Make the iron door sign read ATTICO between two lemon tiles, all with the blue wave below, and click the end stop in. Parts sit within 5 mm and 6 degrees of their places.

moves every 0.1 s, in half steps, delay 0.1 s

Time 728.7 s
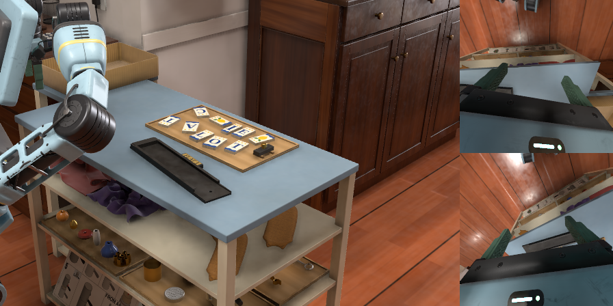C526 R415656619500600500452500588110e431637553 L367664685500600500452500588110e321646734

hold
R498496499 L500496500
R498484499e496486498 L498484499e496484498
R498470499e495470497 L496470498e493468496
R496458498501500498500e491458495 L496458498501500498500e491458495
R498450499e489454499 L498452499e495454493
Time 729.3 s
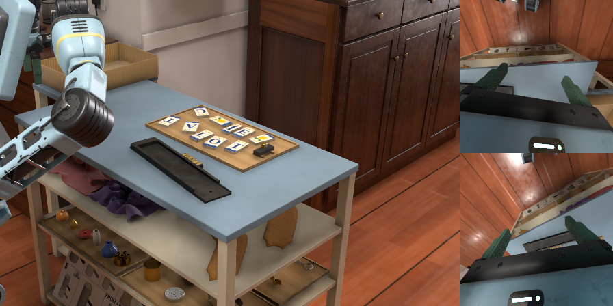C526 R414651618501600500452500588110e430634553 L366659685501600500452500588110e320643734

R500446500e488452500 L500448500e496452491
R502450501e488454500 L502450501e496454491
R500460500e492460498 L500458500e497458494
R500464500e494462499 L500464500e496462495
R500462500e492460498 L502462501e496460495
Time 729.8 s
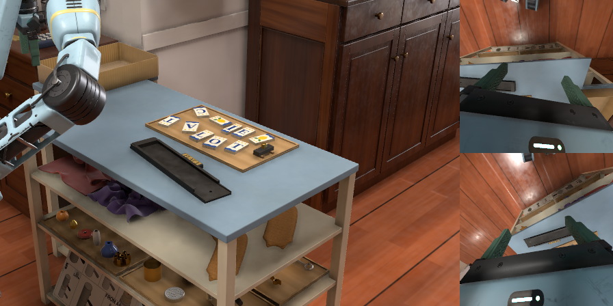C526 R414636618501600501452500588110e427619553 L366645685501600501452500588110e318628731

R502462501e492460498 L502460501e496460495
R502462501e492460498 L500462500e496460495
R502460501e492460498 L500462500e494460494
R500462500e494462499 L500462500e496462495
R500462500e494462499 L502462501e496460495
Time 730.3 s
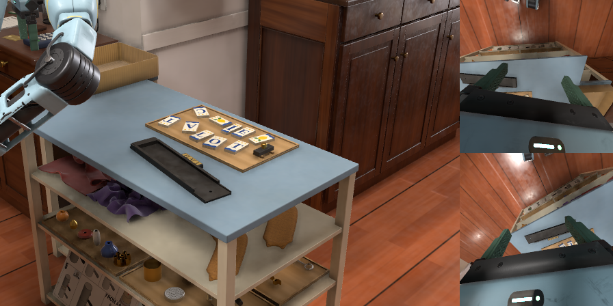C526 R415627618501600501452500588110e425610552 L366635685501600501452500588110e317620730

R502464501e494462499 L502464501e496460495
R502470501e496464498 L502470501e496464498
R501482503e499474497 L502482501499500502500e497474501
R502494501499500502500e501490498 L502494501
hold
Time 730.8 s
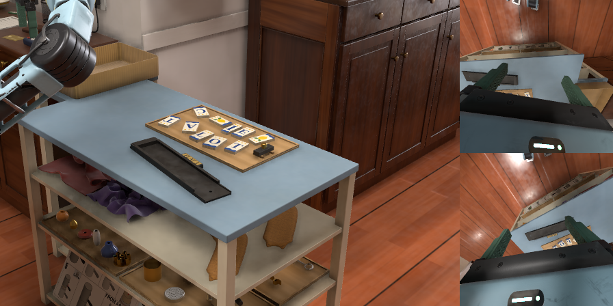C526 R415619619501600501452500588110e424601552 L367627685500600500452500588110e316610730

hold
hold
hold
B501499500
B505496499
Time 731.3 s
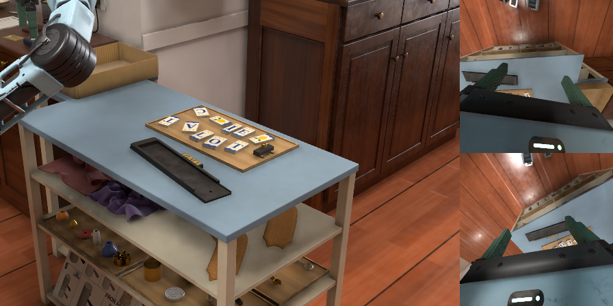C526 R415619618500600500452500588110e424601552 L367628685500600500452500588110e316610730

R502500501 B512492496
B521486494
B529480492
B535476491
B540472489
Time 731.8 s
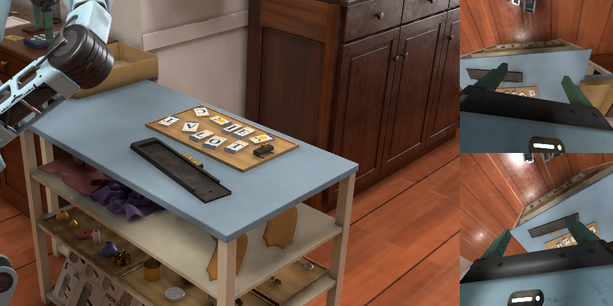C526 R427619615500600500454500589110e433601549 L381627683501600500454500589110e328610728

B545469487
B549466486
B551464486
B553463486
B552463485
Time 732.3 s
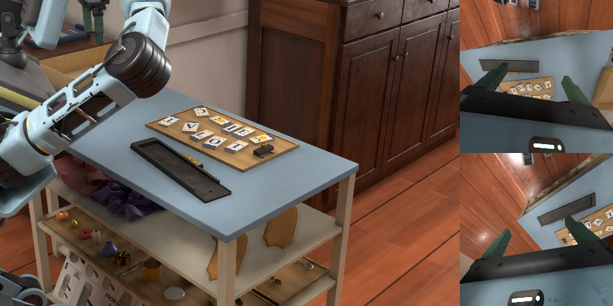C526 R460620605500600500458500591110e461601540 L417628675500600500458500591110e365610723

B552464485
B550465486
B546468487
B541471489
B536475490
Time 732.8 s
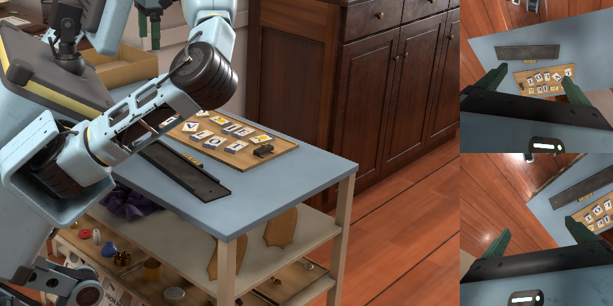C526 R493620593500600500463500593110e491601527 L454628665500600500463500593110e405610716

B529480492
B523484493
B515490496
B507495498
hold
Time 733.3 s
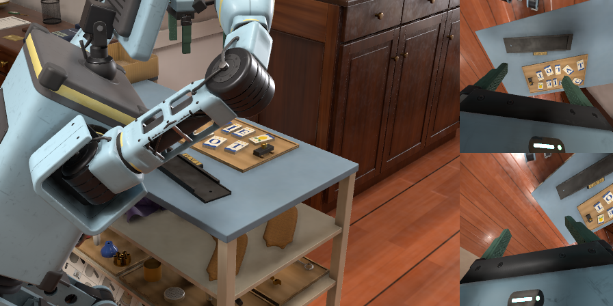C526 R509620587500600500465500594110e507601520 L471628660500600500465500594110e427610711

hold
hold
hold
hold
E500511
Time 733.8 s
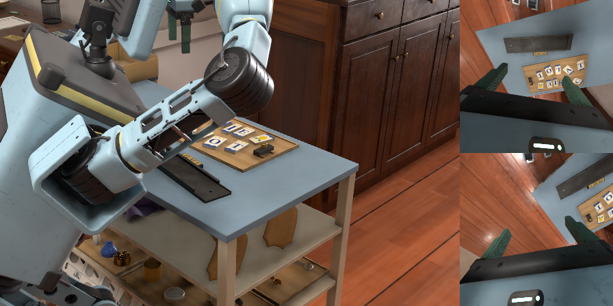C526 R509619587500600500465500594110e507601520 L471628660500600500465500594110e427610711

E520514
E556512
E594506
E623502
E608530
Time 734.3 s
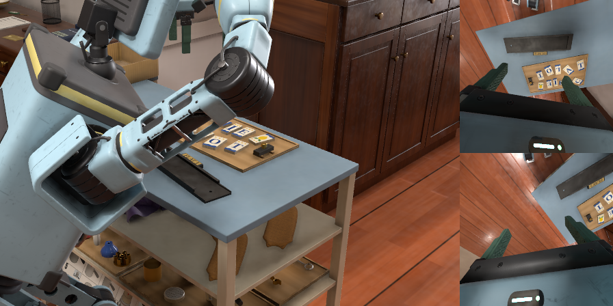C526 R509619587500600500465500594110e507601520 L471627660500600500465500594110e427610711

E569570
E531595
E510590
E503562
hold
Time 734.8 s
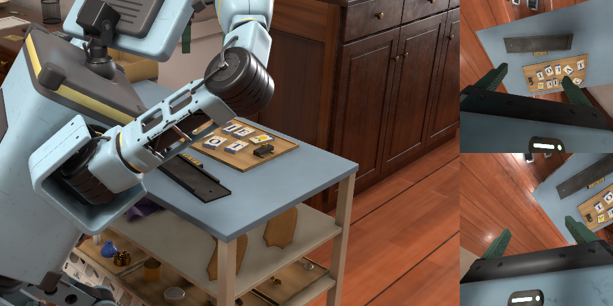C526 R509619587500600500465500594110e507601520 L471627660500600500465500594110e427610711

hold
hold
hold
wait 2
R507500492 L506508505500500500460
R518500481e495498481 L515522513500498500460
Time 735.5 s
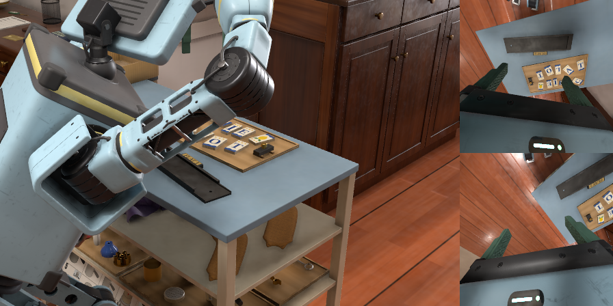C526 R509619587500600500465500594110e507601520 L471627660500600500465500594110e427610711

R542500460e492496460 L535546529500496500460
R564498441e490498447 L553566543500496500461
R577500429e486498443 L564582551498496501500
R579502425e484500447 L567586555500496500500
R575498427e486500455 L567586557502494499500
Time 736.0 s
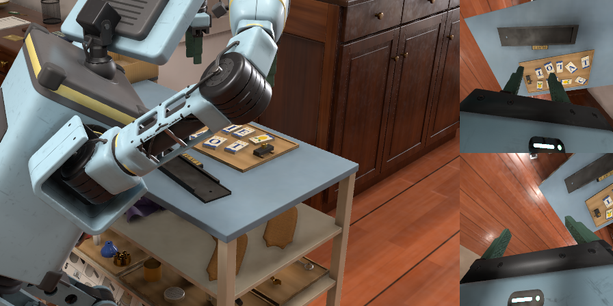C526 R521620575500600500465500594110e505600509 L482641669500600500463500593047e429618715

R567498433e488500464 L565586556502494499500
R549500452e490498477 L567588555500494500500
R528502474e496502488 L568588556500494500500
R513500490e496500495 L568588556
L568586556500496497500
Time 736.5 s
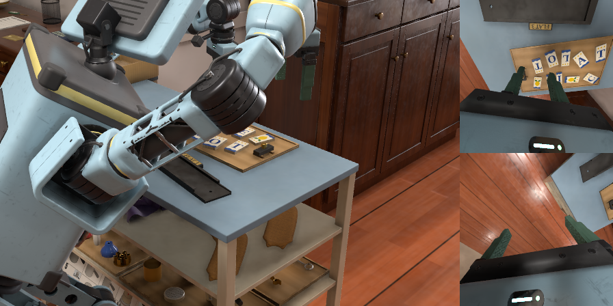C526 R536620560500600500465500594110e503601501 L500665684499600500458500591047e434630716

L570588555502494499500
L568586553502494499500
L570588555502494499500e543534477
L568586556500494497500e545536473
L566582553500494497500e547536466
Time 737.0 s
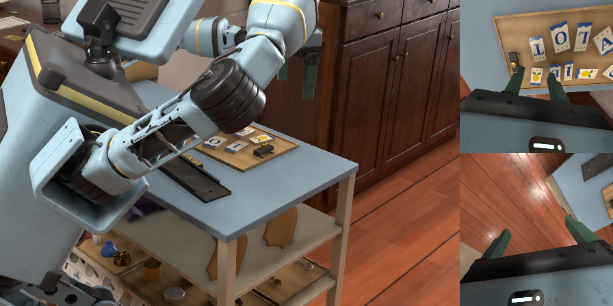C526 R537620559500600500465500594110e503600501 L518689699499600500453500588047e444641713

L559576548
L543552533502498499500
L526530518502498499500
L512510506
hold
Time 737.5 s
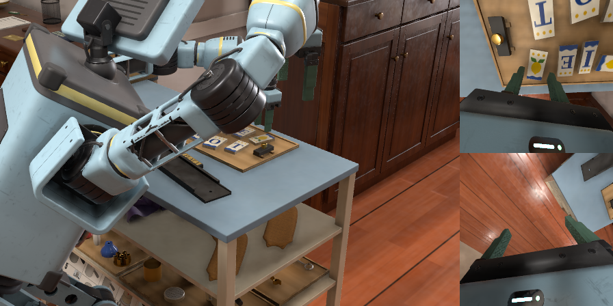C526 R537620559500600499465500594110e503600501 L531705710499600500450500587047e455649704

hold
hold
L500504500500496500500
L499510498500494500500
L495520496500494500500
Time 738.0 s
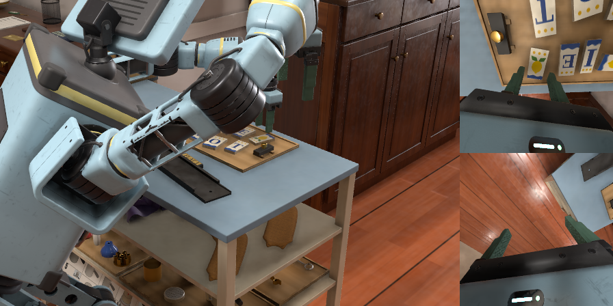C526 R537620559500600500465500594110e503600501 L532706710500600500449500586047e455649704

L495532496500494500500
L498538497500496500500
L500534497
L500524500
L500514500
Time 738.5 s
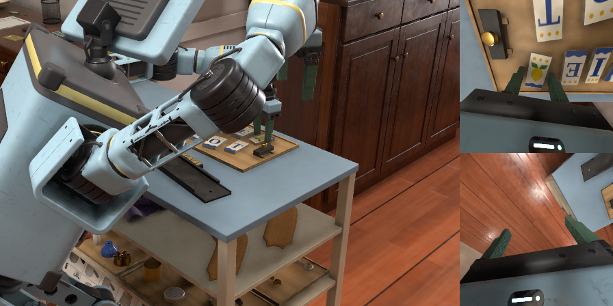C526 R537620559500600500465500594110e503600501 L531714710500600500446500584047e455653704

L500506500
hold
L500500500500500500480
hold
hold
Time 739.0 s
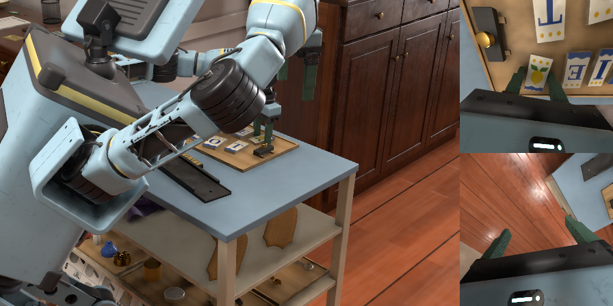C526 R537620559500600500465500594110e503600501 L531716710500600500446500584039e455654704

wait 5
L498500501
hold
hold
hold
L500488500
L499472498
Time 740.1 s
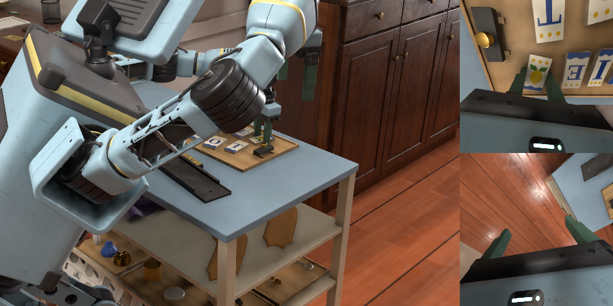C526 R537620559500600500465500594110e503600501 L531716710500600500446500584038e455654704

L497454490500508500500
L492446476500522500500e490468510
L484462447499550498500e487472515
L474482419498576501500
L469496403498592501500
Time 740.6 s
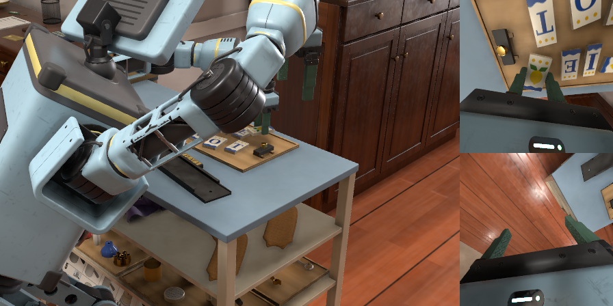C526 R537620559500600500465500594110e503600501 L528706701500600500471500596038e451648707

L467498397498596501500
L465500395498598501500e498496501
L466498393497600500500e505494496
L466498393497600500500e514498489
L466500393498598501500e518500484
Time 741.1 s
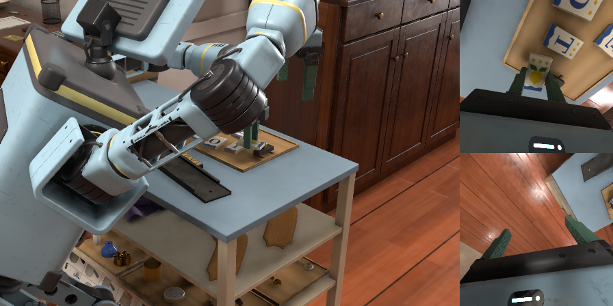C526 R537620559500600500465500594110e503600501 L520705676500600500550500586038e450648708

L465500395500598500500e525498476
L466498395500598500500e526500475
L465500395498598501500e535502466
L466500393498600501500e536502462
L467500394497598500500e537498456
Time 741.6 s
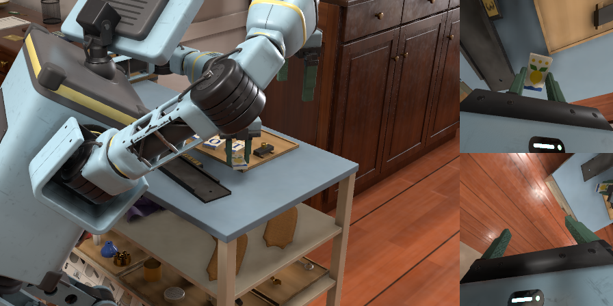C526 R537620559500600499465500594110e503600501 L510706647500600500599500510038e457648702

L465508395499596498500
L466516400500594500500
R500502500 L470520407500588500500
L479516433498562501500
L488510464497534500500
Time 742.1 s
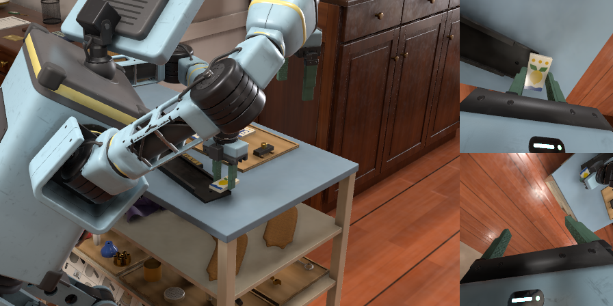C526 R537620559500600499465500594110e503600501 L502708620500600501570501429038e468650688

L496504488499514498500
L499502496500504500500
hold
L500500500
L500498503
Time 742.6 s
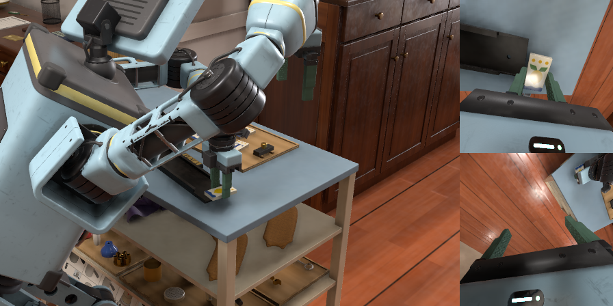C526 R537620559500600500465500594110e503600501 L500710615500600500558500419038e470651685

L497500510
L495502516e491494517
L489510531500498500500e483496528
L484516545
L488524540500498500500
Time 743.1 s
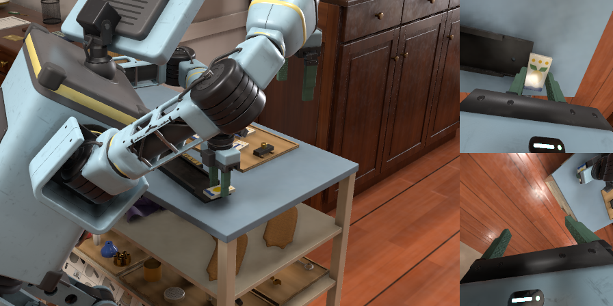C526 R537620559500600500465500594110e503600501 L499711619500600500559500419038e468650688

L492528526500498500500
L496522511
L498514501500500500514
L500506500500500500505
hold
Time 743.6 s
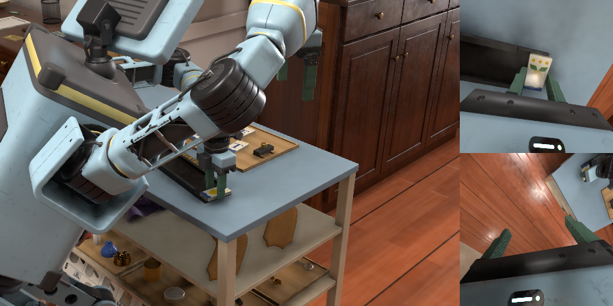C526 R537620559500600500465500594110e503600501 L497716625500600500560500420045e464654693

hold
hold
L496496505
L491494514
L484496525
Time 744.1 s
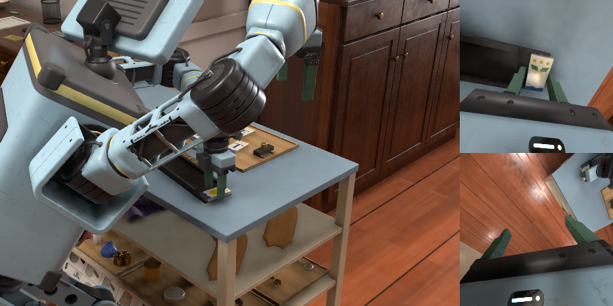C526 R537620559500600500465500594110e503600501 L496716626500600500560500420043e464654694

L477500533
L474500538
L474500535
L479500526
L486500518
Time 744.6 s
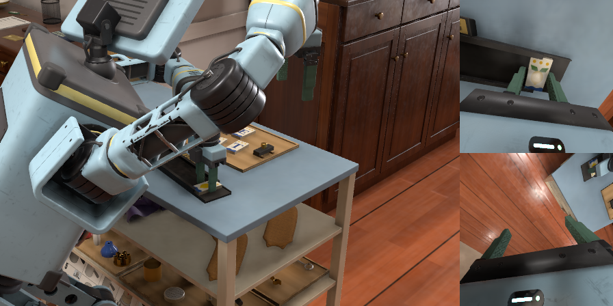C526 R537620559500600500465500594110e503600501 L490716634500600500560500420043e457653702

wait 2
L500500500
hold
L500498500
L502488499
L502476499e503478498
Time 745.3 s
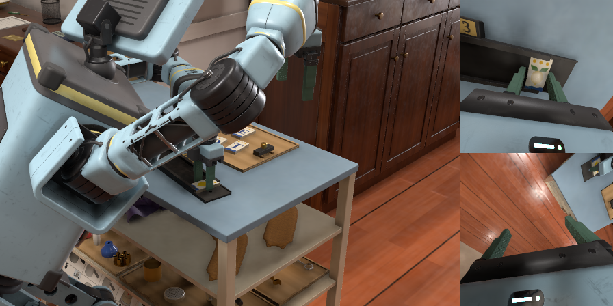C526 R537620559500600500465500594110e503600501 L488716636500600500560500420043e455653704

L500460503500498500500
L498450514500496500500
L494464548500488500500
L489486581500480500509
L485498605500474500500
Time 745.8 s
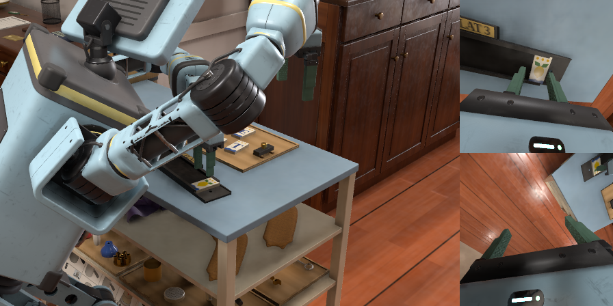C526 R537620559500600500465500594110e503600501 L488706640500600500563500422043e451647707

L483500619501470502500e408498558
L481500623501468502500e403496551
L481502620500468500500e404498543
L481502623500468500500
L482498622503468500500
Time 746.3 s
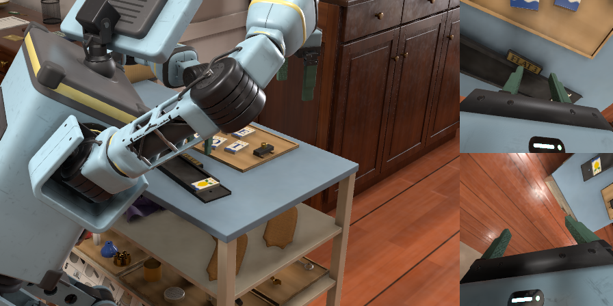C526 R537620559500600500465500594110e503600501 L483706671500600500582500443052e426647722

L481500620503470500500
L481500623501470502500
L482500622500468500500
L483500619502468499500
L482500615503470500500
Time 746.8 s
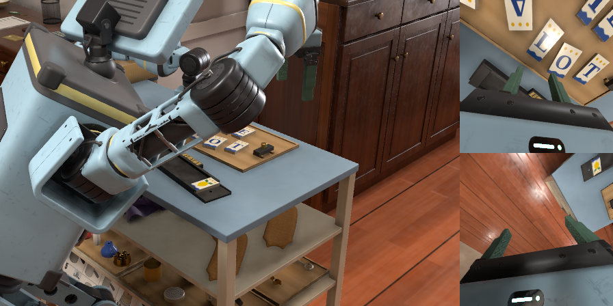C526 R537620559500600500465500594110e503600501 L478706704500600499595500469052e405649727

L483500603501474502500e474494502
L488500577500480500500
L494498542502490499500
L498500517502496499500
hold
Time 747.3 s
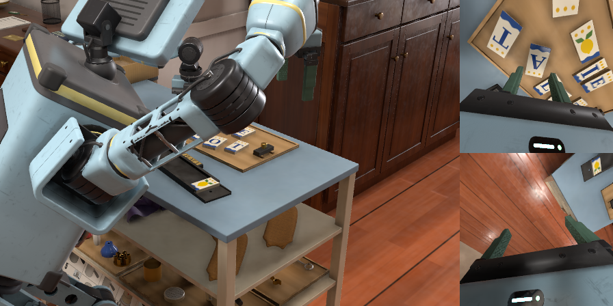C526 R537620559500600499465500594110e503600501 L474706728500600500599500490052e398649728

hold
hold
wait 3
L502500499
hold
hold
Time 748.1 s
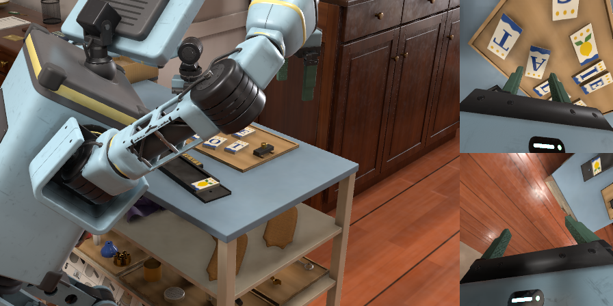C526 R537620559500600500465500594110e503600501 L475706728500600500600500490052e398649728

hold
L500504503
L501510504500502500500
L500522507500504500500
L500532507
L501538504
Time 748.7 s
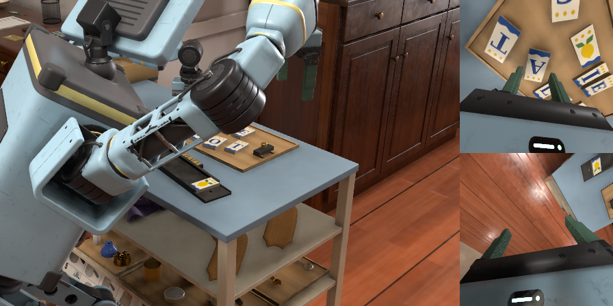C526 R537620559500600500465500594110e503600501 L475709729500600500599500489052e398649728

L500538500
L500526500
L500514500
hold
hold
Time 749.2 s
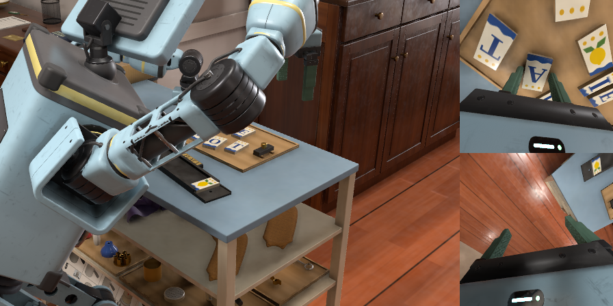C526 R537620559500600500465500594110e503600501 L475716729500600500599500489052e399651728

L500500500500500500480
hold
hold
hold
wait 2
L500488500
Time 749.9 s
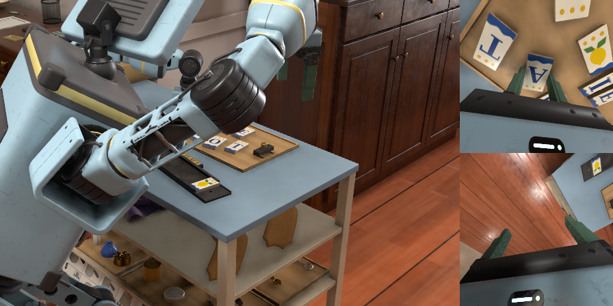C526 R537620559500600500465500594110e503600501 L475716729500600500599500489043e399651728

L500472497
L503454488500494500500
L507446472501482502500
L517462437501462502500
L526484402500444500500e539488498
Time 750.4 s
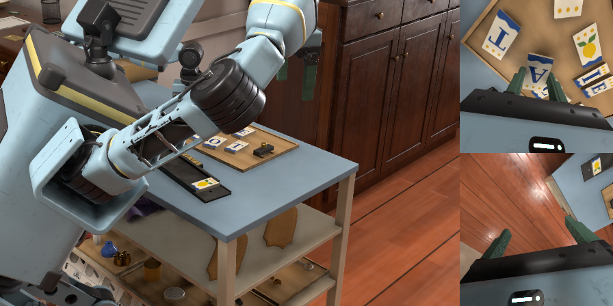C526 R537620559500600500465500594110e503600501 L475708726500600500600500495043e399650728

L529498387500434500500
L529498383500430500500
L530500381499428498500
L529500380497428500500e573496484
L529500377498426501500e586494477
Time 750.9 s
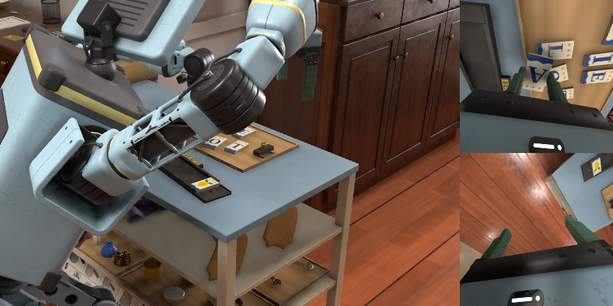C526 R537620559500600499465500594110e503600501 L483706697500600501585499552043e412648726

L531500376500426500500e593496470
L531500376500426500500e594498461
L531498373499424498500e594496456
L530502374499424498500e598498443
L530502374498424501500e597498433
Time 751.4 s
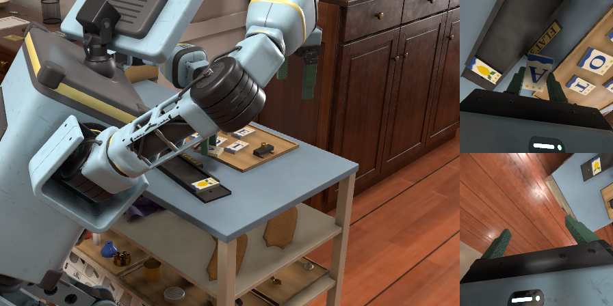C526 R537619559500600500465500594110e502600501 L491706663500600501532499595043e438647717

R500496500502500499500 L533498375499424498500
L530508374500424500500
L531512379500426500500
L527520387499432498500
L520518417499450498500e544508436
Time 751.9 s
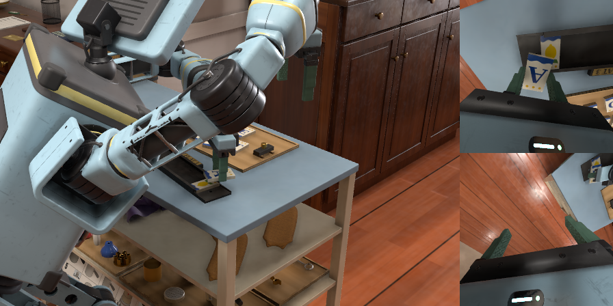C526 R537620559500600500465500594110e503600501 L500707629499600501463499593043e463648695

L512512453499470498500
L505504481499486498500
hold
hold
hold
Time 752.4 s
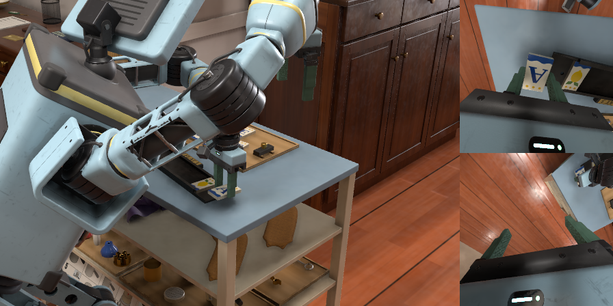C526 R537620559500600500465500594110e503600501 L503710617500600500440500580043e469649685

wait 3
L500500503
hold
L500500500
hold
hold
L496500505
L493502510
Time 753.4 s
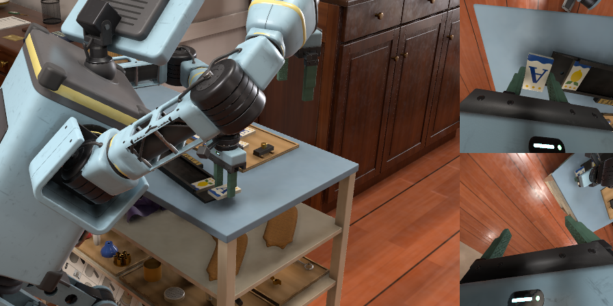C526 R537620559500600500465500594110e503600501 L503710617500600500440500580043e469650686

L484508522
L474514532
L477522530
L485526519
R500500500 L493520510501500502500
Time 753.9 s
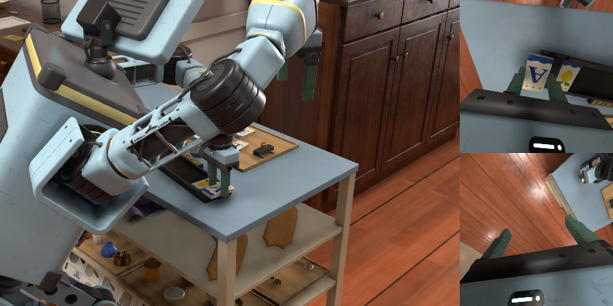C526 R537620559500600500465500594110e503600501 L498713623500600500440500580043e465651692

L497512502501500502514
L500506500500500500505
hold
L495498506
L490494513
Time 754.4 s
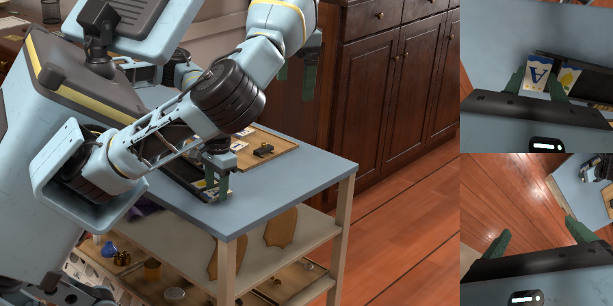C526 R537620559500600500465500594110e503600501 L497717624500600500440500580048e464653693

L483494523e483490523
L475498534e476488531
L472500539
L470500540
L477500533
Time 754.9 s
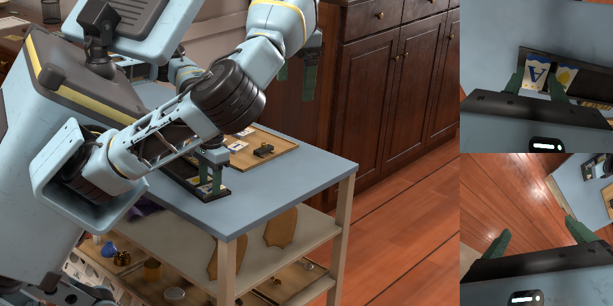C526 R537620559500600500465500594110e503600501 L492716631500600500440500580048e459651700

L484500522
L493500510
hold
L500500500
hold
hold
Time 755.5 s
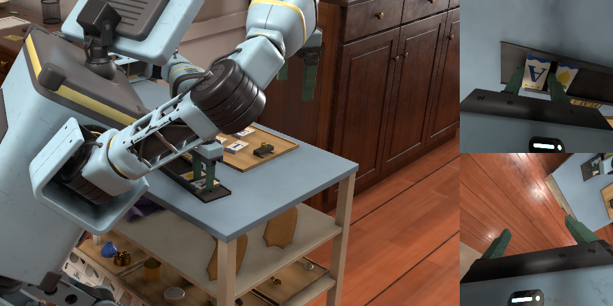C526 R537620559500600500465500594110e503600501 L488716636500600500441500580048e455651704

L502492499
L502480499
L500464503500502500500
L496454511500508500500
L489464538500530500500
L480484573500556500500
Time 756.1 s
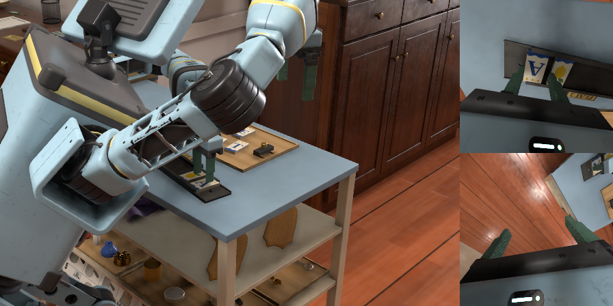C526 R537620559500600500465500594110e503600501 L488709637500600500443500582048e454648705

L471496597500572500500e416492562
L469500607500580500500
L469500607501582502500
L466500607501582502500
L468500603500578500500
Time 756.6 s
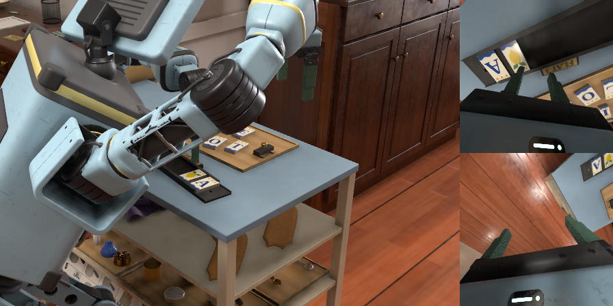C526 R537620559500600500465500594110e503600501 L481707662500600500504500600048e431647720

L469500601500578500500e403500528
L471500600500578500500e413498518
L471500600503576500500e415500514
L469500601503576500500
L471500600500578500500
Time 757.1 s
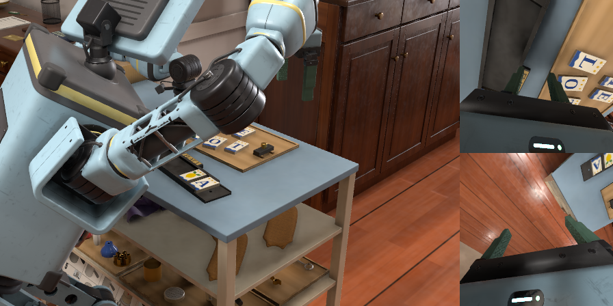C526 R537620559500600500465500594110e503600501 L472707690500600500570500572048e406648727

L471500600500578500500
L470500599501576502500
L470500599501576502500
L470500599500576500500
L471500600500578500500
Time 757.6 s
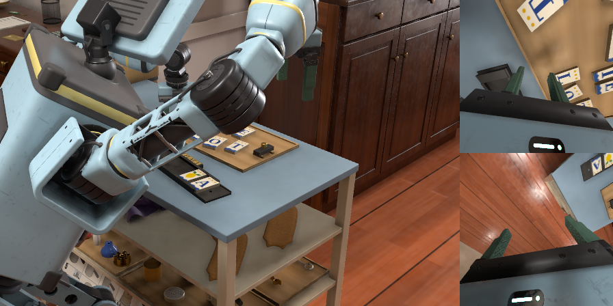C526 R537620559500600500465500594110e503600501 L464707717499600500600501508048e388649727

L471500597500576500500
L475500582502564499500
L483500553502542499500
L494500525500522500500
L499500508
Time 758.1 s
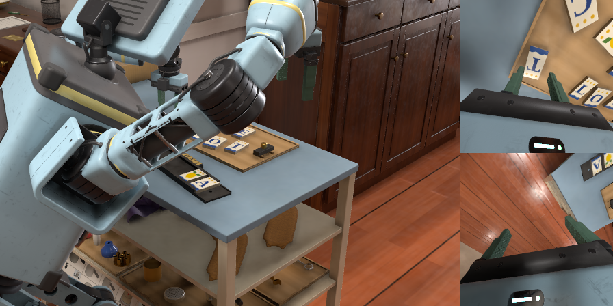C526 R537620559500600500465500594110e503600501 L457707739500600500587500450048e382650726

hold
L500500500
hold
L500502500
L500506500
L502514499
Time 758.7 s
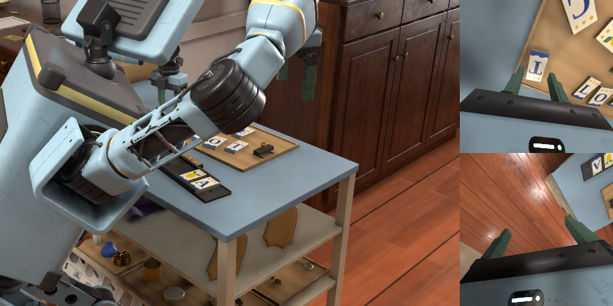C526 R537620559500600500465500594110e503600501 L457707740500600500585500447048e382650727

L502526499
L502534499
L500536500
L500530500
L500520500
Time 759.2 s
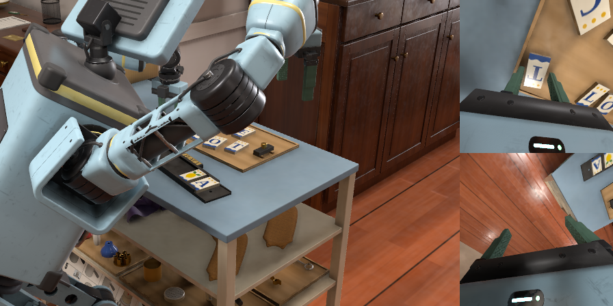C526 R537620559500600500465500594110e503600501 L457714740500600500585500448048e382651727

L499510498
hold
hold
L500500500502500499480
hold
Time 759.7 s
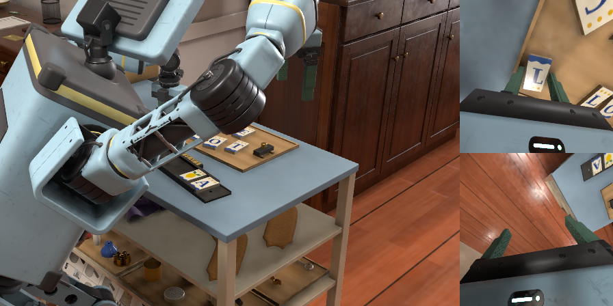C526 R537620559500600500465500594110e503600501 L457716740500600500585500448048e382651727

hold
hold
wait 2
L501486502
L502472499
L506456488500492500500
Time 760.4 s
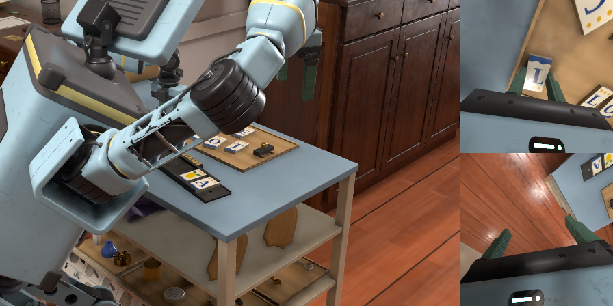C526 R537620559500600500465500594110e503600501 L457715740500600500585500448039e382651727

L511448472498482501500
L523462437498460501500e516488505
L534484406500440500500e528490507
L540496391501430502500e542494506
L542500390500428500500e552496506
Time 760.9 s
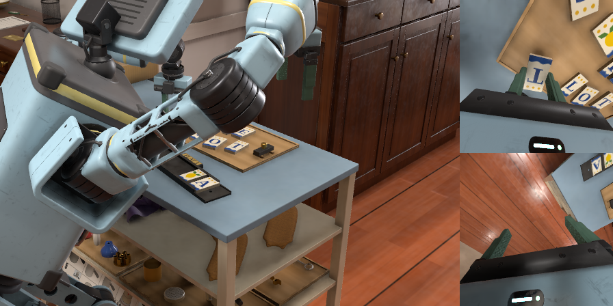C526 R537620559500600500465500594110e502600501 L462706727500600500596500474039e385649727

L542500387500428500500e561496504
L541500388500428500500e571496501
L541500388499428498500e576496497
L541500388499428498500e587494492
L539500387498426501500e593494487
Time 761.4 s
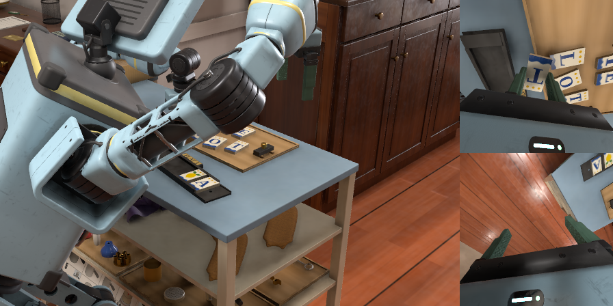C526 R537620559500600500465500594110e503600501 L473706697500600501592500539039e403648728

L541500386500424500500e600494479
L543500382499424498500e605496470
L543500382499424498500e608496460
L541500383500424500500e608494450
L545498380500422500500e610496436
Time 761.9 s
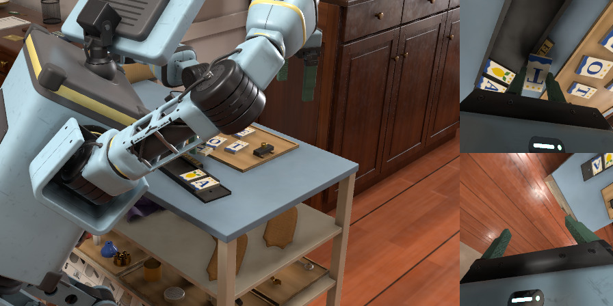C526 R537620559500600500465500594110e503601501 L484706666500600500545500589039e431646720

L545500378499420498500e605498427
L544506376499420498500e599500419
L543508382499422498500
L543514384500424500500
L535520400500434500500
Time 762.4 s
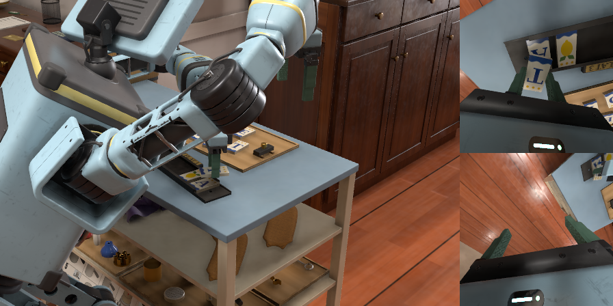C526 R537620559500600500465500594110e503600501 L496707633500600501474499596039e459646700

L523516432499454498500
L513508465499474498500
L504502489
L502502499
Le500494500
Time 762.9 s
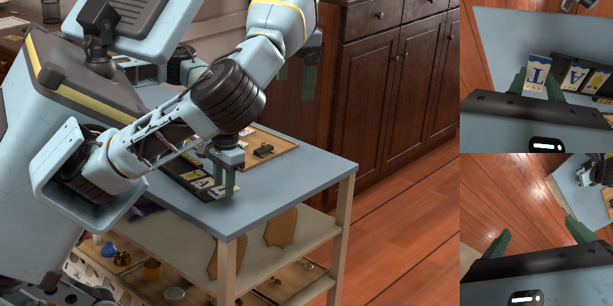C526 R537620559500600500465500594110e503600501 L502710617500600500441500581039e469649686

hold
hold
L495500506
L491502514
L482508526
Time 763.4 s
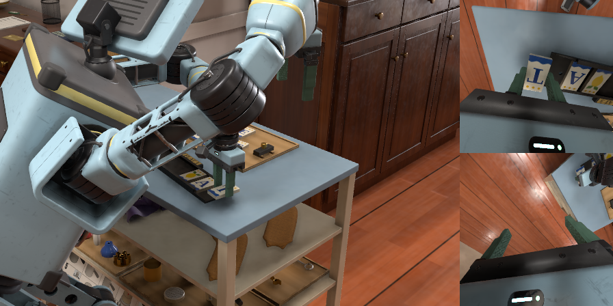C526 R537620559500600500465500594110e503600501 L502710618500600500441500581039e469648686

L475516534
L479524529
L488526517
L495520506
L498512501500500500514
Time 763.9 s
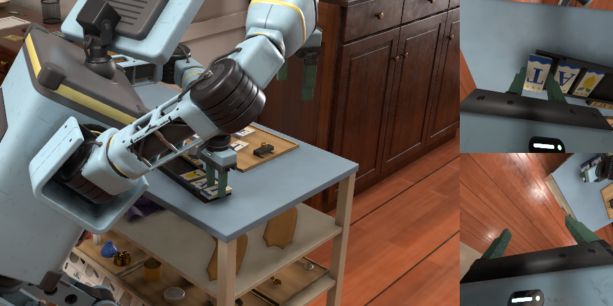C526 R537620559500600500465500594110e503600501 L497716624500600500441500581039e464652693

L500504500500498500505
hold
L500500500500500500500
L498500501
L495498506
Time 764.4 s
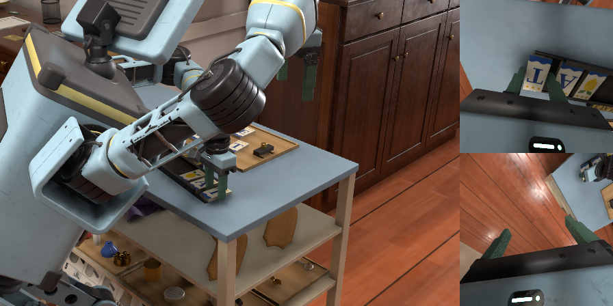C526 R537620559500600500465500594110e503600501 L497717625500600500440500580044e464652693

L491494514
L484494525
L477498533e476492531
L474500538e471492535
L474500538e470496533
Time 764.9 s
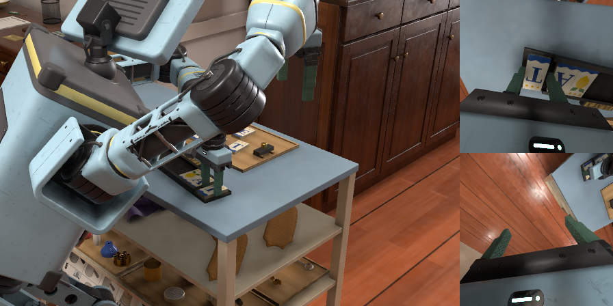C526 R537620559500600500465500594110e503600501 L493716629500600500440500580044e461651698

L479500529e475500527
L486502518e485498517
L494502509
hold
hold
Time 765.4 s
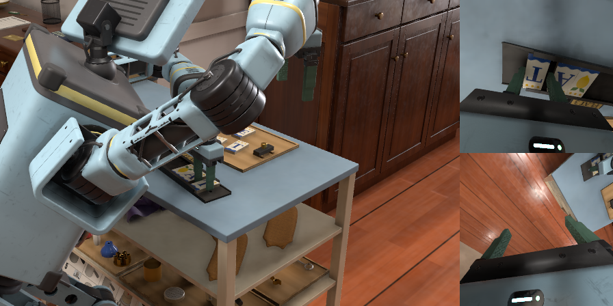C526 R537620559500600500465500594110e503601501 L489716636500600500441500580044e455650704

hold
L502488499
L502476499
L502462503
L505456514500498500500
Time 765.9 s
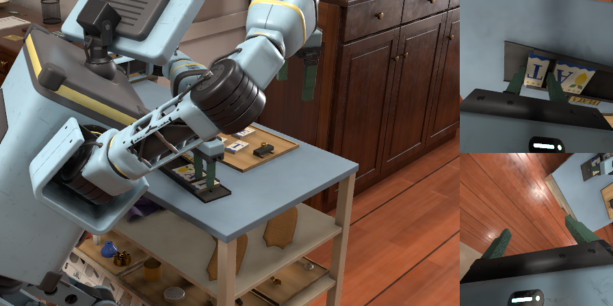C526 R537620559500600500465500594110e503600501 L489712636500600500441500580044e455649704

L517468542500494500500
L529486574500490500504
L537498598500486500500
L543500608500484500500e452500536
L542500611500482500500e457498530
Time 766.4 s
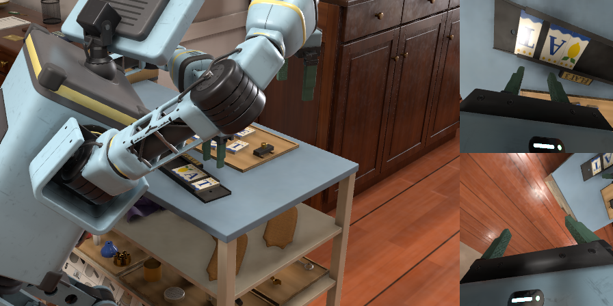C526 R537620559500600500465500594110e503600501 L495707653500600500434500575048e447646711

L542500611500482500500e463498524
L542502611501484502500e473500518
L544502610502484499500e481500512
L540502605502484499500
L538496596502486499500
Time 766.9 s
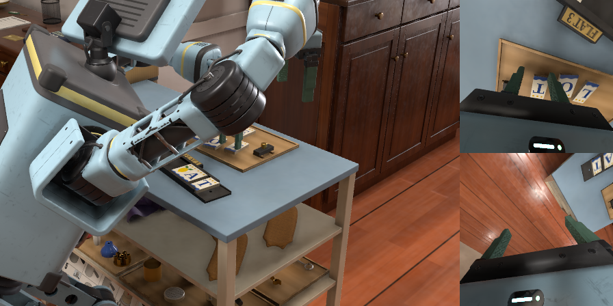C526 R537620559500600500465500594110e503601501 L507707684500600499423500563048e439647716

L524504567501490502500
L515502539
L507500515502498499500
hold
hold
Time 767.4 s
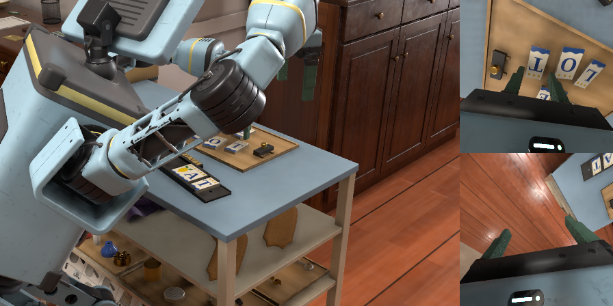C526 R537620559500600500465500594110e503600501 L512707697500600500419500558048e438647717

hold
L499504496500502500500
L498508494
L497520492500502500500
L495530494500502500500
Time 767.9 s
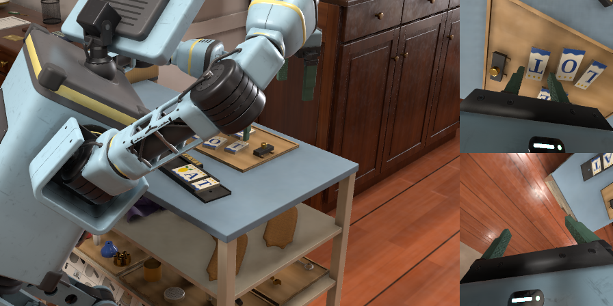C526 R537620559500600500465500594110e503600501 L512708696500600500419500559048e438648717

L496536495500502500500
L499532498
L500524500
L500514500
hold
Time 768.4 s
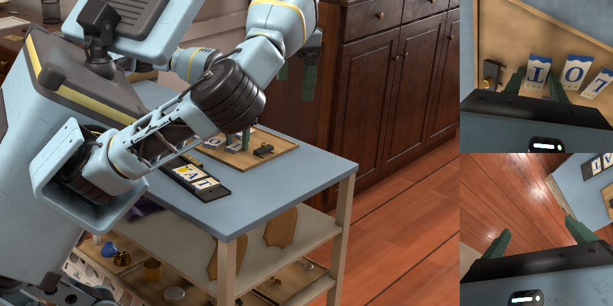C526 R537620559500600500465500594110e503600501 L511716695500600500420500560048e438651717

hold
L500500500500500500480
hold
hold
hold
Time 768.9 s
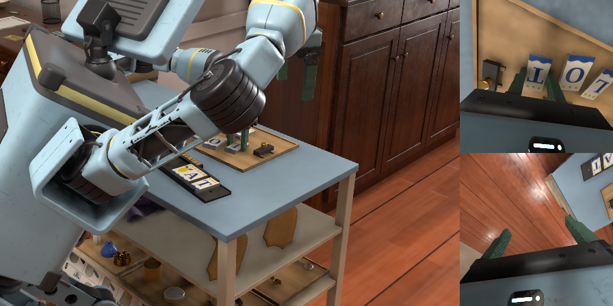C526 R537620559500600500465500594110e503600501 L511716695500600500420500560039e438652717

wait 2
L500488500e500488500
L500474497
L499454486500502500500
L497446470500504500500
L493460432500508500500
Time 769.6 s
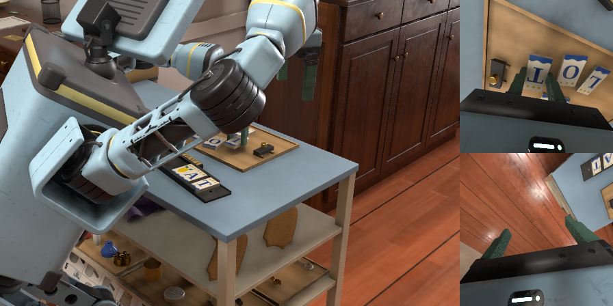C526 R537620559500600500465500594110e503600501 L511709693500600500420500560039e438649717

L487484394500510500500e525486483
L486496373500514500500e539492475
L485498365498514501500e549492465
L482502365498514501500
L485498365499514498500
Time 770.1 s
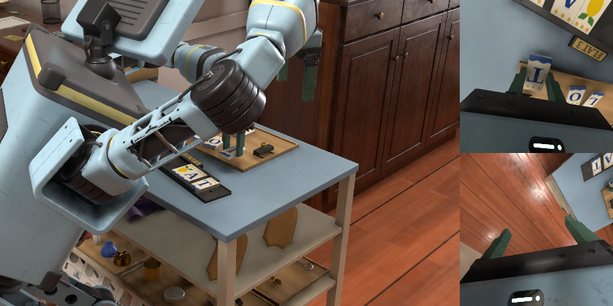C526 R537619559500600500465500594110e503600501 L508705663500600500427500569039e447646711

L481508363498516501500
L486506367498516501500e565498433
L485514368500514500500
L486518380500512500500
L490516414497508500500
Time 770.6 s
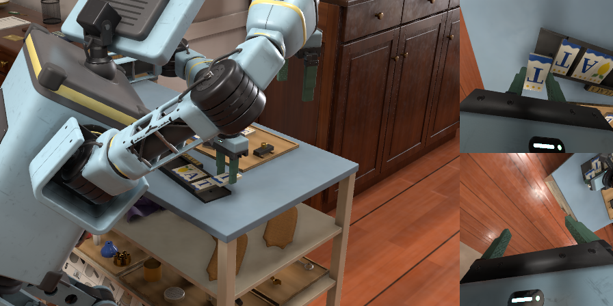C526 R537620559500600500465500594110e503600501 L503708627500600501438499578039e464646694

L495512454497506500500
L498506484
hold
hold
L500498500
hold
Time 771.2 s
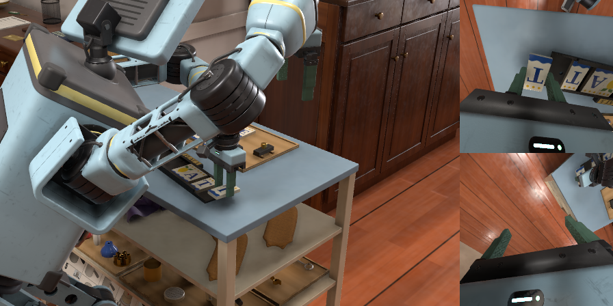C526 R537620559500600500465500594110e503600501 L502710617500600500441500581039e469648686

hold
L496500505
L490502513
L481510525
L475518534
L477524530
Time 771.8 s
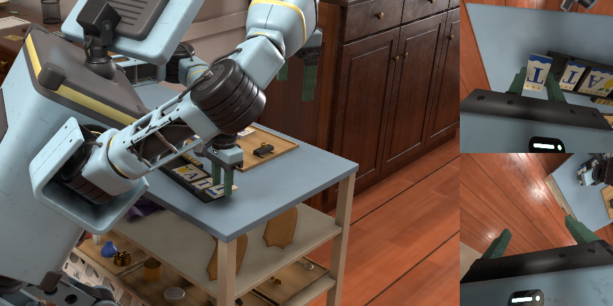C526 R537620559500600500465500594110e503600501 L500711620500600500441500581039e467649689

L486524518e489504516
L493520508
L500510503502500499514
L500504500502500499505
L500502500500500500500
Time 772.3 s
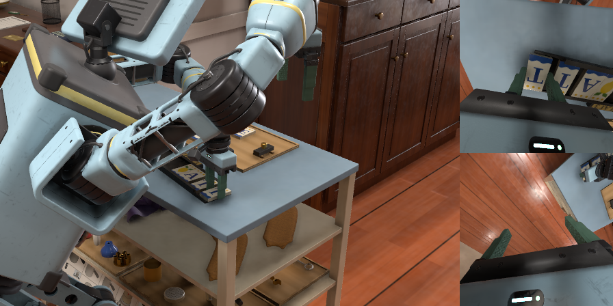C526 R537620559500600500465500594110e503600501 L497716625500600500441500580039e464650693

hold
hold
hold
hold
L495496506
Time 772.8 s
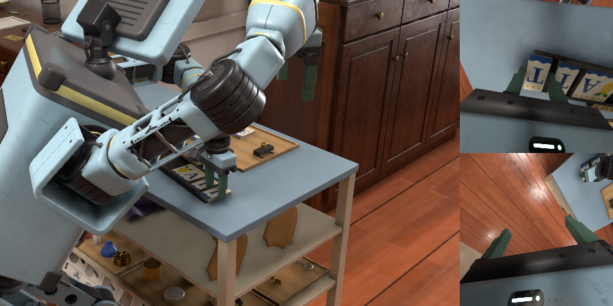C526 R537620559500600500465500594110e503600501 L497717625500600500441500580044e464651693

L490494513
L483496523
L474500532
L472500539
L472500536
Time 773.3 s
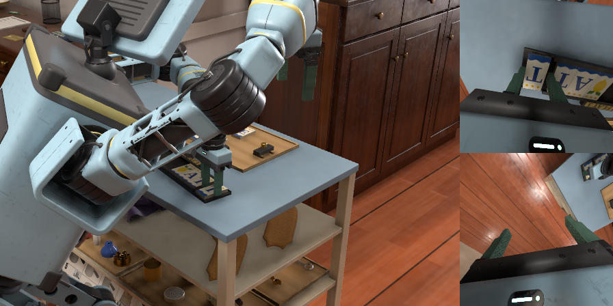C526 R537620559500600500465500594110e503600501 L493716629500600500441500580044e461650698

L481500527
L486500518
hold
hold
L500500500
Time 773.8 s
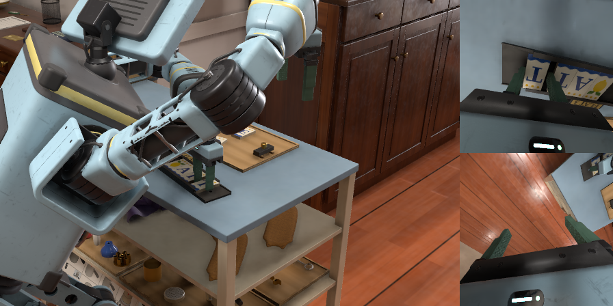C526 R537620559500600500465500594110e503600501 L488716636500600500441500581044e455650704

hold
L500498500
L500488500
L502476499
L504462505500502500500
L507454515500506500500e490470507
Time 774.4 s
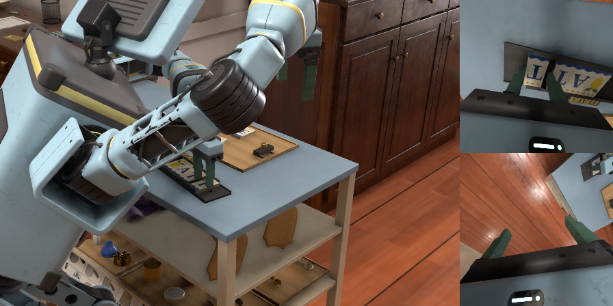C526 R537620559500600500465500594110e503600501 L488712636500600500441500581044e455649704

L510468546500520500500e471474525
L517486578500534500539
L521498603500544500500
L523500616500550500500
L525500619500552500500
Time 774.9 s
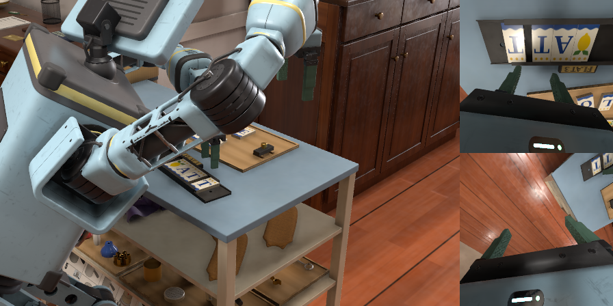C526 R537620559500600500465500594110e503600501 L492706654500600500465500594067e446645712

L525500619501552502500
L525502619503552500500e455498524
L524502617502552499500e463494518
L524500620500554500500
L524500620500554500500
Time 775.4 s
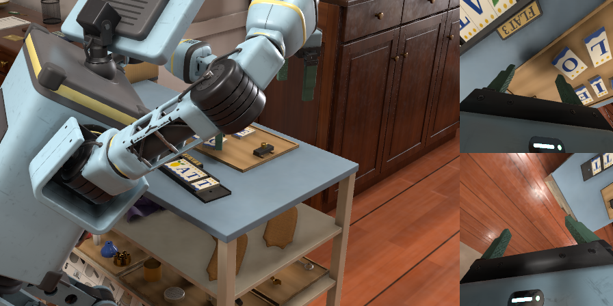C526 R537620559500600500465500594110e503600501 L499706687500600500514500599083e432646720

L524500617502552499500
L524500617502552499500
L526500613500552500500
L524500600500546500500e512498493
L516502571502532499500
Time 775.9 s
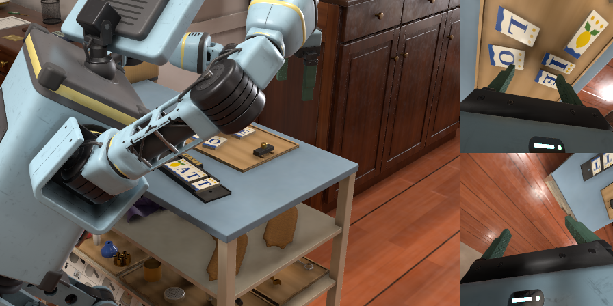C526 R537620559500600500465500594110e503600501 L506706718499600499558501582083e429648721

L510500540502518499500
L505500516502510499500
hold
hold
hold
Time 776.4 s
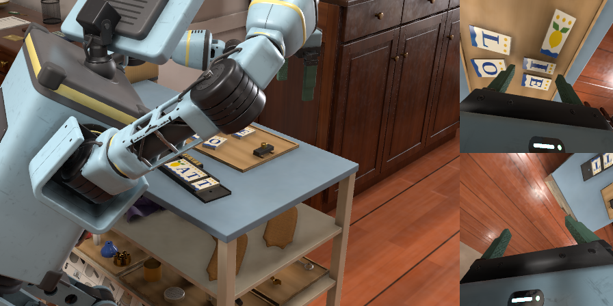C526 R537620559500600500465500594110e503600501 L507706726500600500568500573083e431648720

hold
L501504502
L502510506500498500500
L502520509
L502530509
L499534506
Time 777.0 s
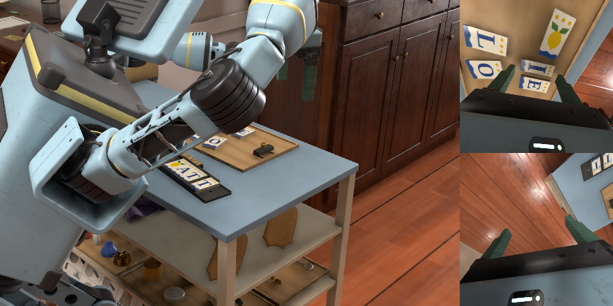C526 R537620559500600500465500594110e503600501 L508709728500600500567500574083e432649720

L500532503
L500524500
L500512500
L500504500
L500502500
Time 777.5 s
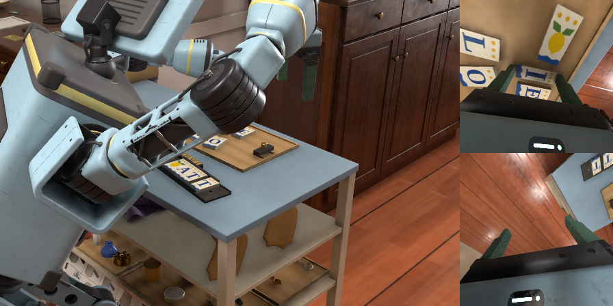C526 R537620559500600500465500594110e503600501 L508716728500600500567500574083e432652720

L500500500500500500480
L500500500
hold
hold
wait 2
L500488500
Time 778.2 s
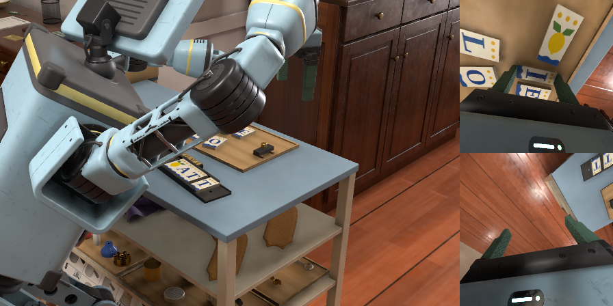C526 R537620559500600500465500594110e503600501 L508716728500600500567500574074e432652720

L500472497
L499454488
L497448472e492470503
L497462440500504500500
L496484405501506502500
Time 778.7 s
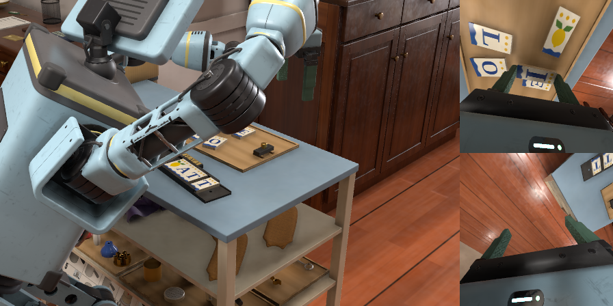C526 R537620559500600500465500594110e503600501 L507706724500600500567500574074e431648720

L494496386500506500500
L495500381498506501500
L494500376498506501500e520494490
L493500375498506501500e531490484
L492498378497506500500
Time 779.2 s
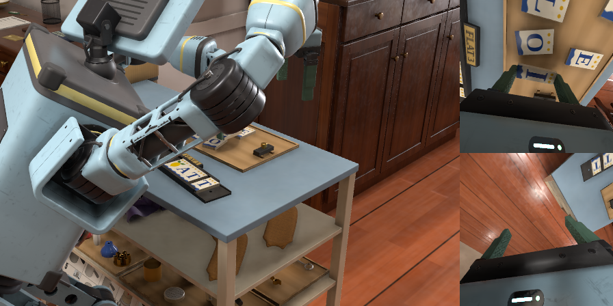C526 R537620559500600500465500594110e503600501 L506705692500600501572500570074e433646719

L492500378498506501500
L493500379500506500500
L493500379500508500500e553496464
L492500378497508500500e559490455
L491500376498506501500
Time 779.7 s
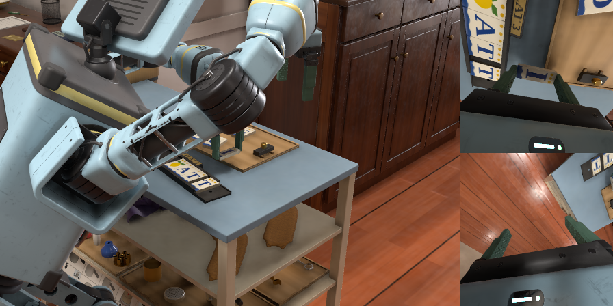C526 R537620559500600500465500594110e503600501 L503705656500600500576500565074e449645709

L493502379500506500500
L492508378500506500500
L493514382499506498500
L493520392497506500500e552506433
L494518426e537504446
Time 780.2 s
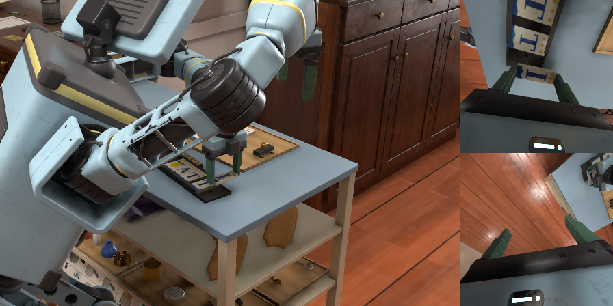C526 R537620559500600500465500594110e503600501 L502708627500600500579500561074e463646695

L497510460500502500500
L501504484
hold
L500500500
hold
L498500501
L495500506
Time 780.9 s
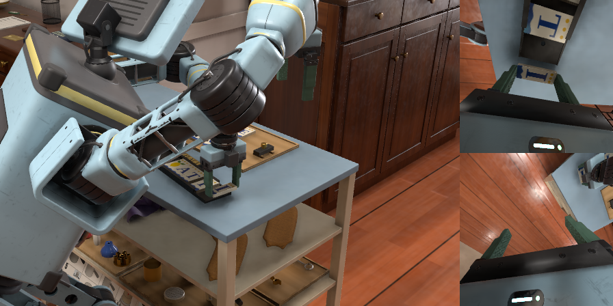C526 R537620559500600500465500594110e503600501 L501710618500600500580500560074e468647687

L491502514
L482508526
L475516534
L479524529
L488526517
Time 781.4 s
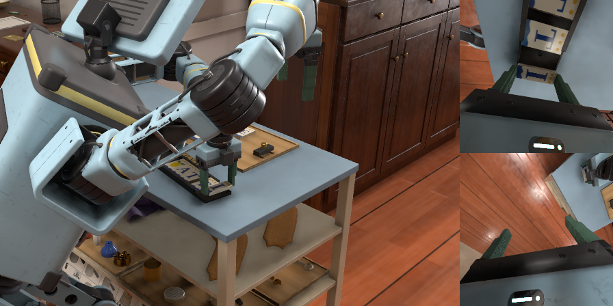C526 R537620559500600500465500594110e503600501 L497712624500600500580500560074e465648692

L496520508
L500510503500500500514
L500504500500500500505
hold
hold
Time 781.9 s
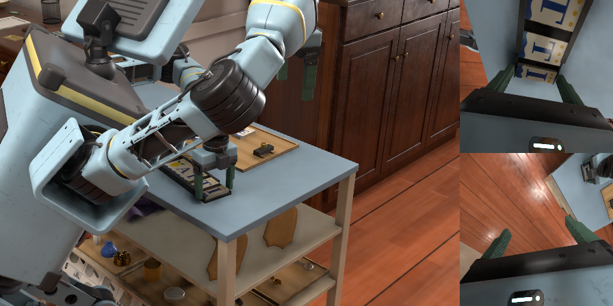C526 R537620559500600500465500594110e503600501 L496716626500600500580500560081e464651694

hold
L497492500
L499484498498500501460
L508484491500500500460
L514492482500500500490
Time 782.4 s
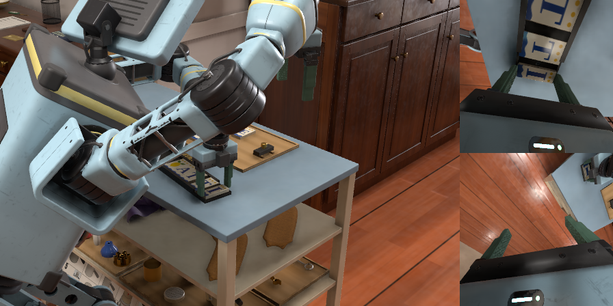C526 R537620559500600500465500594110e503600501 L496713625500600500580500560074e464650694

L516496475500500500490
L517500477500500500490
L511504484
L505508494
L502512499
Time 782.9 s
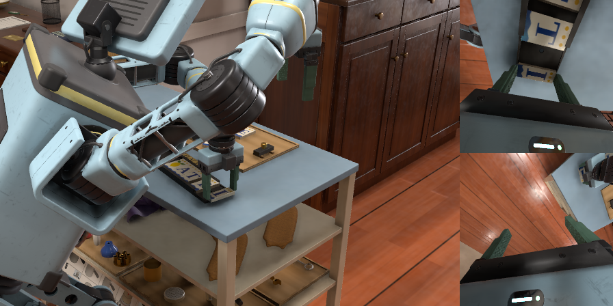C526 R537620559500600500465500594110e503600501 L500714621500600500580500560074e467650689

L498514501e500500500
L496510505
L491508512
L484508522
L477508530
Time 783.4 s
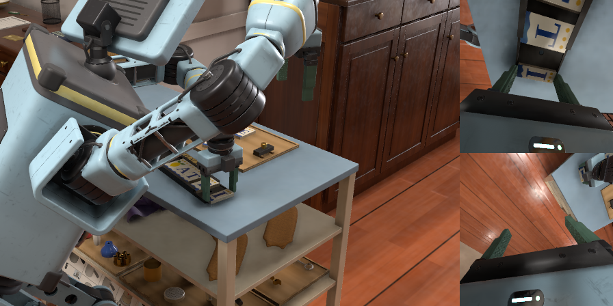C526 R537620559500600500465500594110e503600501 L499715622500600500580500560074e467650690

L475508534
L477508533
L481508527
L486508518
L493508510
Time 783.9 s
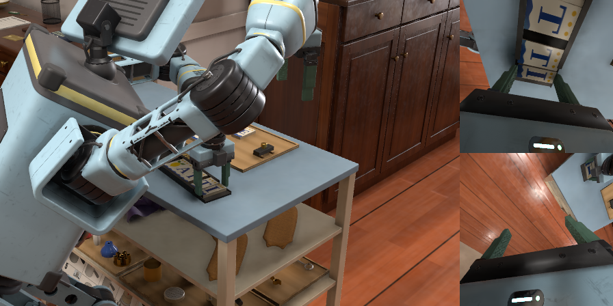C526 R537620559500600500465500594110e503600501 L494715629501600499580500560074e461650697

hold
hold
L500500500500500500500
hold
hold
hold
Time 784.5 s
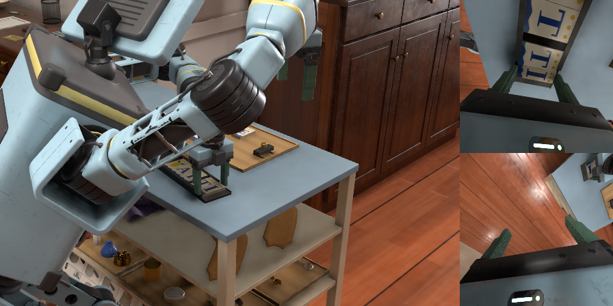C526 R537620559500600500465500594110e503600501 L493715629501600499580500560074e461650698

L500500500500500500514
L500500500500500500507
hold
hold
L500498500
L498492504501500502500
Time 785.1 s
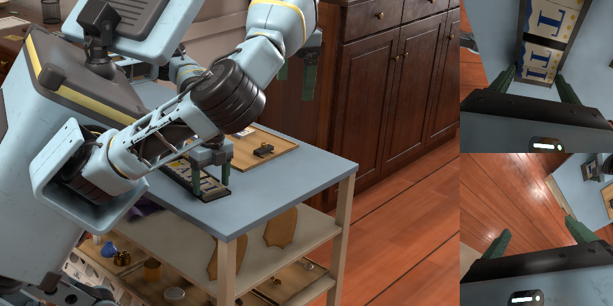C526 R537620559500600500465500594110e503600501 L493715629501600499580500560081e461650698

L498488501
L507490490
L516494478500500500460
L521498471500500500460
L518502474500500500460
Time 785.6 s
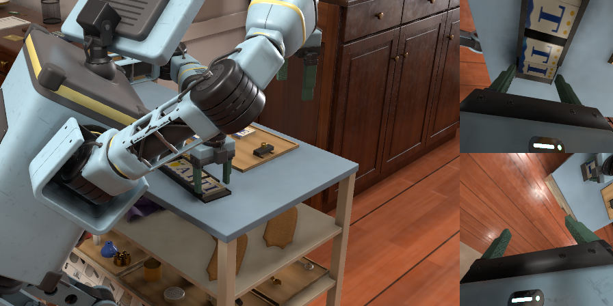C526 R537620559500600500465500594110e503600501 L495713627500600500580500560073e462649696

L511506484500500500464
L504510495
L499514498
L498516501
L498510504
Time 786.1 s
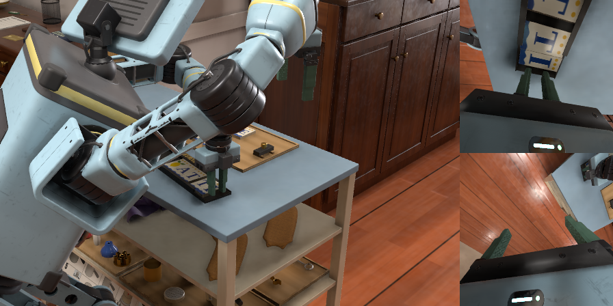C526 R537620559500600500465500594110e503600501 L497715623500600500580500560023e465651692

L494502509
L488498514
L485500519
L484500522
L487500520
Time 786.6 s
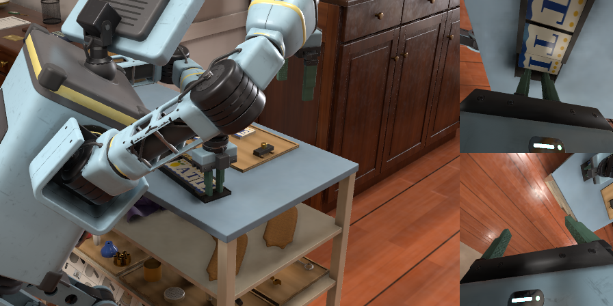C526 R537620559500600500465500594110e503600501 L495716627500600500580500560023e462651696

L491500514e490494513
L494500509e495492506
hold
hold
hold
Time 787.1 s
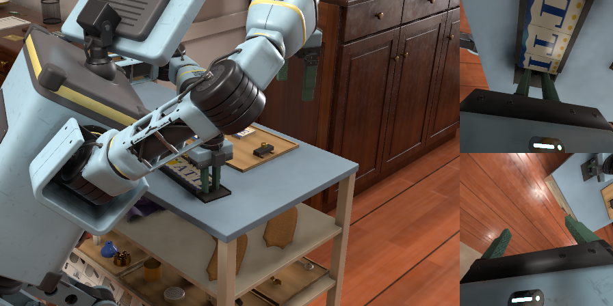C526 R537620559500600500465500594110e503601501 L493716630500600500580500560023e460650698

L500490500
L500476500
L501460504
L499452516
L496466551500504500500
L492486589500508500528
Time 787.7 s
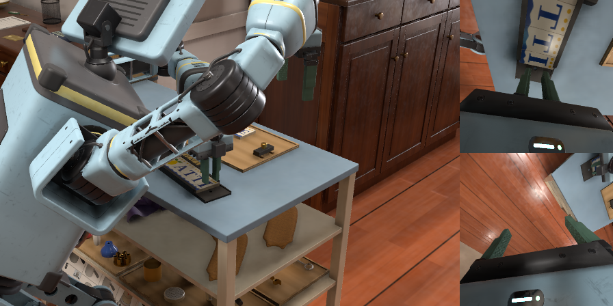C526 R537620559500600500465500594110e503601501 L493708631500600500580500560023e459647700

L490498616500510500500e423496567
L488500630501512502500e411496568
L489500634501512502500e408498560
L489502634500510500500e406504552
L490500636502510499500e412506542
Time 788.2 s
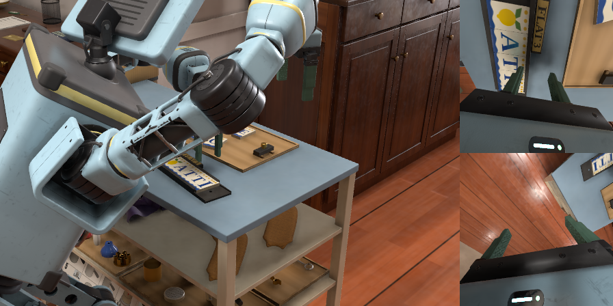C526 R537620559500600500465500594110e503600501 L490706665500600500586501551051e433646720

L488502635502512499500e415502534
L486500634501512502500
L489496634500512500500
L488502633501512502500
L489502634503512500500
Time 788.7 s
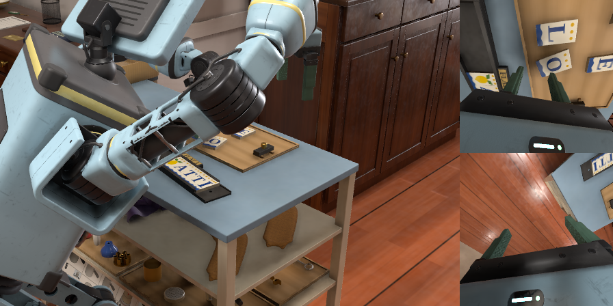C526 R537620559500600500465500594110e503600501 L487706698500600499591500542051e416647726

L489500634502512499500e469498506
L489500634502510499500e480496503
L490500631502510499500e491500502
L490500631500512500500e504500499
L490500628501512502500
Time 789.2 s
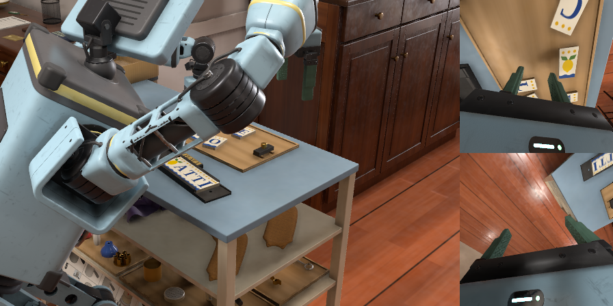C526 R537620559500600500465500594110e502600501 L484706734500600500595500533051e408647727

L493500616503510500500
L493502580502508499500
L497500542
L502498516
hold
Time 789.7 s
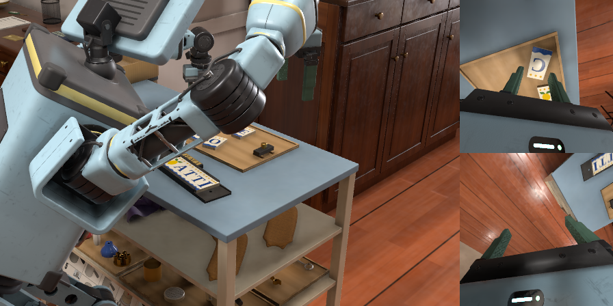C526 R537620559500600500465500594110e503600501 L481706760500600499597500525051e413648726

hold
hold
L500500500
hold
hold
L502500499
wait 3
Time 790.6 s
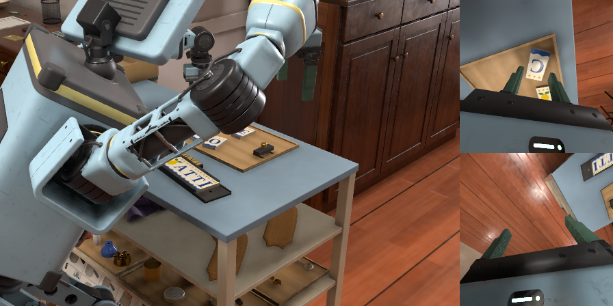C526 R537620559500600500465500594110e503600501 L481706761500600500597500525051e413648726

L501504502
L502510503500502500500
L502522503
L501532502
L501536502
L500534500
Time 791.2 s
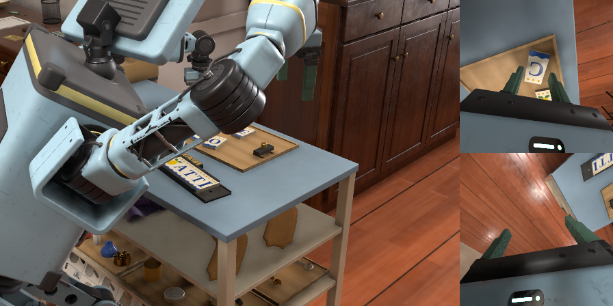C526 R537620559500600500465500594110e503600501 L482711761500600500597500524051e414650726

L500524500
L498514501
hold
hold
L500500500500500500480
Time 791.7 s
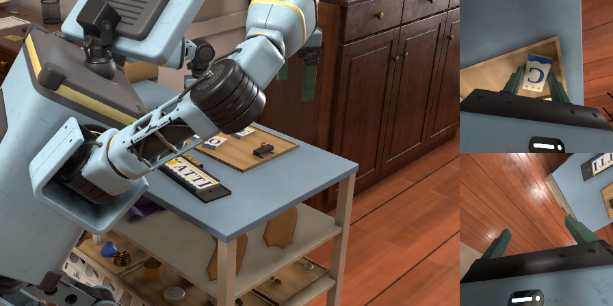C526 R537620559500600500465500594110e503600501 L482716761500600500597500524051e414652726

hold
hold
hold
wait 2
L500486500
L500472497
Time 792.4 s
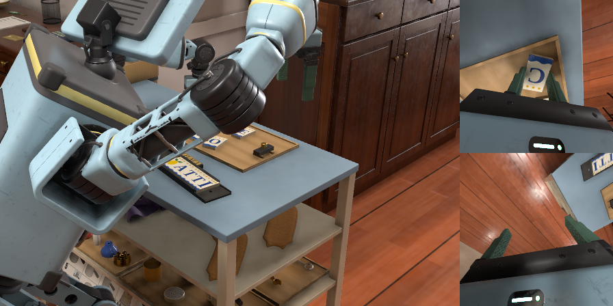C526 R537620559500600500465500594110e503600501 L482716761500600500597500524041e414652726

L503456488500494500500
L504448469501488502500e490474503
L510460434500476500500e484478505
L515482401500462500500e477488503
L516498382500454500500
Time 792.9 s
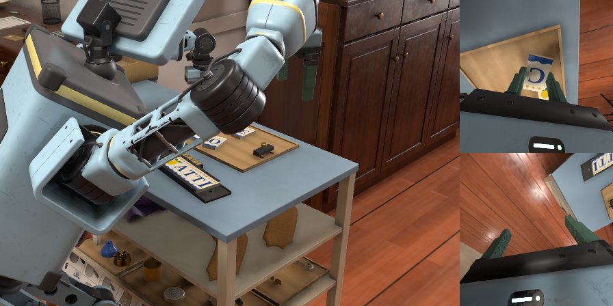C526 R537620559500600500465500594110e503601501 L483706754500600500594500534041e411648727

L518500373500450500500
L518504368498448501500
L519500370497450500500e520496497
L518500368497450500500e531490494
L518498368498448501500
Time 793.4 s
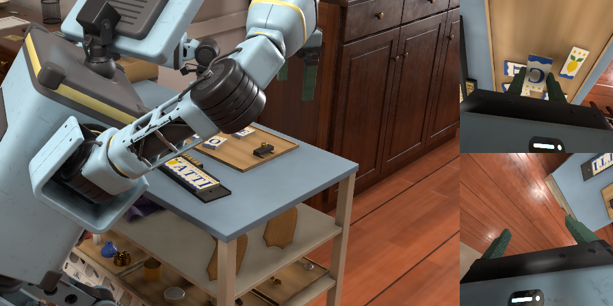C526 R537620559500600500465500594110e503600501 L488706720500600501569499572041e412647726

L520498369500448500500
L519502367500448500500
L519500370499450498500e566492477
L519500370497450500500e575492470
L519500370497448500500e580496464
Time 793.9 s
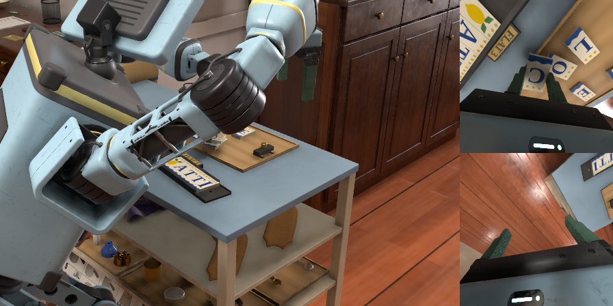C526 R537620559500600500465500594110e503600501 L493706685500600501528499596041e426646722

Re499498498 L517500371498448501500e583496454
L517496371500450500500e588492443
L518500368500450500500e589496435
L516508369500448500500e587502426
L517508374499450498500e581504421
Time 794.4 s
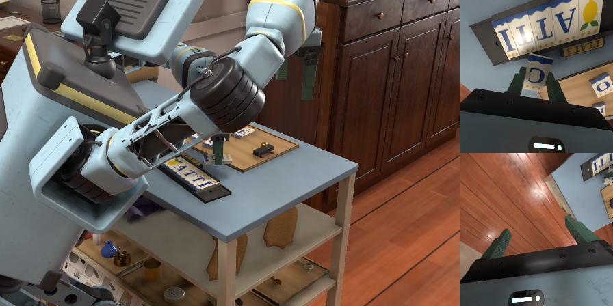C526 R537620559500600500465500594110e502600501 L498706649499600501481499598041e450644708

L517514377499452498500e574508416
L514520386497456500500e564512416
L511516419499468498500
L506512458500482500500
L503504485500492500500
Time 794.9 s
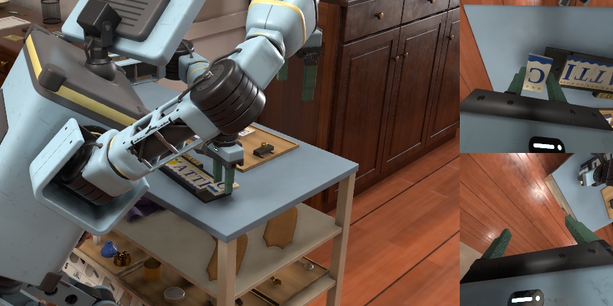C526 R537620559500600500465500594110e502600501 L502710619500600501444499583041e468646687

L500500497
hold
hold
L496500505
L493502513
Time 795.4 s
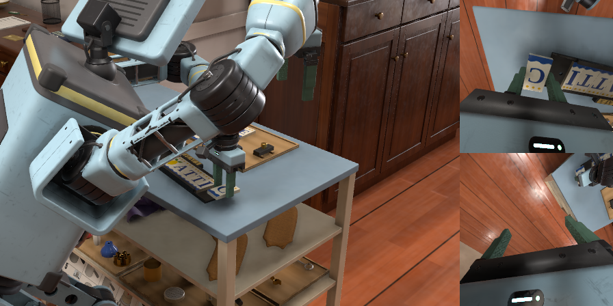C526 R537620559500600500465500594110e502600501 L502710617500600501441499581041e469647685

L482510526
L475518534
L479524529
L488526517
L495520506
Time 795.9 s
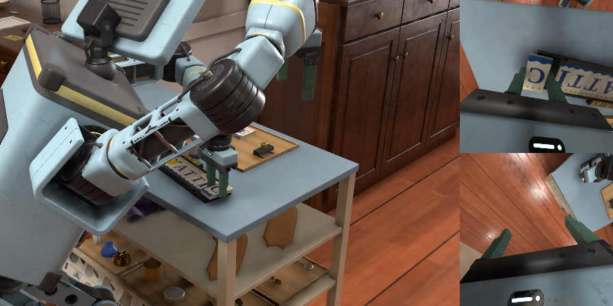C526 R537620559500600500465500594110e502600501 L497714624500600500441500581041e465649692

L498512501500500500514
L500506500500500500505
hold
hold
L500500500
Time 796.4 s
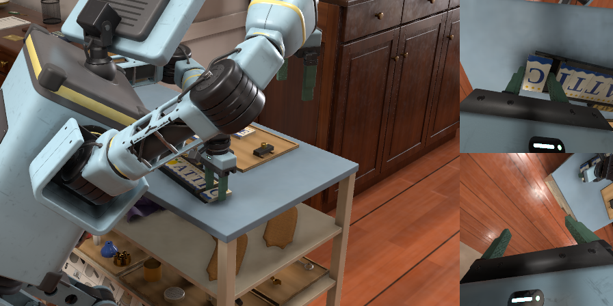C526 R537620559500600500465500594110e502600501 L497717624500600500441500581046e465650692

L495498506
L491494514
L482494526e481492525
L475498537e474490532
L472500539e468492540
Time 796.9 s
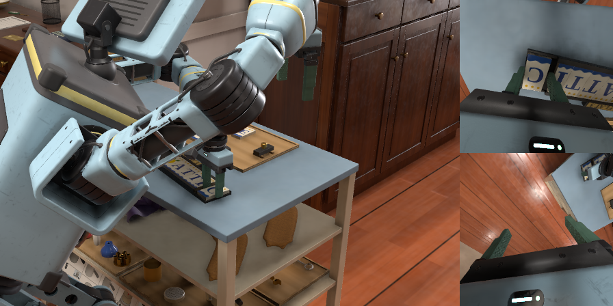C526 R537620559500600500465500594110e502600501 L494716628500600500441500581046e463650695

L474500538
L479500531
L485502519
L492500509
L498500504
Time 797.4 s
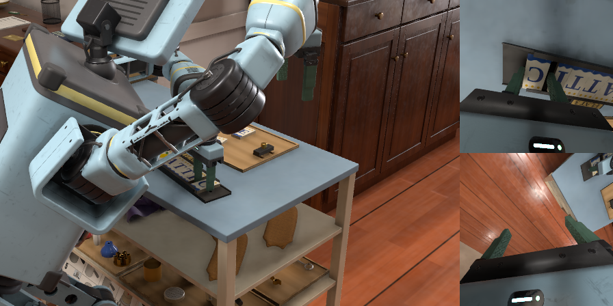C526 R537620559500600500465500594110e502600501 L488716636500600500441500581046e456649703

hold
hold
L502490499
L502476499
L502460503500498500500
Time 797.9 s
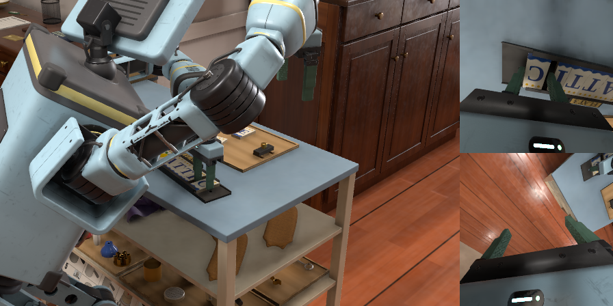C526 R537620559500600500465500594110e502600501 L489715636500600500441500581046e455648704

L504452515500496500500
L505464546500492500500
L506486581500486500508e445492547
L510498608500480500500e432494552
L511500617500480500500e426502551
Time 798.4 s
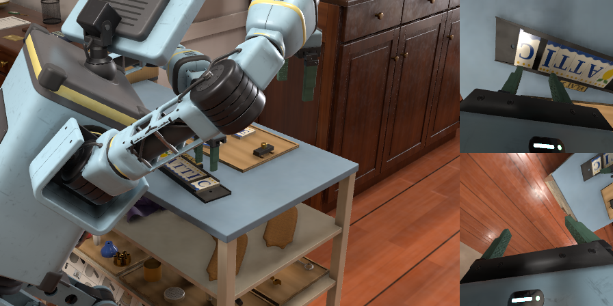C526 R537620559500600500465500594110e502600501 L490707649500600500434500575054e448644710

L512500621500480500500e427504546
Re500500500 L512502624501478502500e432504537
L512498624503478500500e439502529
L512500621502478499500e449502522
L509504617500478500500e453506518
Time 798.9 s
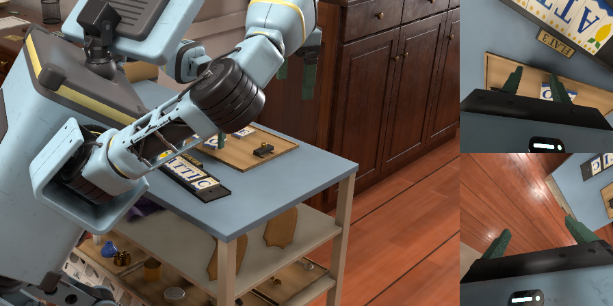C526 R537620559500600500465500594110e502600501 L493706682500600500420500561054e430644721

L511500607500482500500e468502511
L509500574502488499500
L504502542503492500500
L503496518
hold
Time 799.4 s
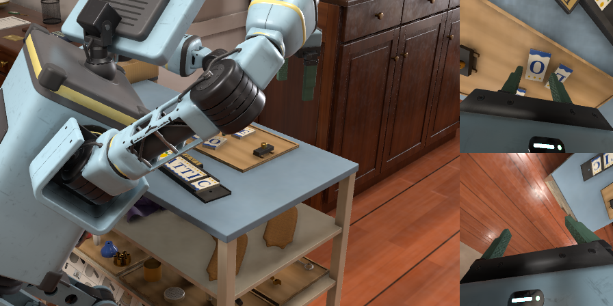C526 R537620559500600500465500594110e502600501 L495706702500600500413500550054e422646724

hold
L499504498
L498510497
L498522497
L499530498
L499536498
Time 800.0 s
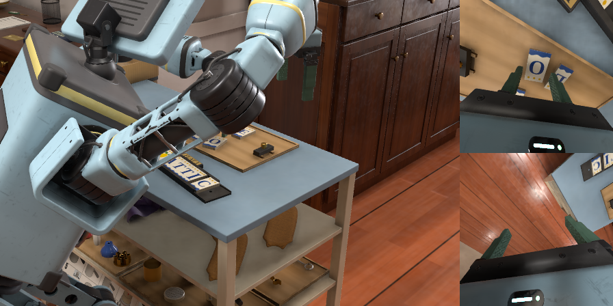C526 R537620559500600500465500594110e502600501 L495709702500600500413500550054e422646724

L500534500
L500526500
L500514500
hold
hold
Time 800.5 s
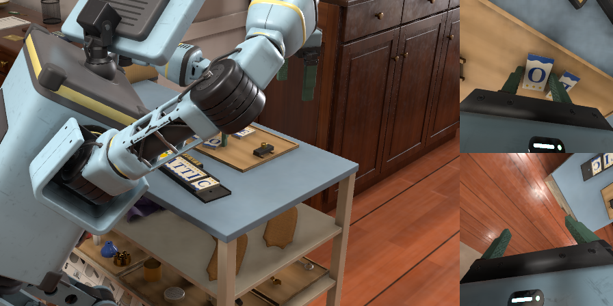C526 R537620559500600500465500594110e502600501 L495716702500600500413500550054e422649724

L500500500500500500480
hold
hold
hold
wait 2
L500488500
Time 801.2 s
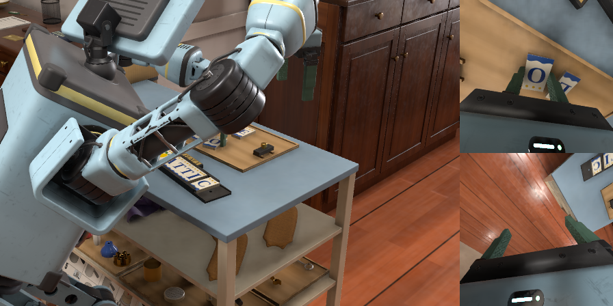C526 R537620559500600500465500594110e502600501 L495716702500600500413500550045e422649724

L500472497
L500454487
L503446470500504500500
L507462437500510500500e526480491
L510486404500514500500e547486482
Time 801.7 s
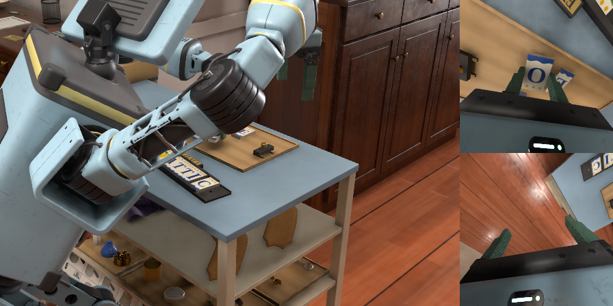C526 R537620559500600500465500594110e502600501 L495708699500600500414500551045e423647724

L511496383498516501500e559490475
L513498375497516500500e569496468
L513500375499518498500e571496461
L511500376500518500500e574498456
L514498373499518498500e580492444
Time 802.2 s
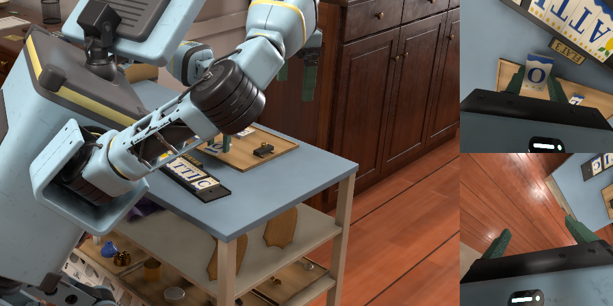C526 R537620559500600500465500594110e502600501 L498706669500600500422499563045e439644716

L509504373498518501500
L513500375499516498500
L511510376498516501500
L510514382500516500500e568506421
L509520390499516498500e559506419
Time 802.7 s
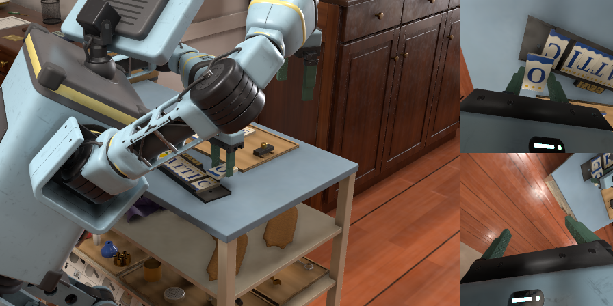C526 R537620559500600500465500594110e502600501 L501707635500600500434499575045e460645698

L507516424499512498500
L503510458
L501504484
hold
L502498499500502500500
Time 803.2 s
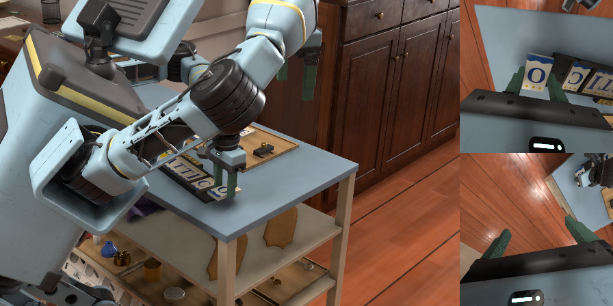C526 R537620559500600500465500594110e502600501 L503710617500600500440500580045e470646685

L500500500
hold
hold
hold
L496500505
L491502514
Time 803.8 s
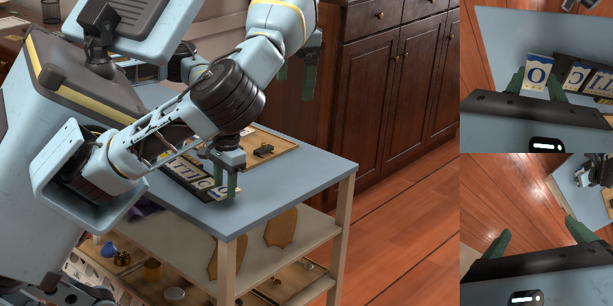C526 R537620559500600500465500594110e502600501 L503710617500600500441500581045e470646685

L482508526
L475516534
L479522529
L486526518
L493522508
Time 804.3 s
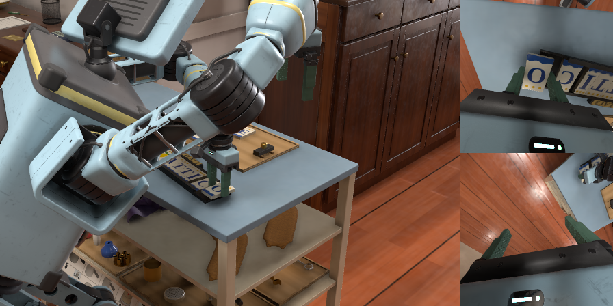C526 R537620559500600500465500594110e502600501 L498714623500600500441500580045e466648691

L497512502500500500514
L500504500500500500505
hold
hold
L500498500
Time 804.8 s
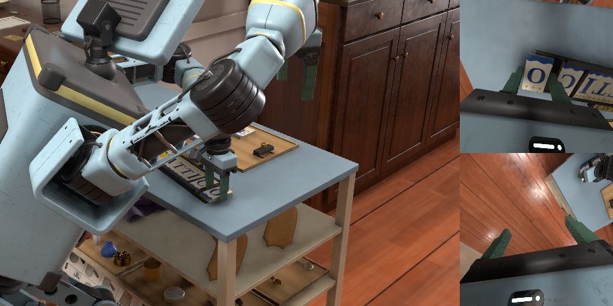C526 R537620559500600500465500594110e502600501 L497717624500600500441500580050e465650692

L495496506
L488494514e488490517
L481496527e481490525
L474498538e471494537
L469500541e466498541
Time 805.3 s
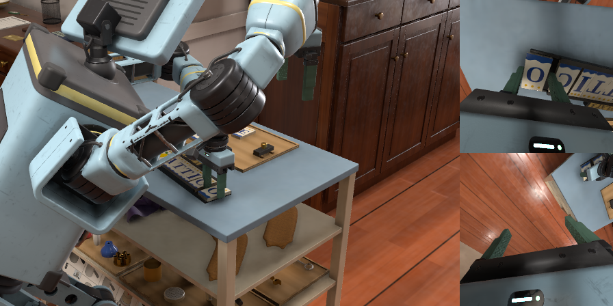C526 R537620559500600500465500594110e502600501 L495716627500600500441500580050e463648695

L470500540e466496538
L476502531
L485500519
L493500510
hold
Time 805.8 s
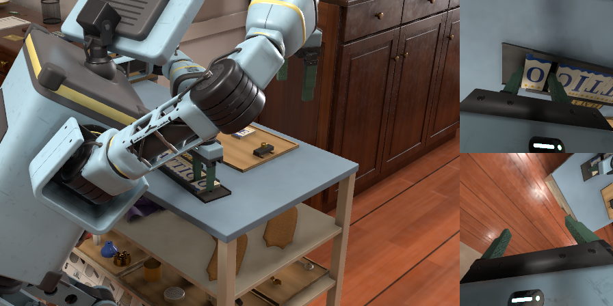C526 R537620559500600500465500594110e502600501 L488716636500600500441500581050e455648704

hold
hold
L502488499
L502476499
L502460503500502500500
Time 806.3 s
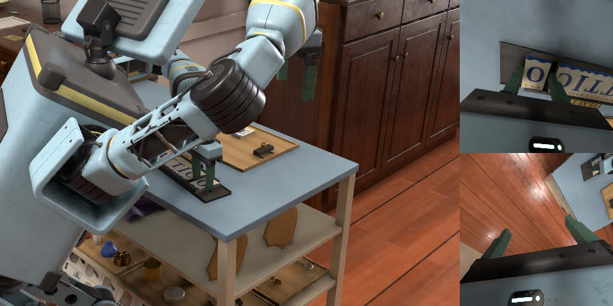C526 R537620559500600500465500594110e502600501 L488715636500600500441500580050e455648704

L502454516500506500500
L505466546500518500500
L509486581500532500497
L510498606500542500507e432500552
L511500617500548500500e428496547
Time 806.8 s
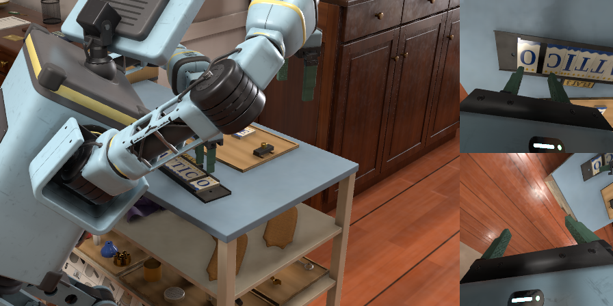C526 R537620559500600500465500594110e502600501 L489706649500600500456500590047e444644713

L512500621500550500500
L512502621500550500500
L511504623503550500500
L512500624503550500500
L512500621500550500500
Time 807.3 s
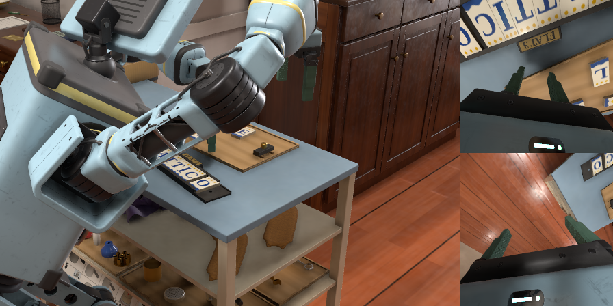C526 R537620559500600500465500594110e502600500 L492707679500600500496500600047e429645721

L513500623500550500500
L512500621502550499500e474500509
L511500620502550499500e482498506
L511498620502550499500e494498502
L514496620502550499500
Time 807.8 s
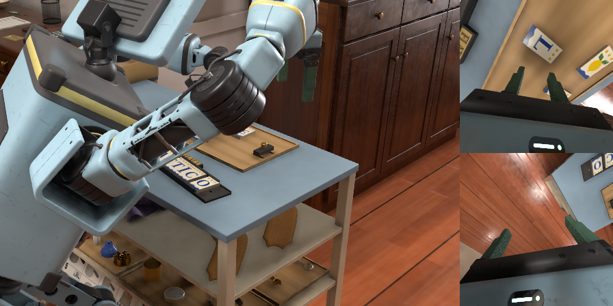C526 R537620559500600500465500594110e503601501 L495707712500600499541501591047e420646724

L513502616500548500500
L510504606501544502500
L509500574503532500500
L506500541502518499500
L504500515502508499500
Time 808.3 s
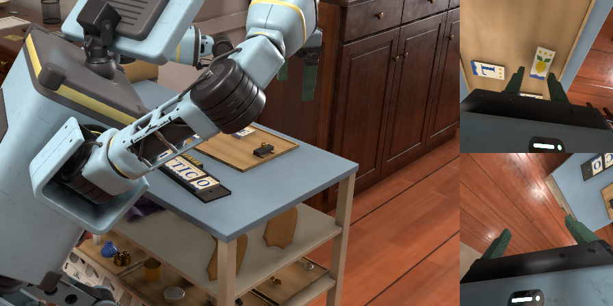C526 R537620559500600500465500594110e502600501 L498706741499600500574501568047e424647723

hold
hold
hold
L500504500
L502510499
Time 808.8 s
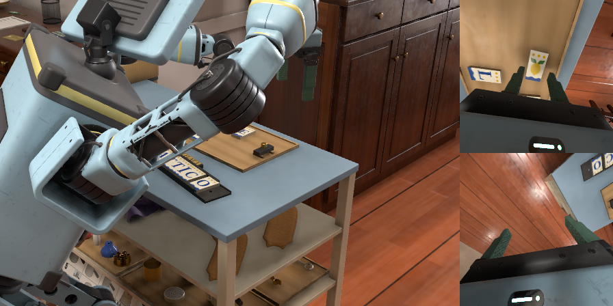C526 R537620559500600500465500594110e502600501 L498706743500600500576500565047e424647723

L502520499
L502530499
L499536498
L500534500
L498522501
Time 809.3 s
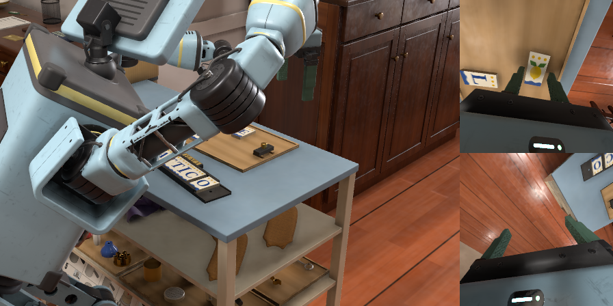C526 R537620559500600500465500594110e502600501 L499713742500600500576500565047e425650723

L500514500
hold
hold
L498500501500500500480
hold
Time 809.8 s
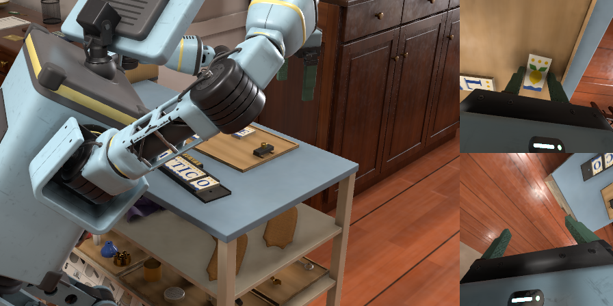C526 R537620559500600500465500594110e502600501 L499716742500600500576500565047e425652723

L500500500
hold
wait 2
L500488500
L500472497500502500500e498482501
L502454489500506500500
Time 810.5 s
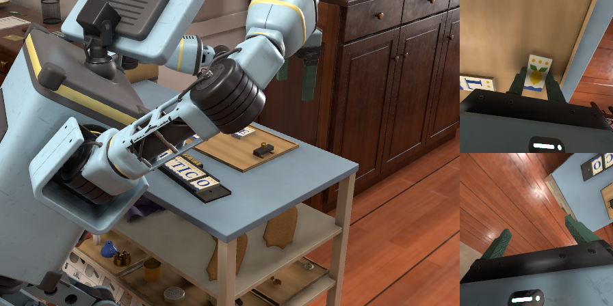C526 R537620559500600500465500594110e502600501 L498715742500600500576500565038e425651723

L501446472500510500500
L503462438500522500500
L503484405498536501500
L503496385498544501500e500490500
L504498376498546501500
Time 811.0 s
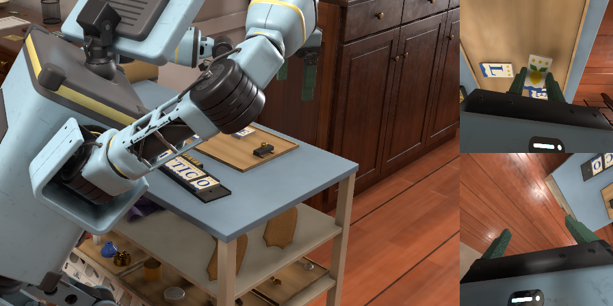C526 R537620559500600500465500594110e502600501 L499706729500600501586500551038e423647724

L504500374497546500500
L504500376497546500500
L503500375500548500500e533498487
L503500375500548500500e545490480
L504500376498546501500
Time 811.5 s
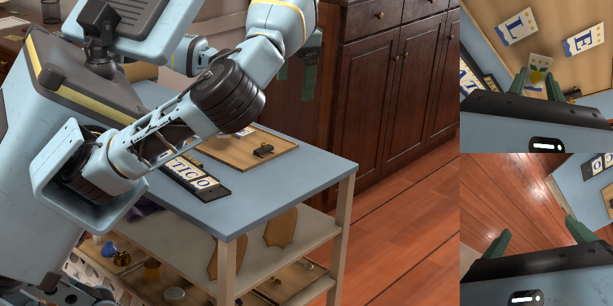C526 R537620559500600500465500594110e502600501 L500706696500600501600500510038e428646722

L504500376498546501500
L503500375497546500500
L504498374497548500500e566496457
L503500375500546500500e571492451
L503502375500546500500e573498441
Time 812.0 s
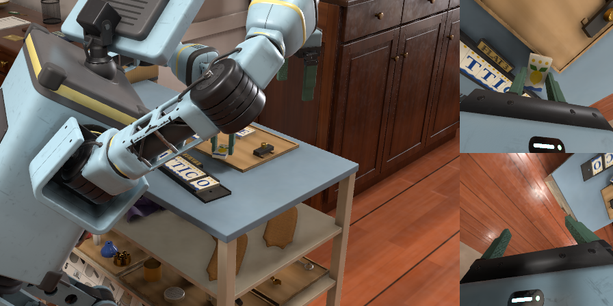C526 R537620559500600500465500594110e502600501 L501705662500600500594500466038e444645713

L502504378498546501500e571506435
L505502378497546500500e570502427
L500518382499544498500e566508422
L503520392499540498500e554510429
L502518423498528501500
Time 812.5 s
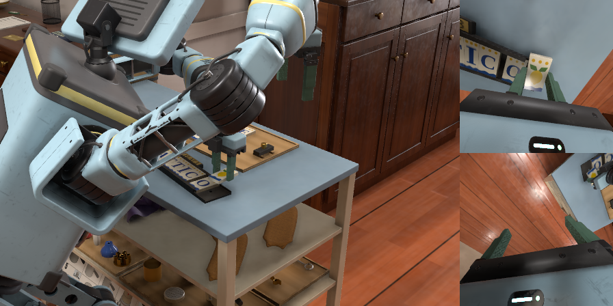C526 R537620559500600500465500594110e502600501 L502707629500600501571500429038e463645694

L501510459499516498500
L501506484499506498500
hold
hold
hold
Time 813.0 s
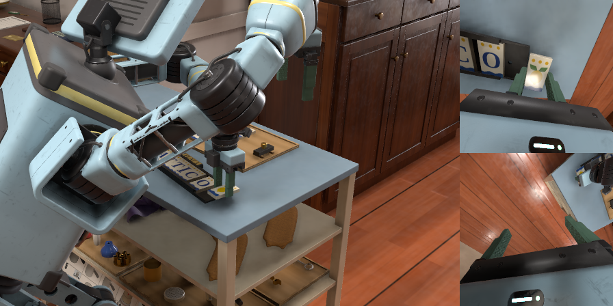C526 R537620559500600500465500594110e502600501 L502710617500600500560500420038e469647686

L495500506
L491502514
L484508525
L477516533
L479524529
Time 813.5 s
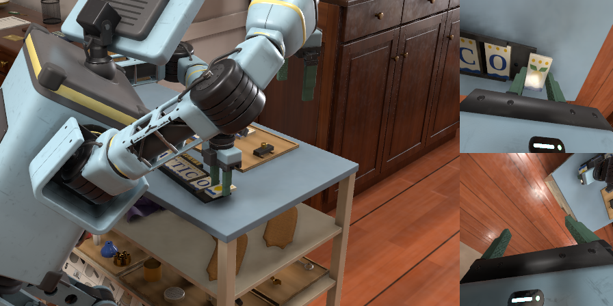C526 R537620559500600500465500594110e502600501 L499712621500600500560500420038e467648689

L487526520
L494518509
L498512501500500500514
L500506500500500500505
hold
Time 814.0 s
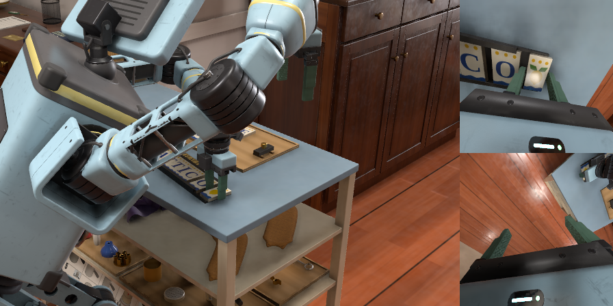C526 R537620559500600500465500594110e502600501 L497717625500600500560500420052e464651693

hold
hold
L496496505
L493494510
L487496520e488490517
L481498527
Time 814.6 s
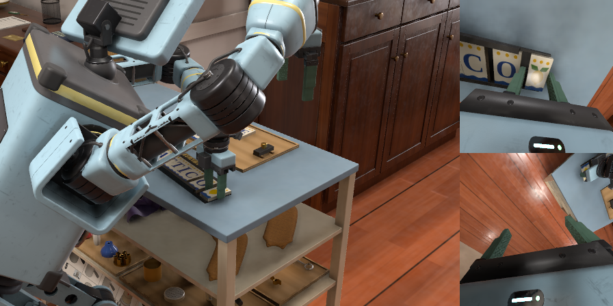C526 R537620559500600500465500594110e502600501 L496716626500600500560500420043e463651694

L477500530
L479500529
L483500523
L489500516
L495500506
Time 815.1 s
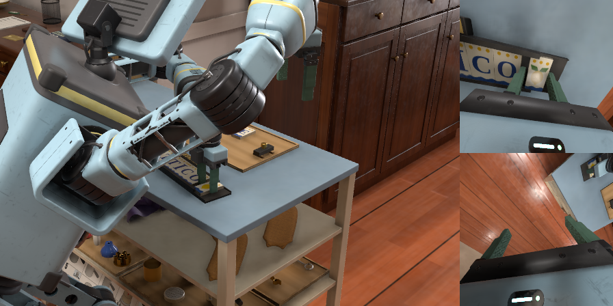C526 R537620559500600500465500594110e502601501 L491716633500600500560500420043e458650701

hold
hold
L500484500
L503464500
L505442504
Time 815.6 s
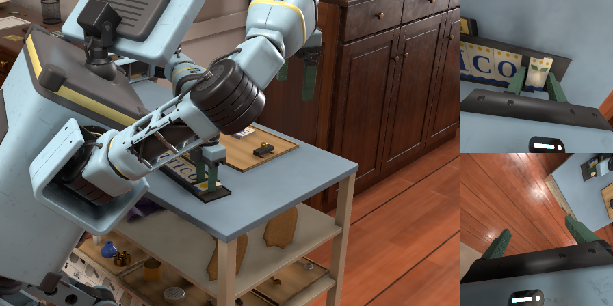C526 R537620559500600500465500594110e502601501 L490715634500600500560500420043e457649702

L511432512e494462502
L531452537500496500500e484468512
L550482565500494500491
L563498585501492502500
L572502594501490502500
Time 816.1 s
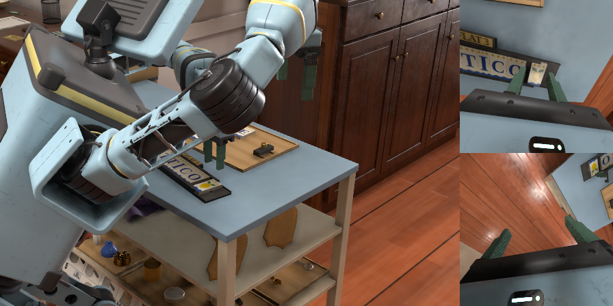C526 R537620559500600500465500594110e502600501 L498702644500600500562500422034e453643706

L575502599500490500500
L575502599502490499500e492500506
L575500599502490499500
L577500597502490499500
L570504592502492499500
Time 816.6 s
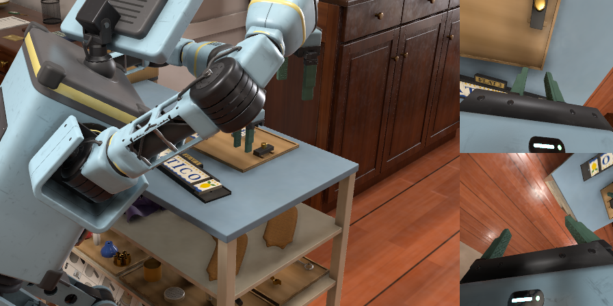C526 R537619559500600500465500594110e502599501 L517702668499600500569500427034e451644707

L564502584502492499500
L546500560
L527500532502496499500
L511500512
L504500502
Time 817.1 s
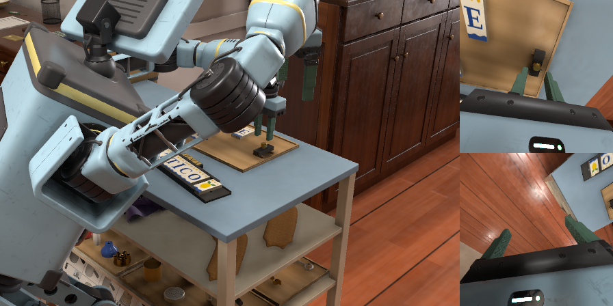C526 R537620559500600500465500594110e502600501 L531702687499600500573500432034e456646703

hold
hold
L500504500500502500500
L500510500500506500500
L500520500500506500500
L500528500500506500500
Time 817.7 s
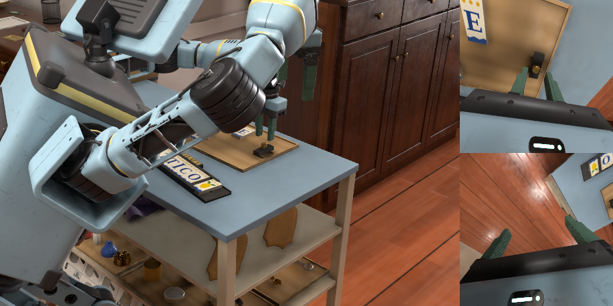C526 R537620559500600500465500594110e502600501 L531703687500600500572501431034e457647702

L500534500
L500532500
L500524500
L500512500
hold
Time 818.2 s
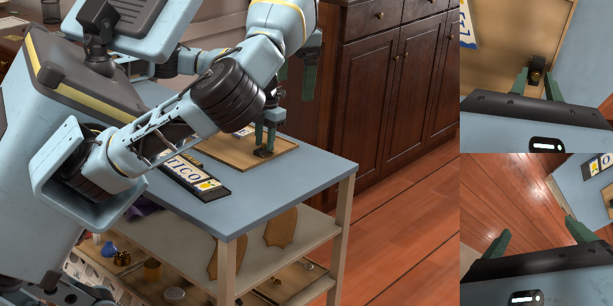C526 R537620559500600500465500594110e502600501 L531711687500600500570501429034e457651702

hold
L500500500500500500466
hold
hold
hold
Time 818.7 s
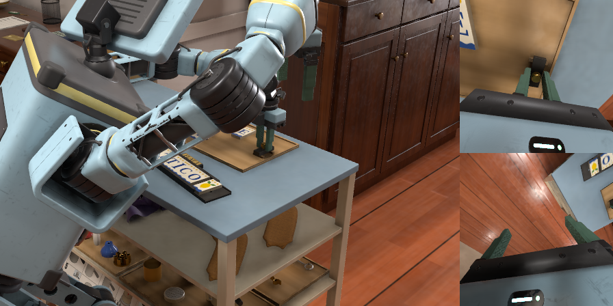C526 R537620559500600500465500594110e502600501 L531712687500600500570501429024e457651702

hold
hold
L500500500500500500514
L500500500500500500504
hold
hold
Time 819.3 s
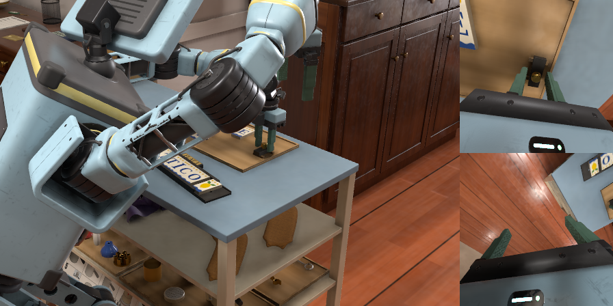C526 R537620559500600500465500594110e502600501 L531712687500600500570501429030e457651702

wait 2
L500494500
L500484500
L500468500
L500454500
L500458500499500498507
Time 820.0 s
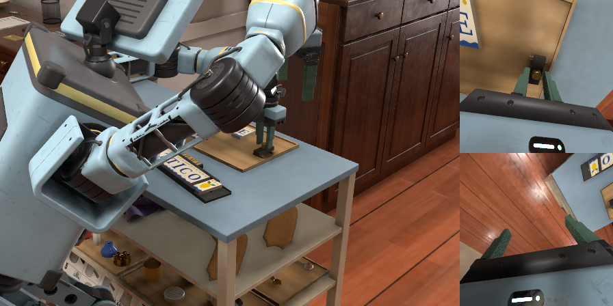C526 R537620559500600500465500594110e502600501 L531708687500600500570501429028e457649702

L500478500
L500492500500500500500
hold
hold
hold
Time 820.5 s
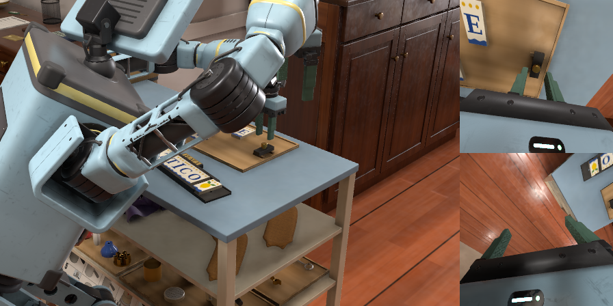C526 R537620559500600500465500594110e502600501 L531702687500600500570500429035e456647703

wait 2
L500504500
L500510500
L500520500e502500499
L502530499
L502534499
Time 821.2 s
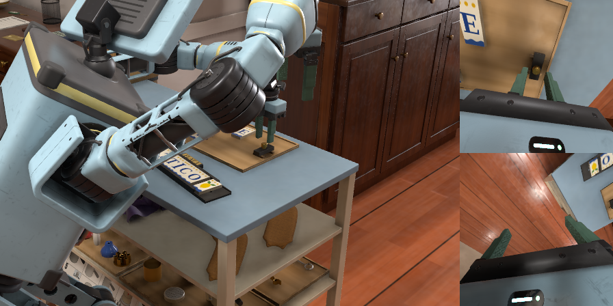C526 R537620559500600500465500594110e502600501 L531705687500600500570500429035e456647703

L500534500
L498524501
L500512500
L500504500
L500502500
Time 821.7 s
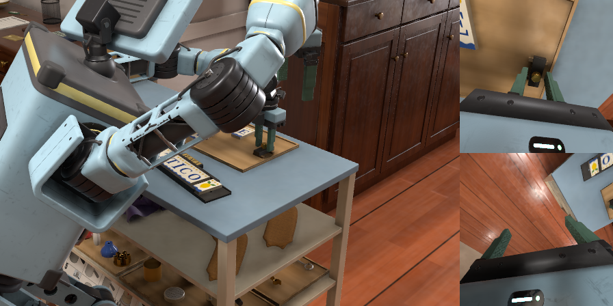C526 R537620559500600500465500594110e502600501 L531711687500600500570500429035e457650702

L500500500500500500466
L500500500
hold
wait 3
L500500500500500500514
L500500500500500500504
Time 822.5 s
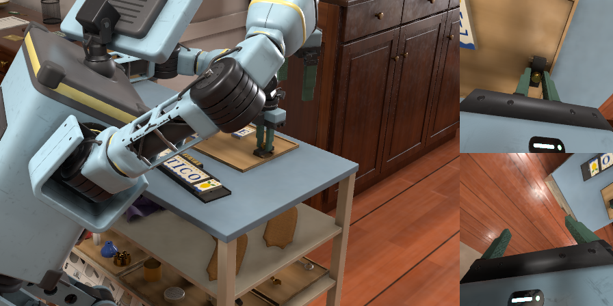C526 R537620559500600500465500594110e502600501 L531712687500600500570500429024e457651702

hold
hold
L500494500
L500484500
L500468500
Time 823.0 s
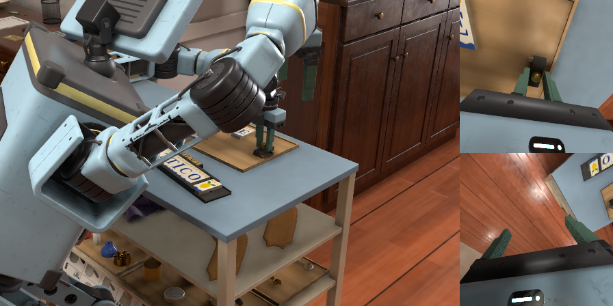C526 R537620559500600500465500594110e502600501 L531711687500600500570500429028e457650702

L500454500
L500456500500500500507
L500478500
L501494502
hold
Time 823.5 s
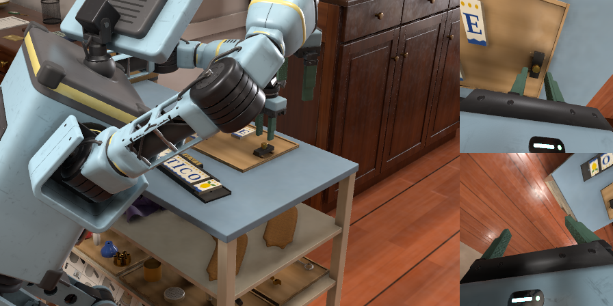C526 R537620559500600500465500594110e502600501 L531702687500600500570500429035e456647703

hold
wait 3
L500504500
L500508500
L502520499
L502530499
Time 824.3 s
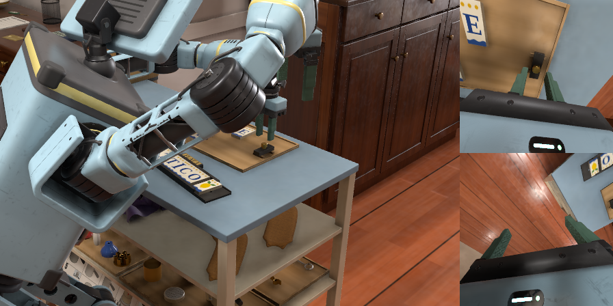C526 R537620559500600500465500594110e502600501 L531703687500600500570500429035e456647702

L499534498
L497532500
L500524500
L500514500
L500506500e500496500
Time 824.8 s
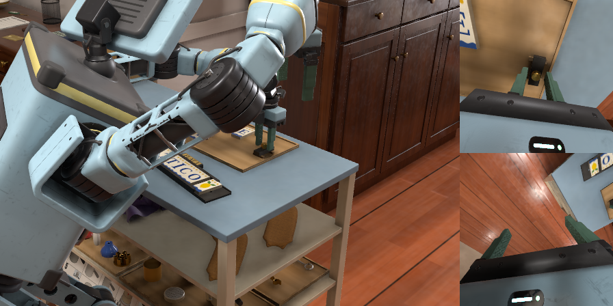C526 R537620559500600500465500594110e502600501 L531711687500600500570500429035e457651702

hold
hold
L500500500500500500466
hold
hold
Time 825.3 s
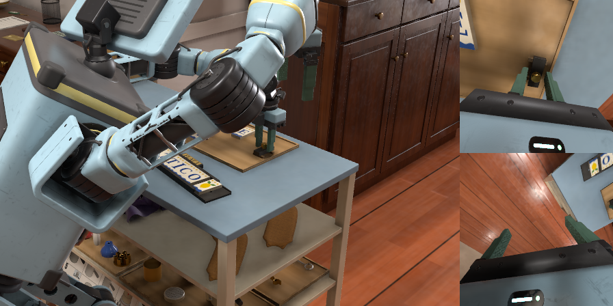C526 R537620559500600500465500594110e502600501 L531712687500600500570500429028e457651702

hold
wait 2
L500500500500500500515
L500500500500500500505
hold
hold
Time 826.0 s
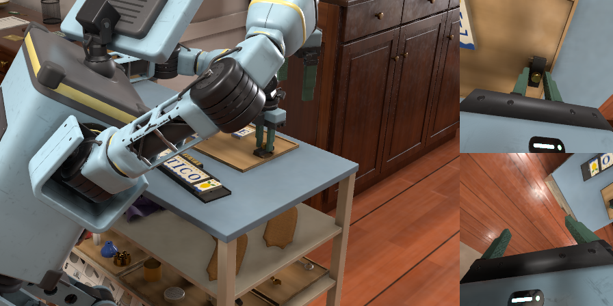C526 R537620559500600500465500594110e502600501 L531712687500600500570500429029e457651702

L500498500
L500496500
L499494498
hold
hold
L500500500500500500472
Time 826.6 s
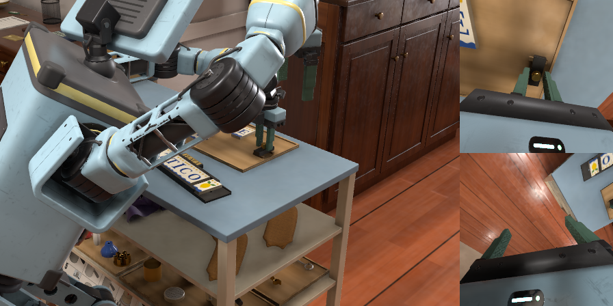C526 R537620559500600500465500594110e502600501 L531711687500600500570500429029e456650702

hold
hold
hold
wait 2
L500490500
L500478497
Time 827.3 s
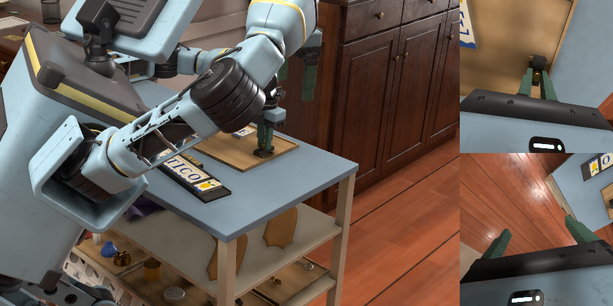C526 R537620559500600500465500594110e502600501 L531711687500600500570500429017e456650702

L496464488
L489456473
L475466438500504500500
L463486405500506500500e497486502
L455496386498506501500e502488496
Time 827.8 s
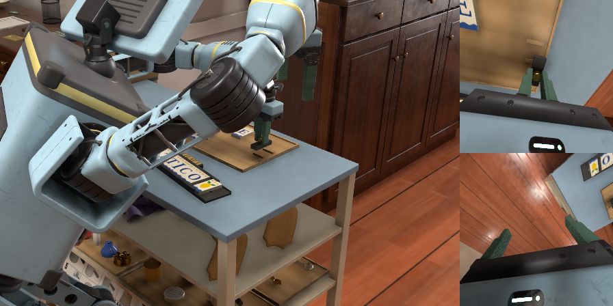C526 R537620559500600500465500594110e502600501 L527703677500600501569500428017e456647703

L451498379498506501500
L451498379500508500500
L448502376498508501500
L450502375498508501500e532494463
L451508376498508501500
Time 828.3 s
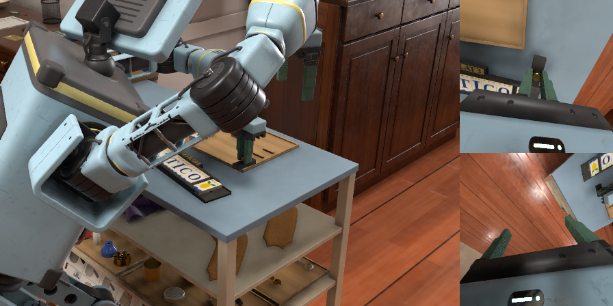C526 R537620559500600500465500594110e502599500 L514703644500600500564500423017e459645699

L453514382500506500500
L456520393500506500500
L467518424
L483512458498502501500
L494506482
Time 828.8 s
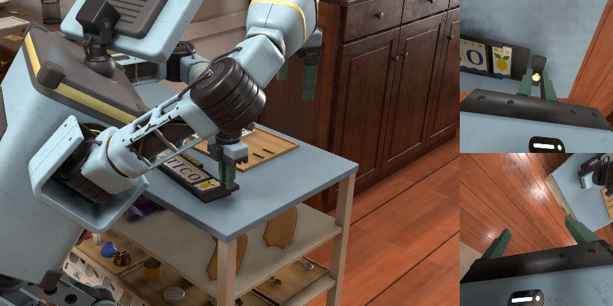C526 R537620559500600500465500594110e502600501 L503707618500600501560500420017e469647686

hold
hold
L494498509
L488500517
L477504533e480496533
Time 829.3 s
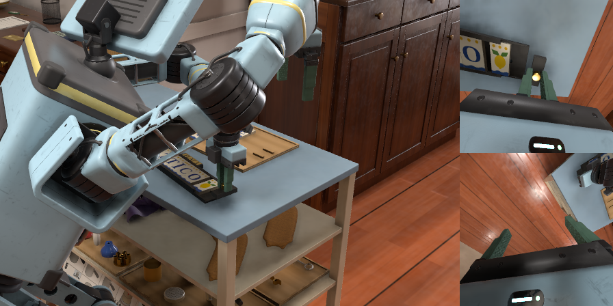C526 R537620559500600500465500594110e502600501 L502708618500600500560500420017e469648686

L468510544e471498545
L472516539e475504537
L483520523
L493514510
L496506505
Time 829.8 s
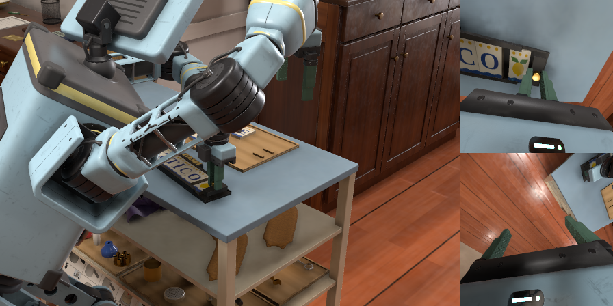C526 R537620559500600500465500594110e502600501 L496712626500600500560500420017e463649694

L492502509
L487502515
L488502517
L491502512
L495504506
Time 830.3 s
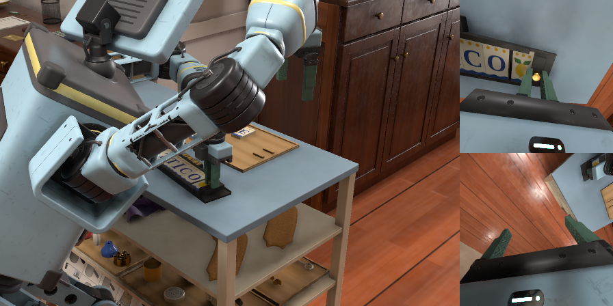C526 R537620559500600500465500594110e502600501 L494712629500600500560500420017e461649697

L498508504
L501510502
L501510502
L501514502
L501514502
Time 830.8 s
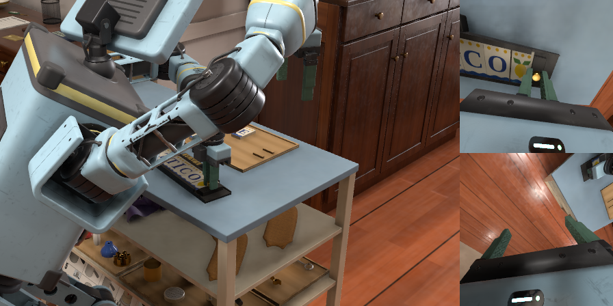C526 R536620559500600500465500594110e502600501 L493713629500600500560500420017e460650698

hold
hold
L501510502
L501506502
L501502502
L503498500
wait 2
L503500500
L503502500502500499514
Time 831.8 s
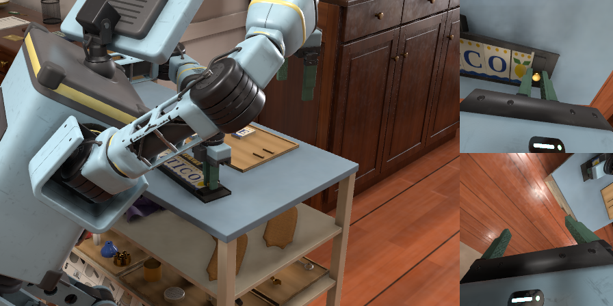C526 R537620559500600500465500594110e502600501 L493713629499600500560500420017e460650698

L503502500502500499513
L500502500
hold
L500498500
L500490500
L502476499500500500540
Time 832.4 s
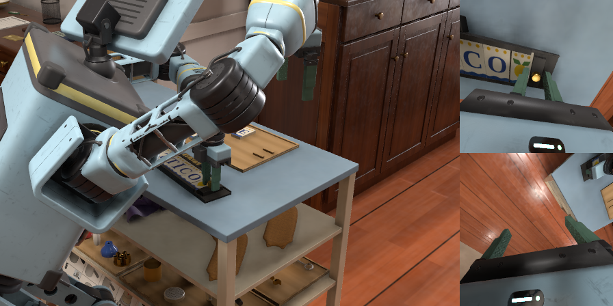C526 R537620559500600500465500594110e502600501 L493713629500600500560500420030e461650698

L505450494500500500540
L511426484500500500540e507456490
L524412469500500500540e520448470
L531416459500500500540e527454457
L526440465500500500530e522470463
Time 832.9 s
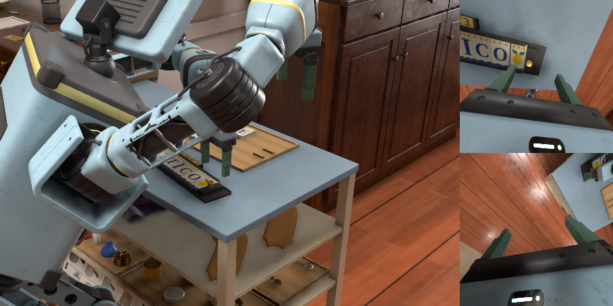C526 R537620559500600500465500594110e502600501 L498694623500600500560500420094e464639692

L517466479e511478479
L508488491e506490488
L503496498
hold
hold
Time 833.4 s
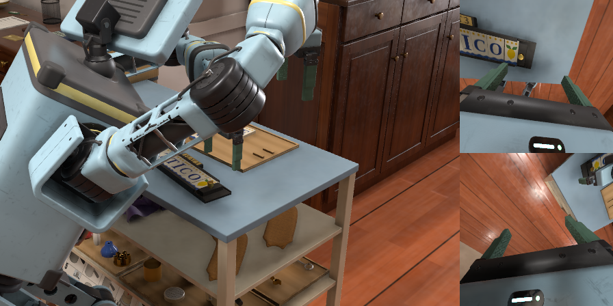C526 R537620559500600500465500594110e502600501 L500689621500600500560500420110e466636689

hold
hold
hold
hold
hold
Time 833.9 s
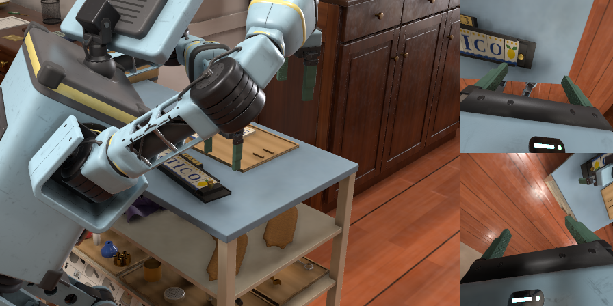C526 R537620559500600500465500594110e502600501 L500689621500600500560500420110e466636689

hold
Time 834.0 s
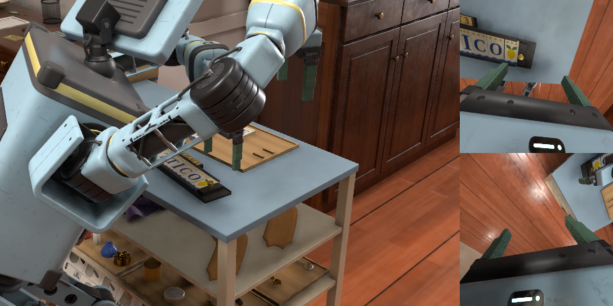C526 R537620559500600500465500594110e502600501 L500689621500600500560500420110e466636689

hold
hold
hold
hold
hold
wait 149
done
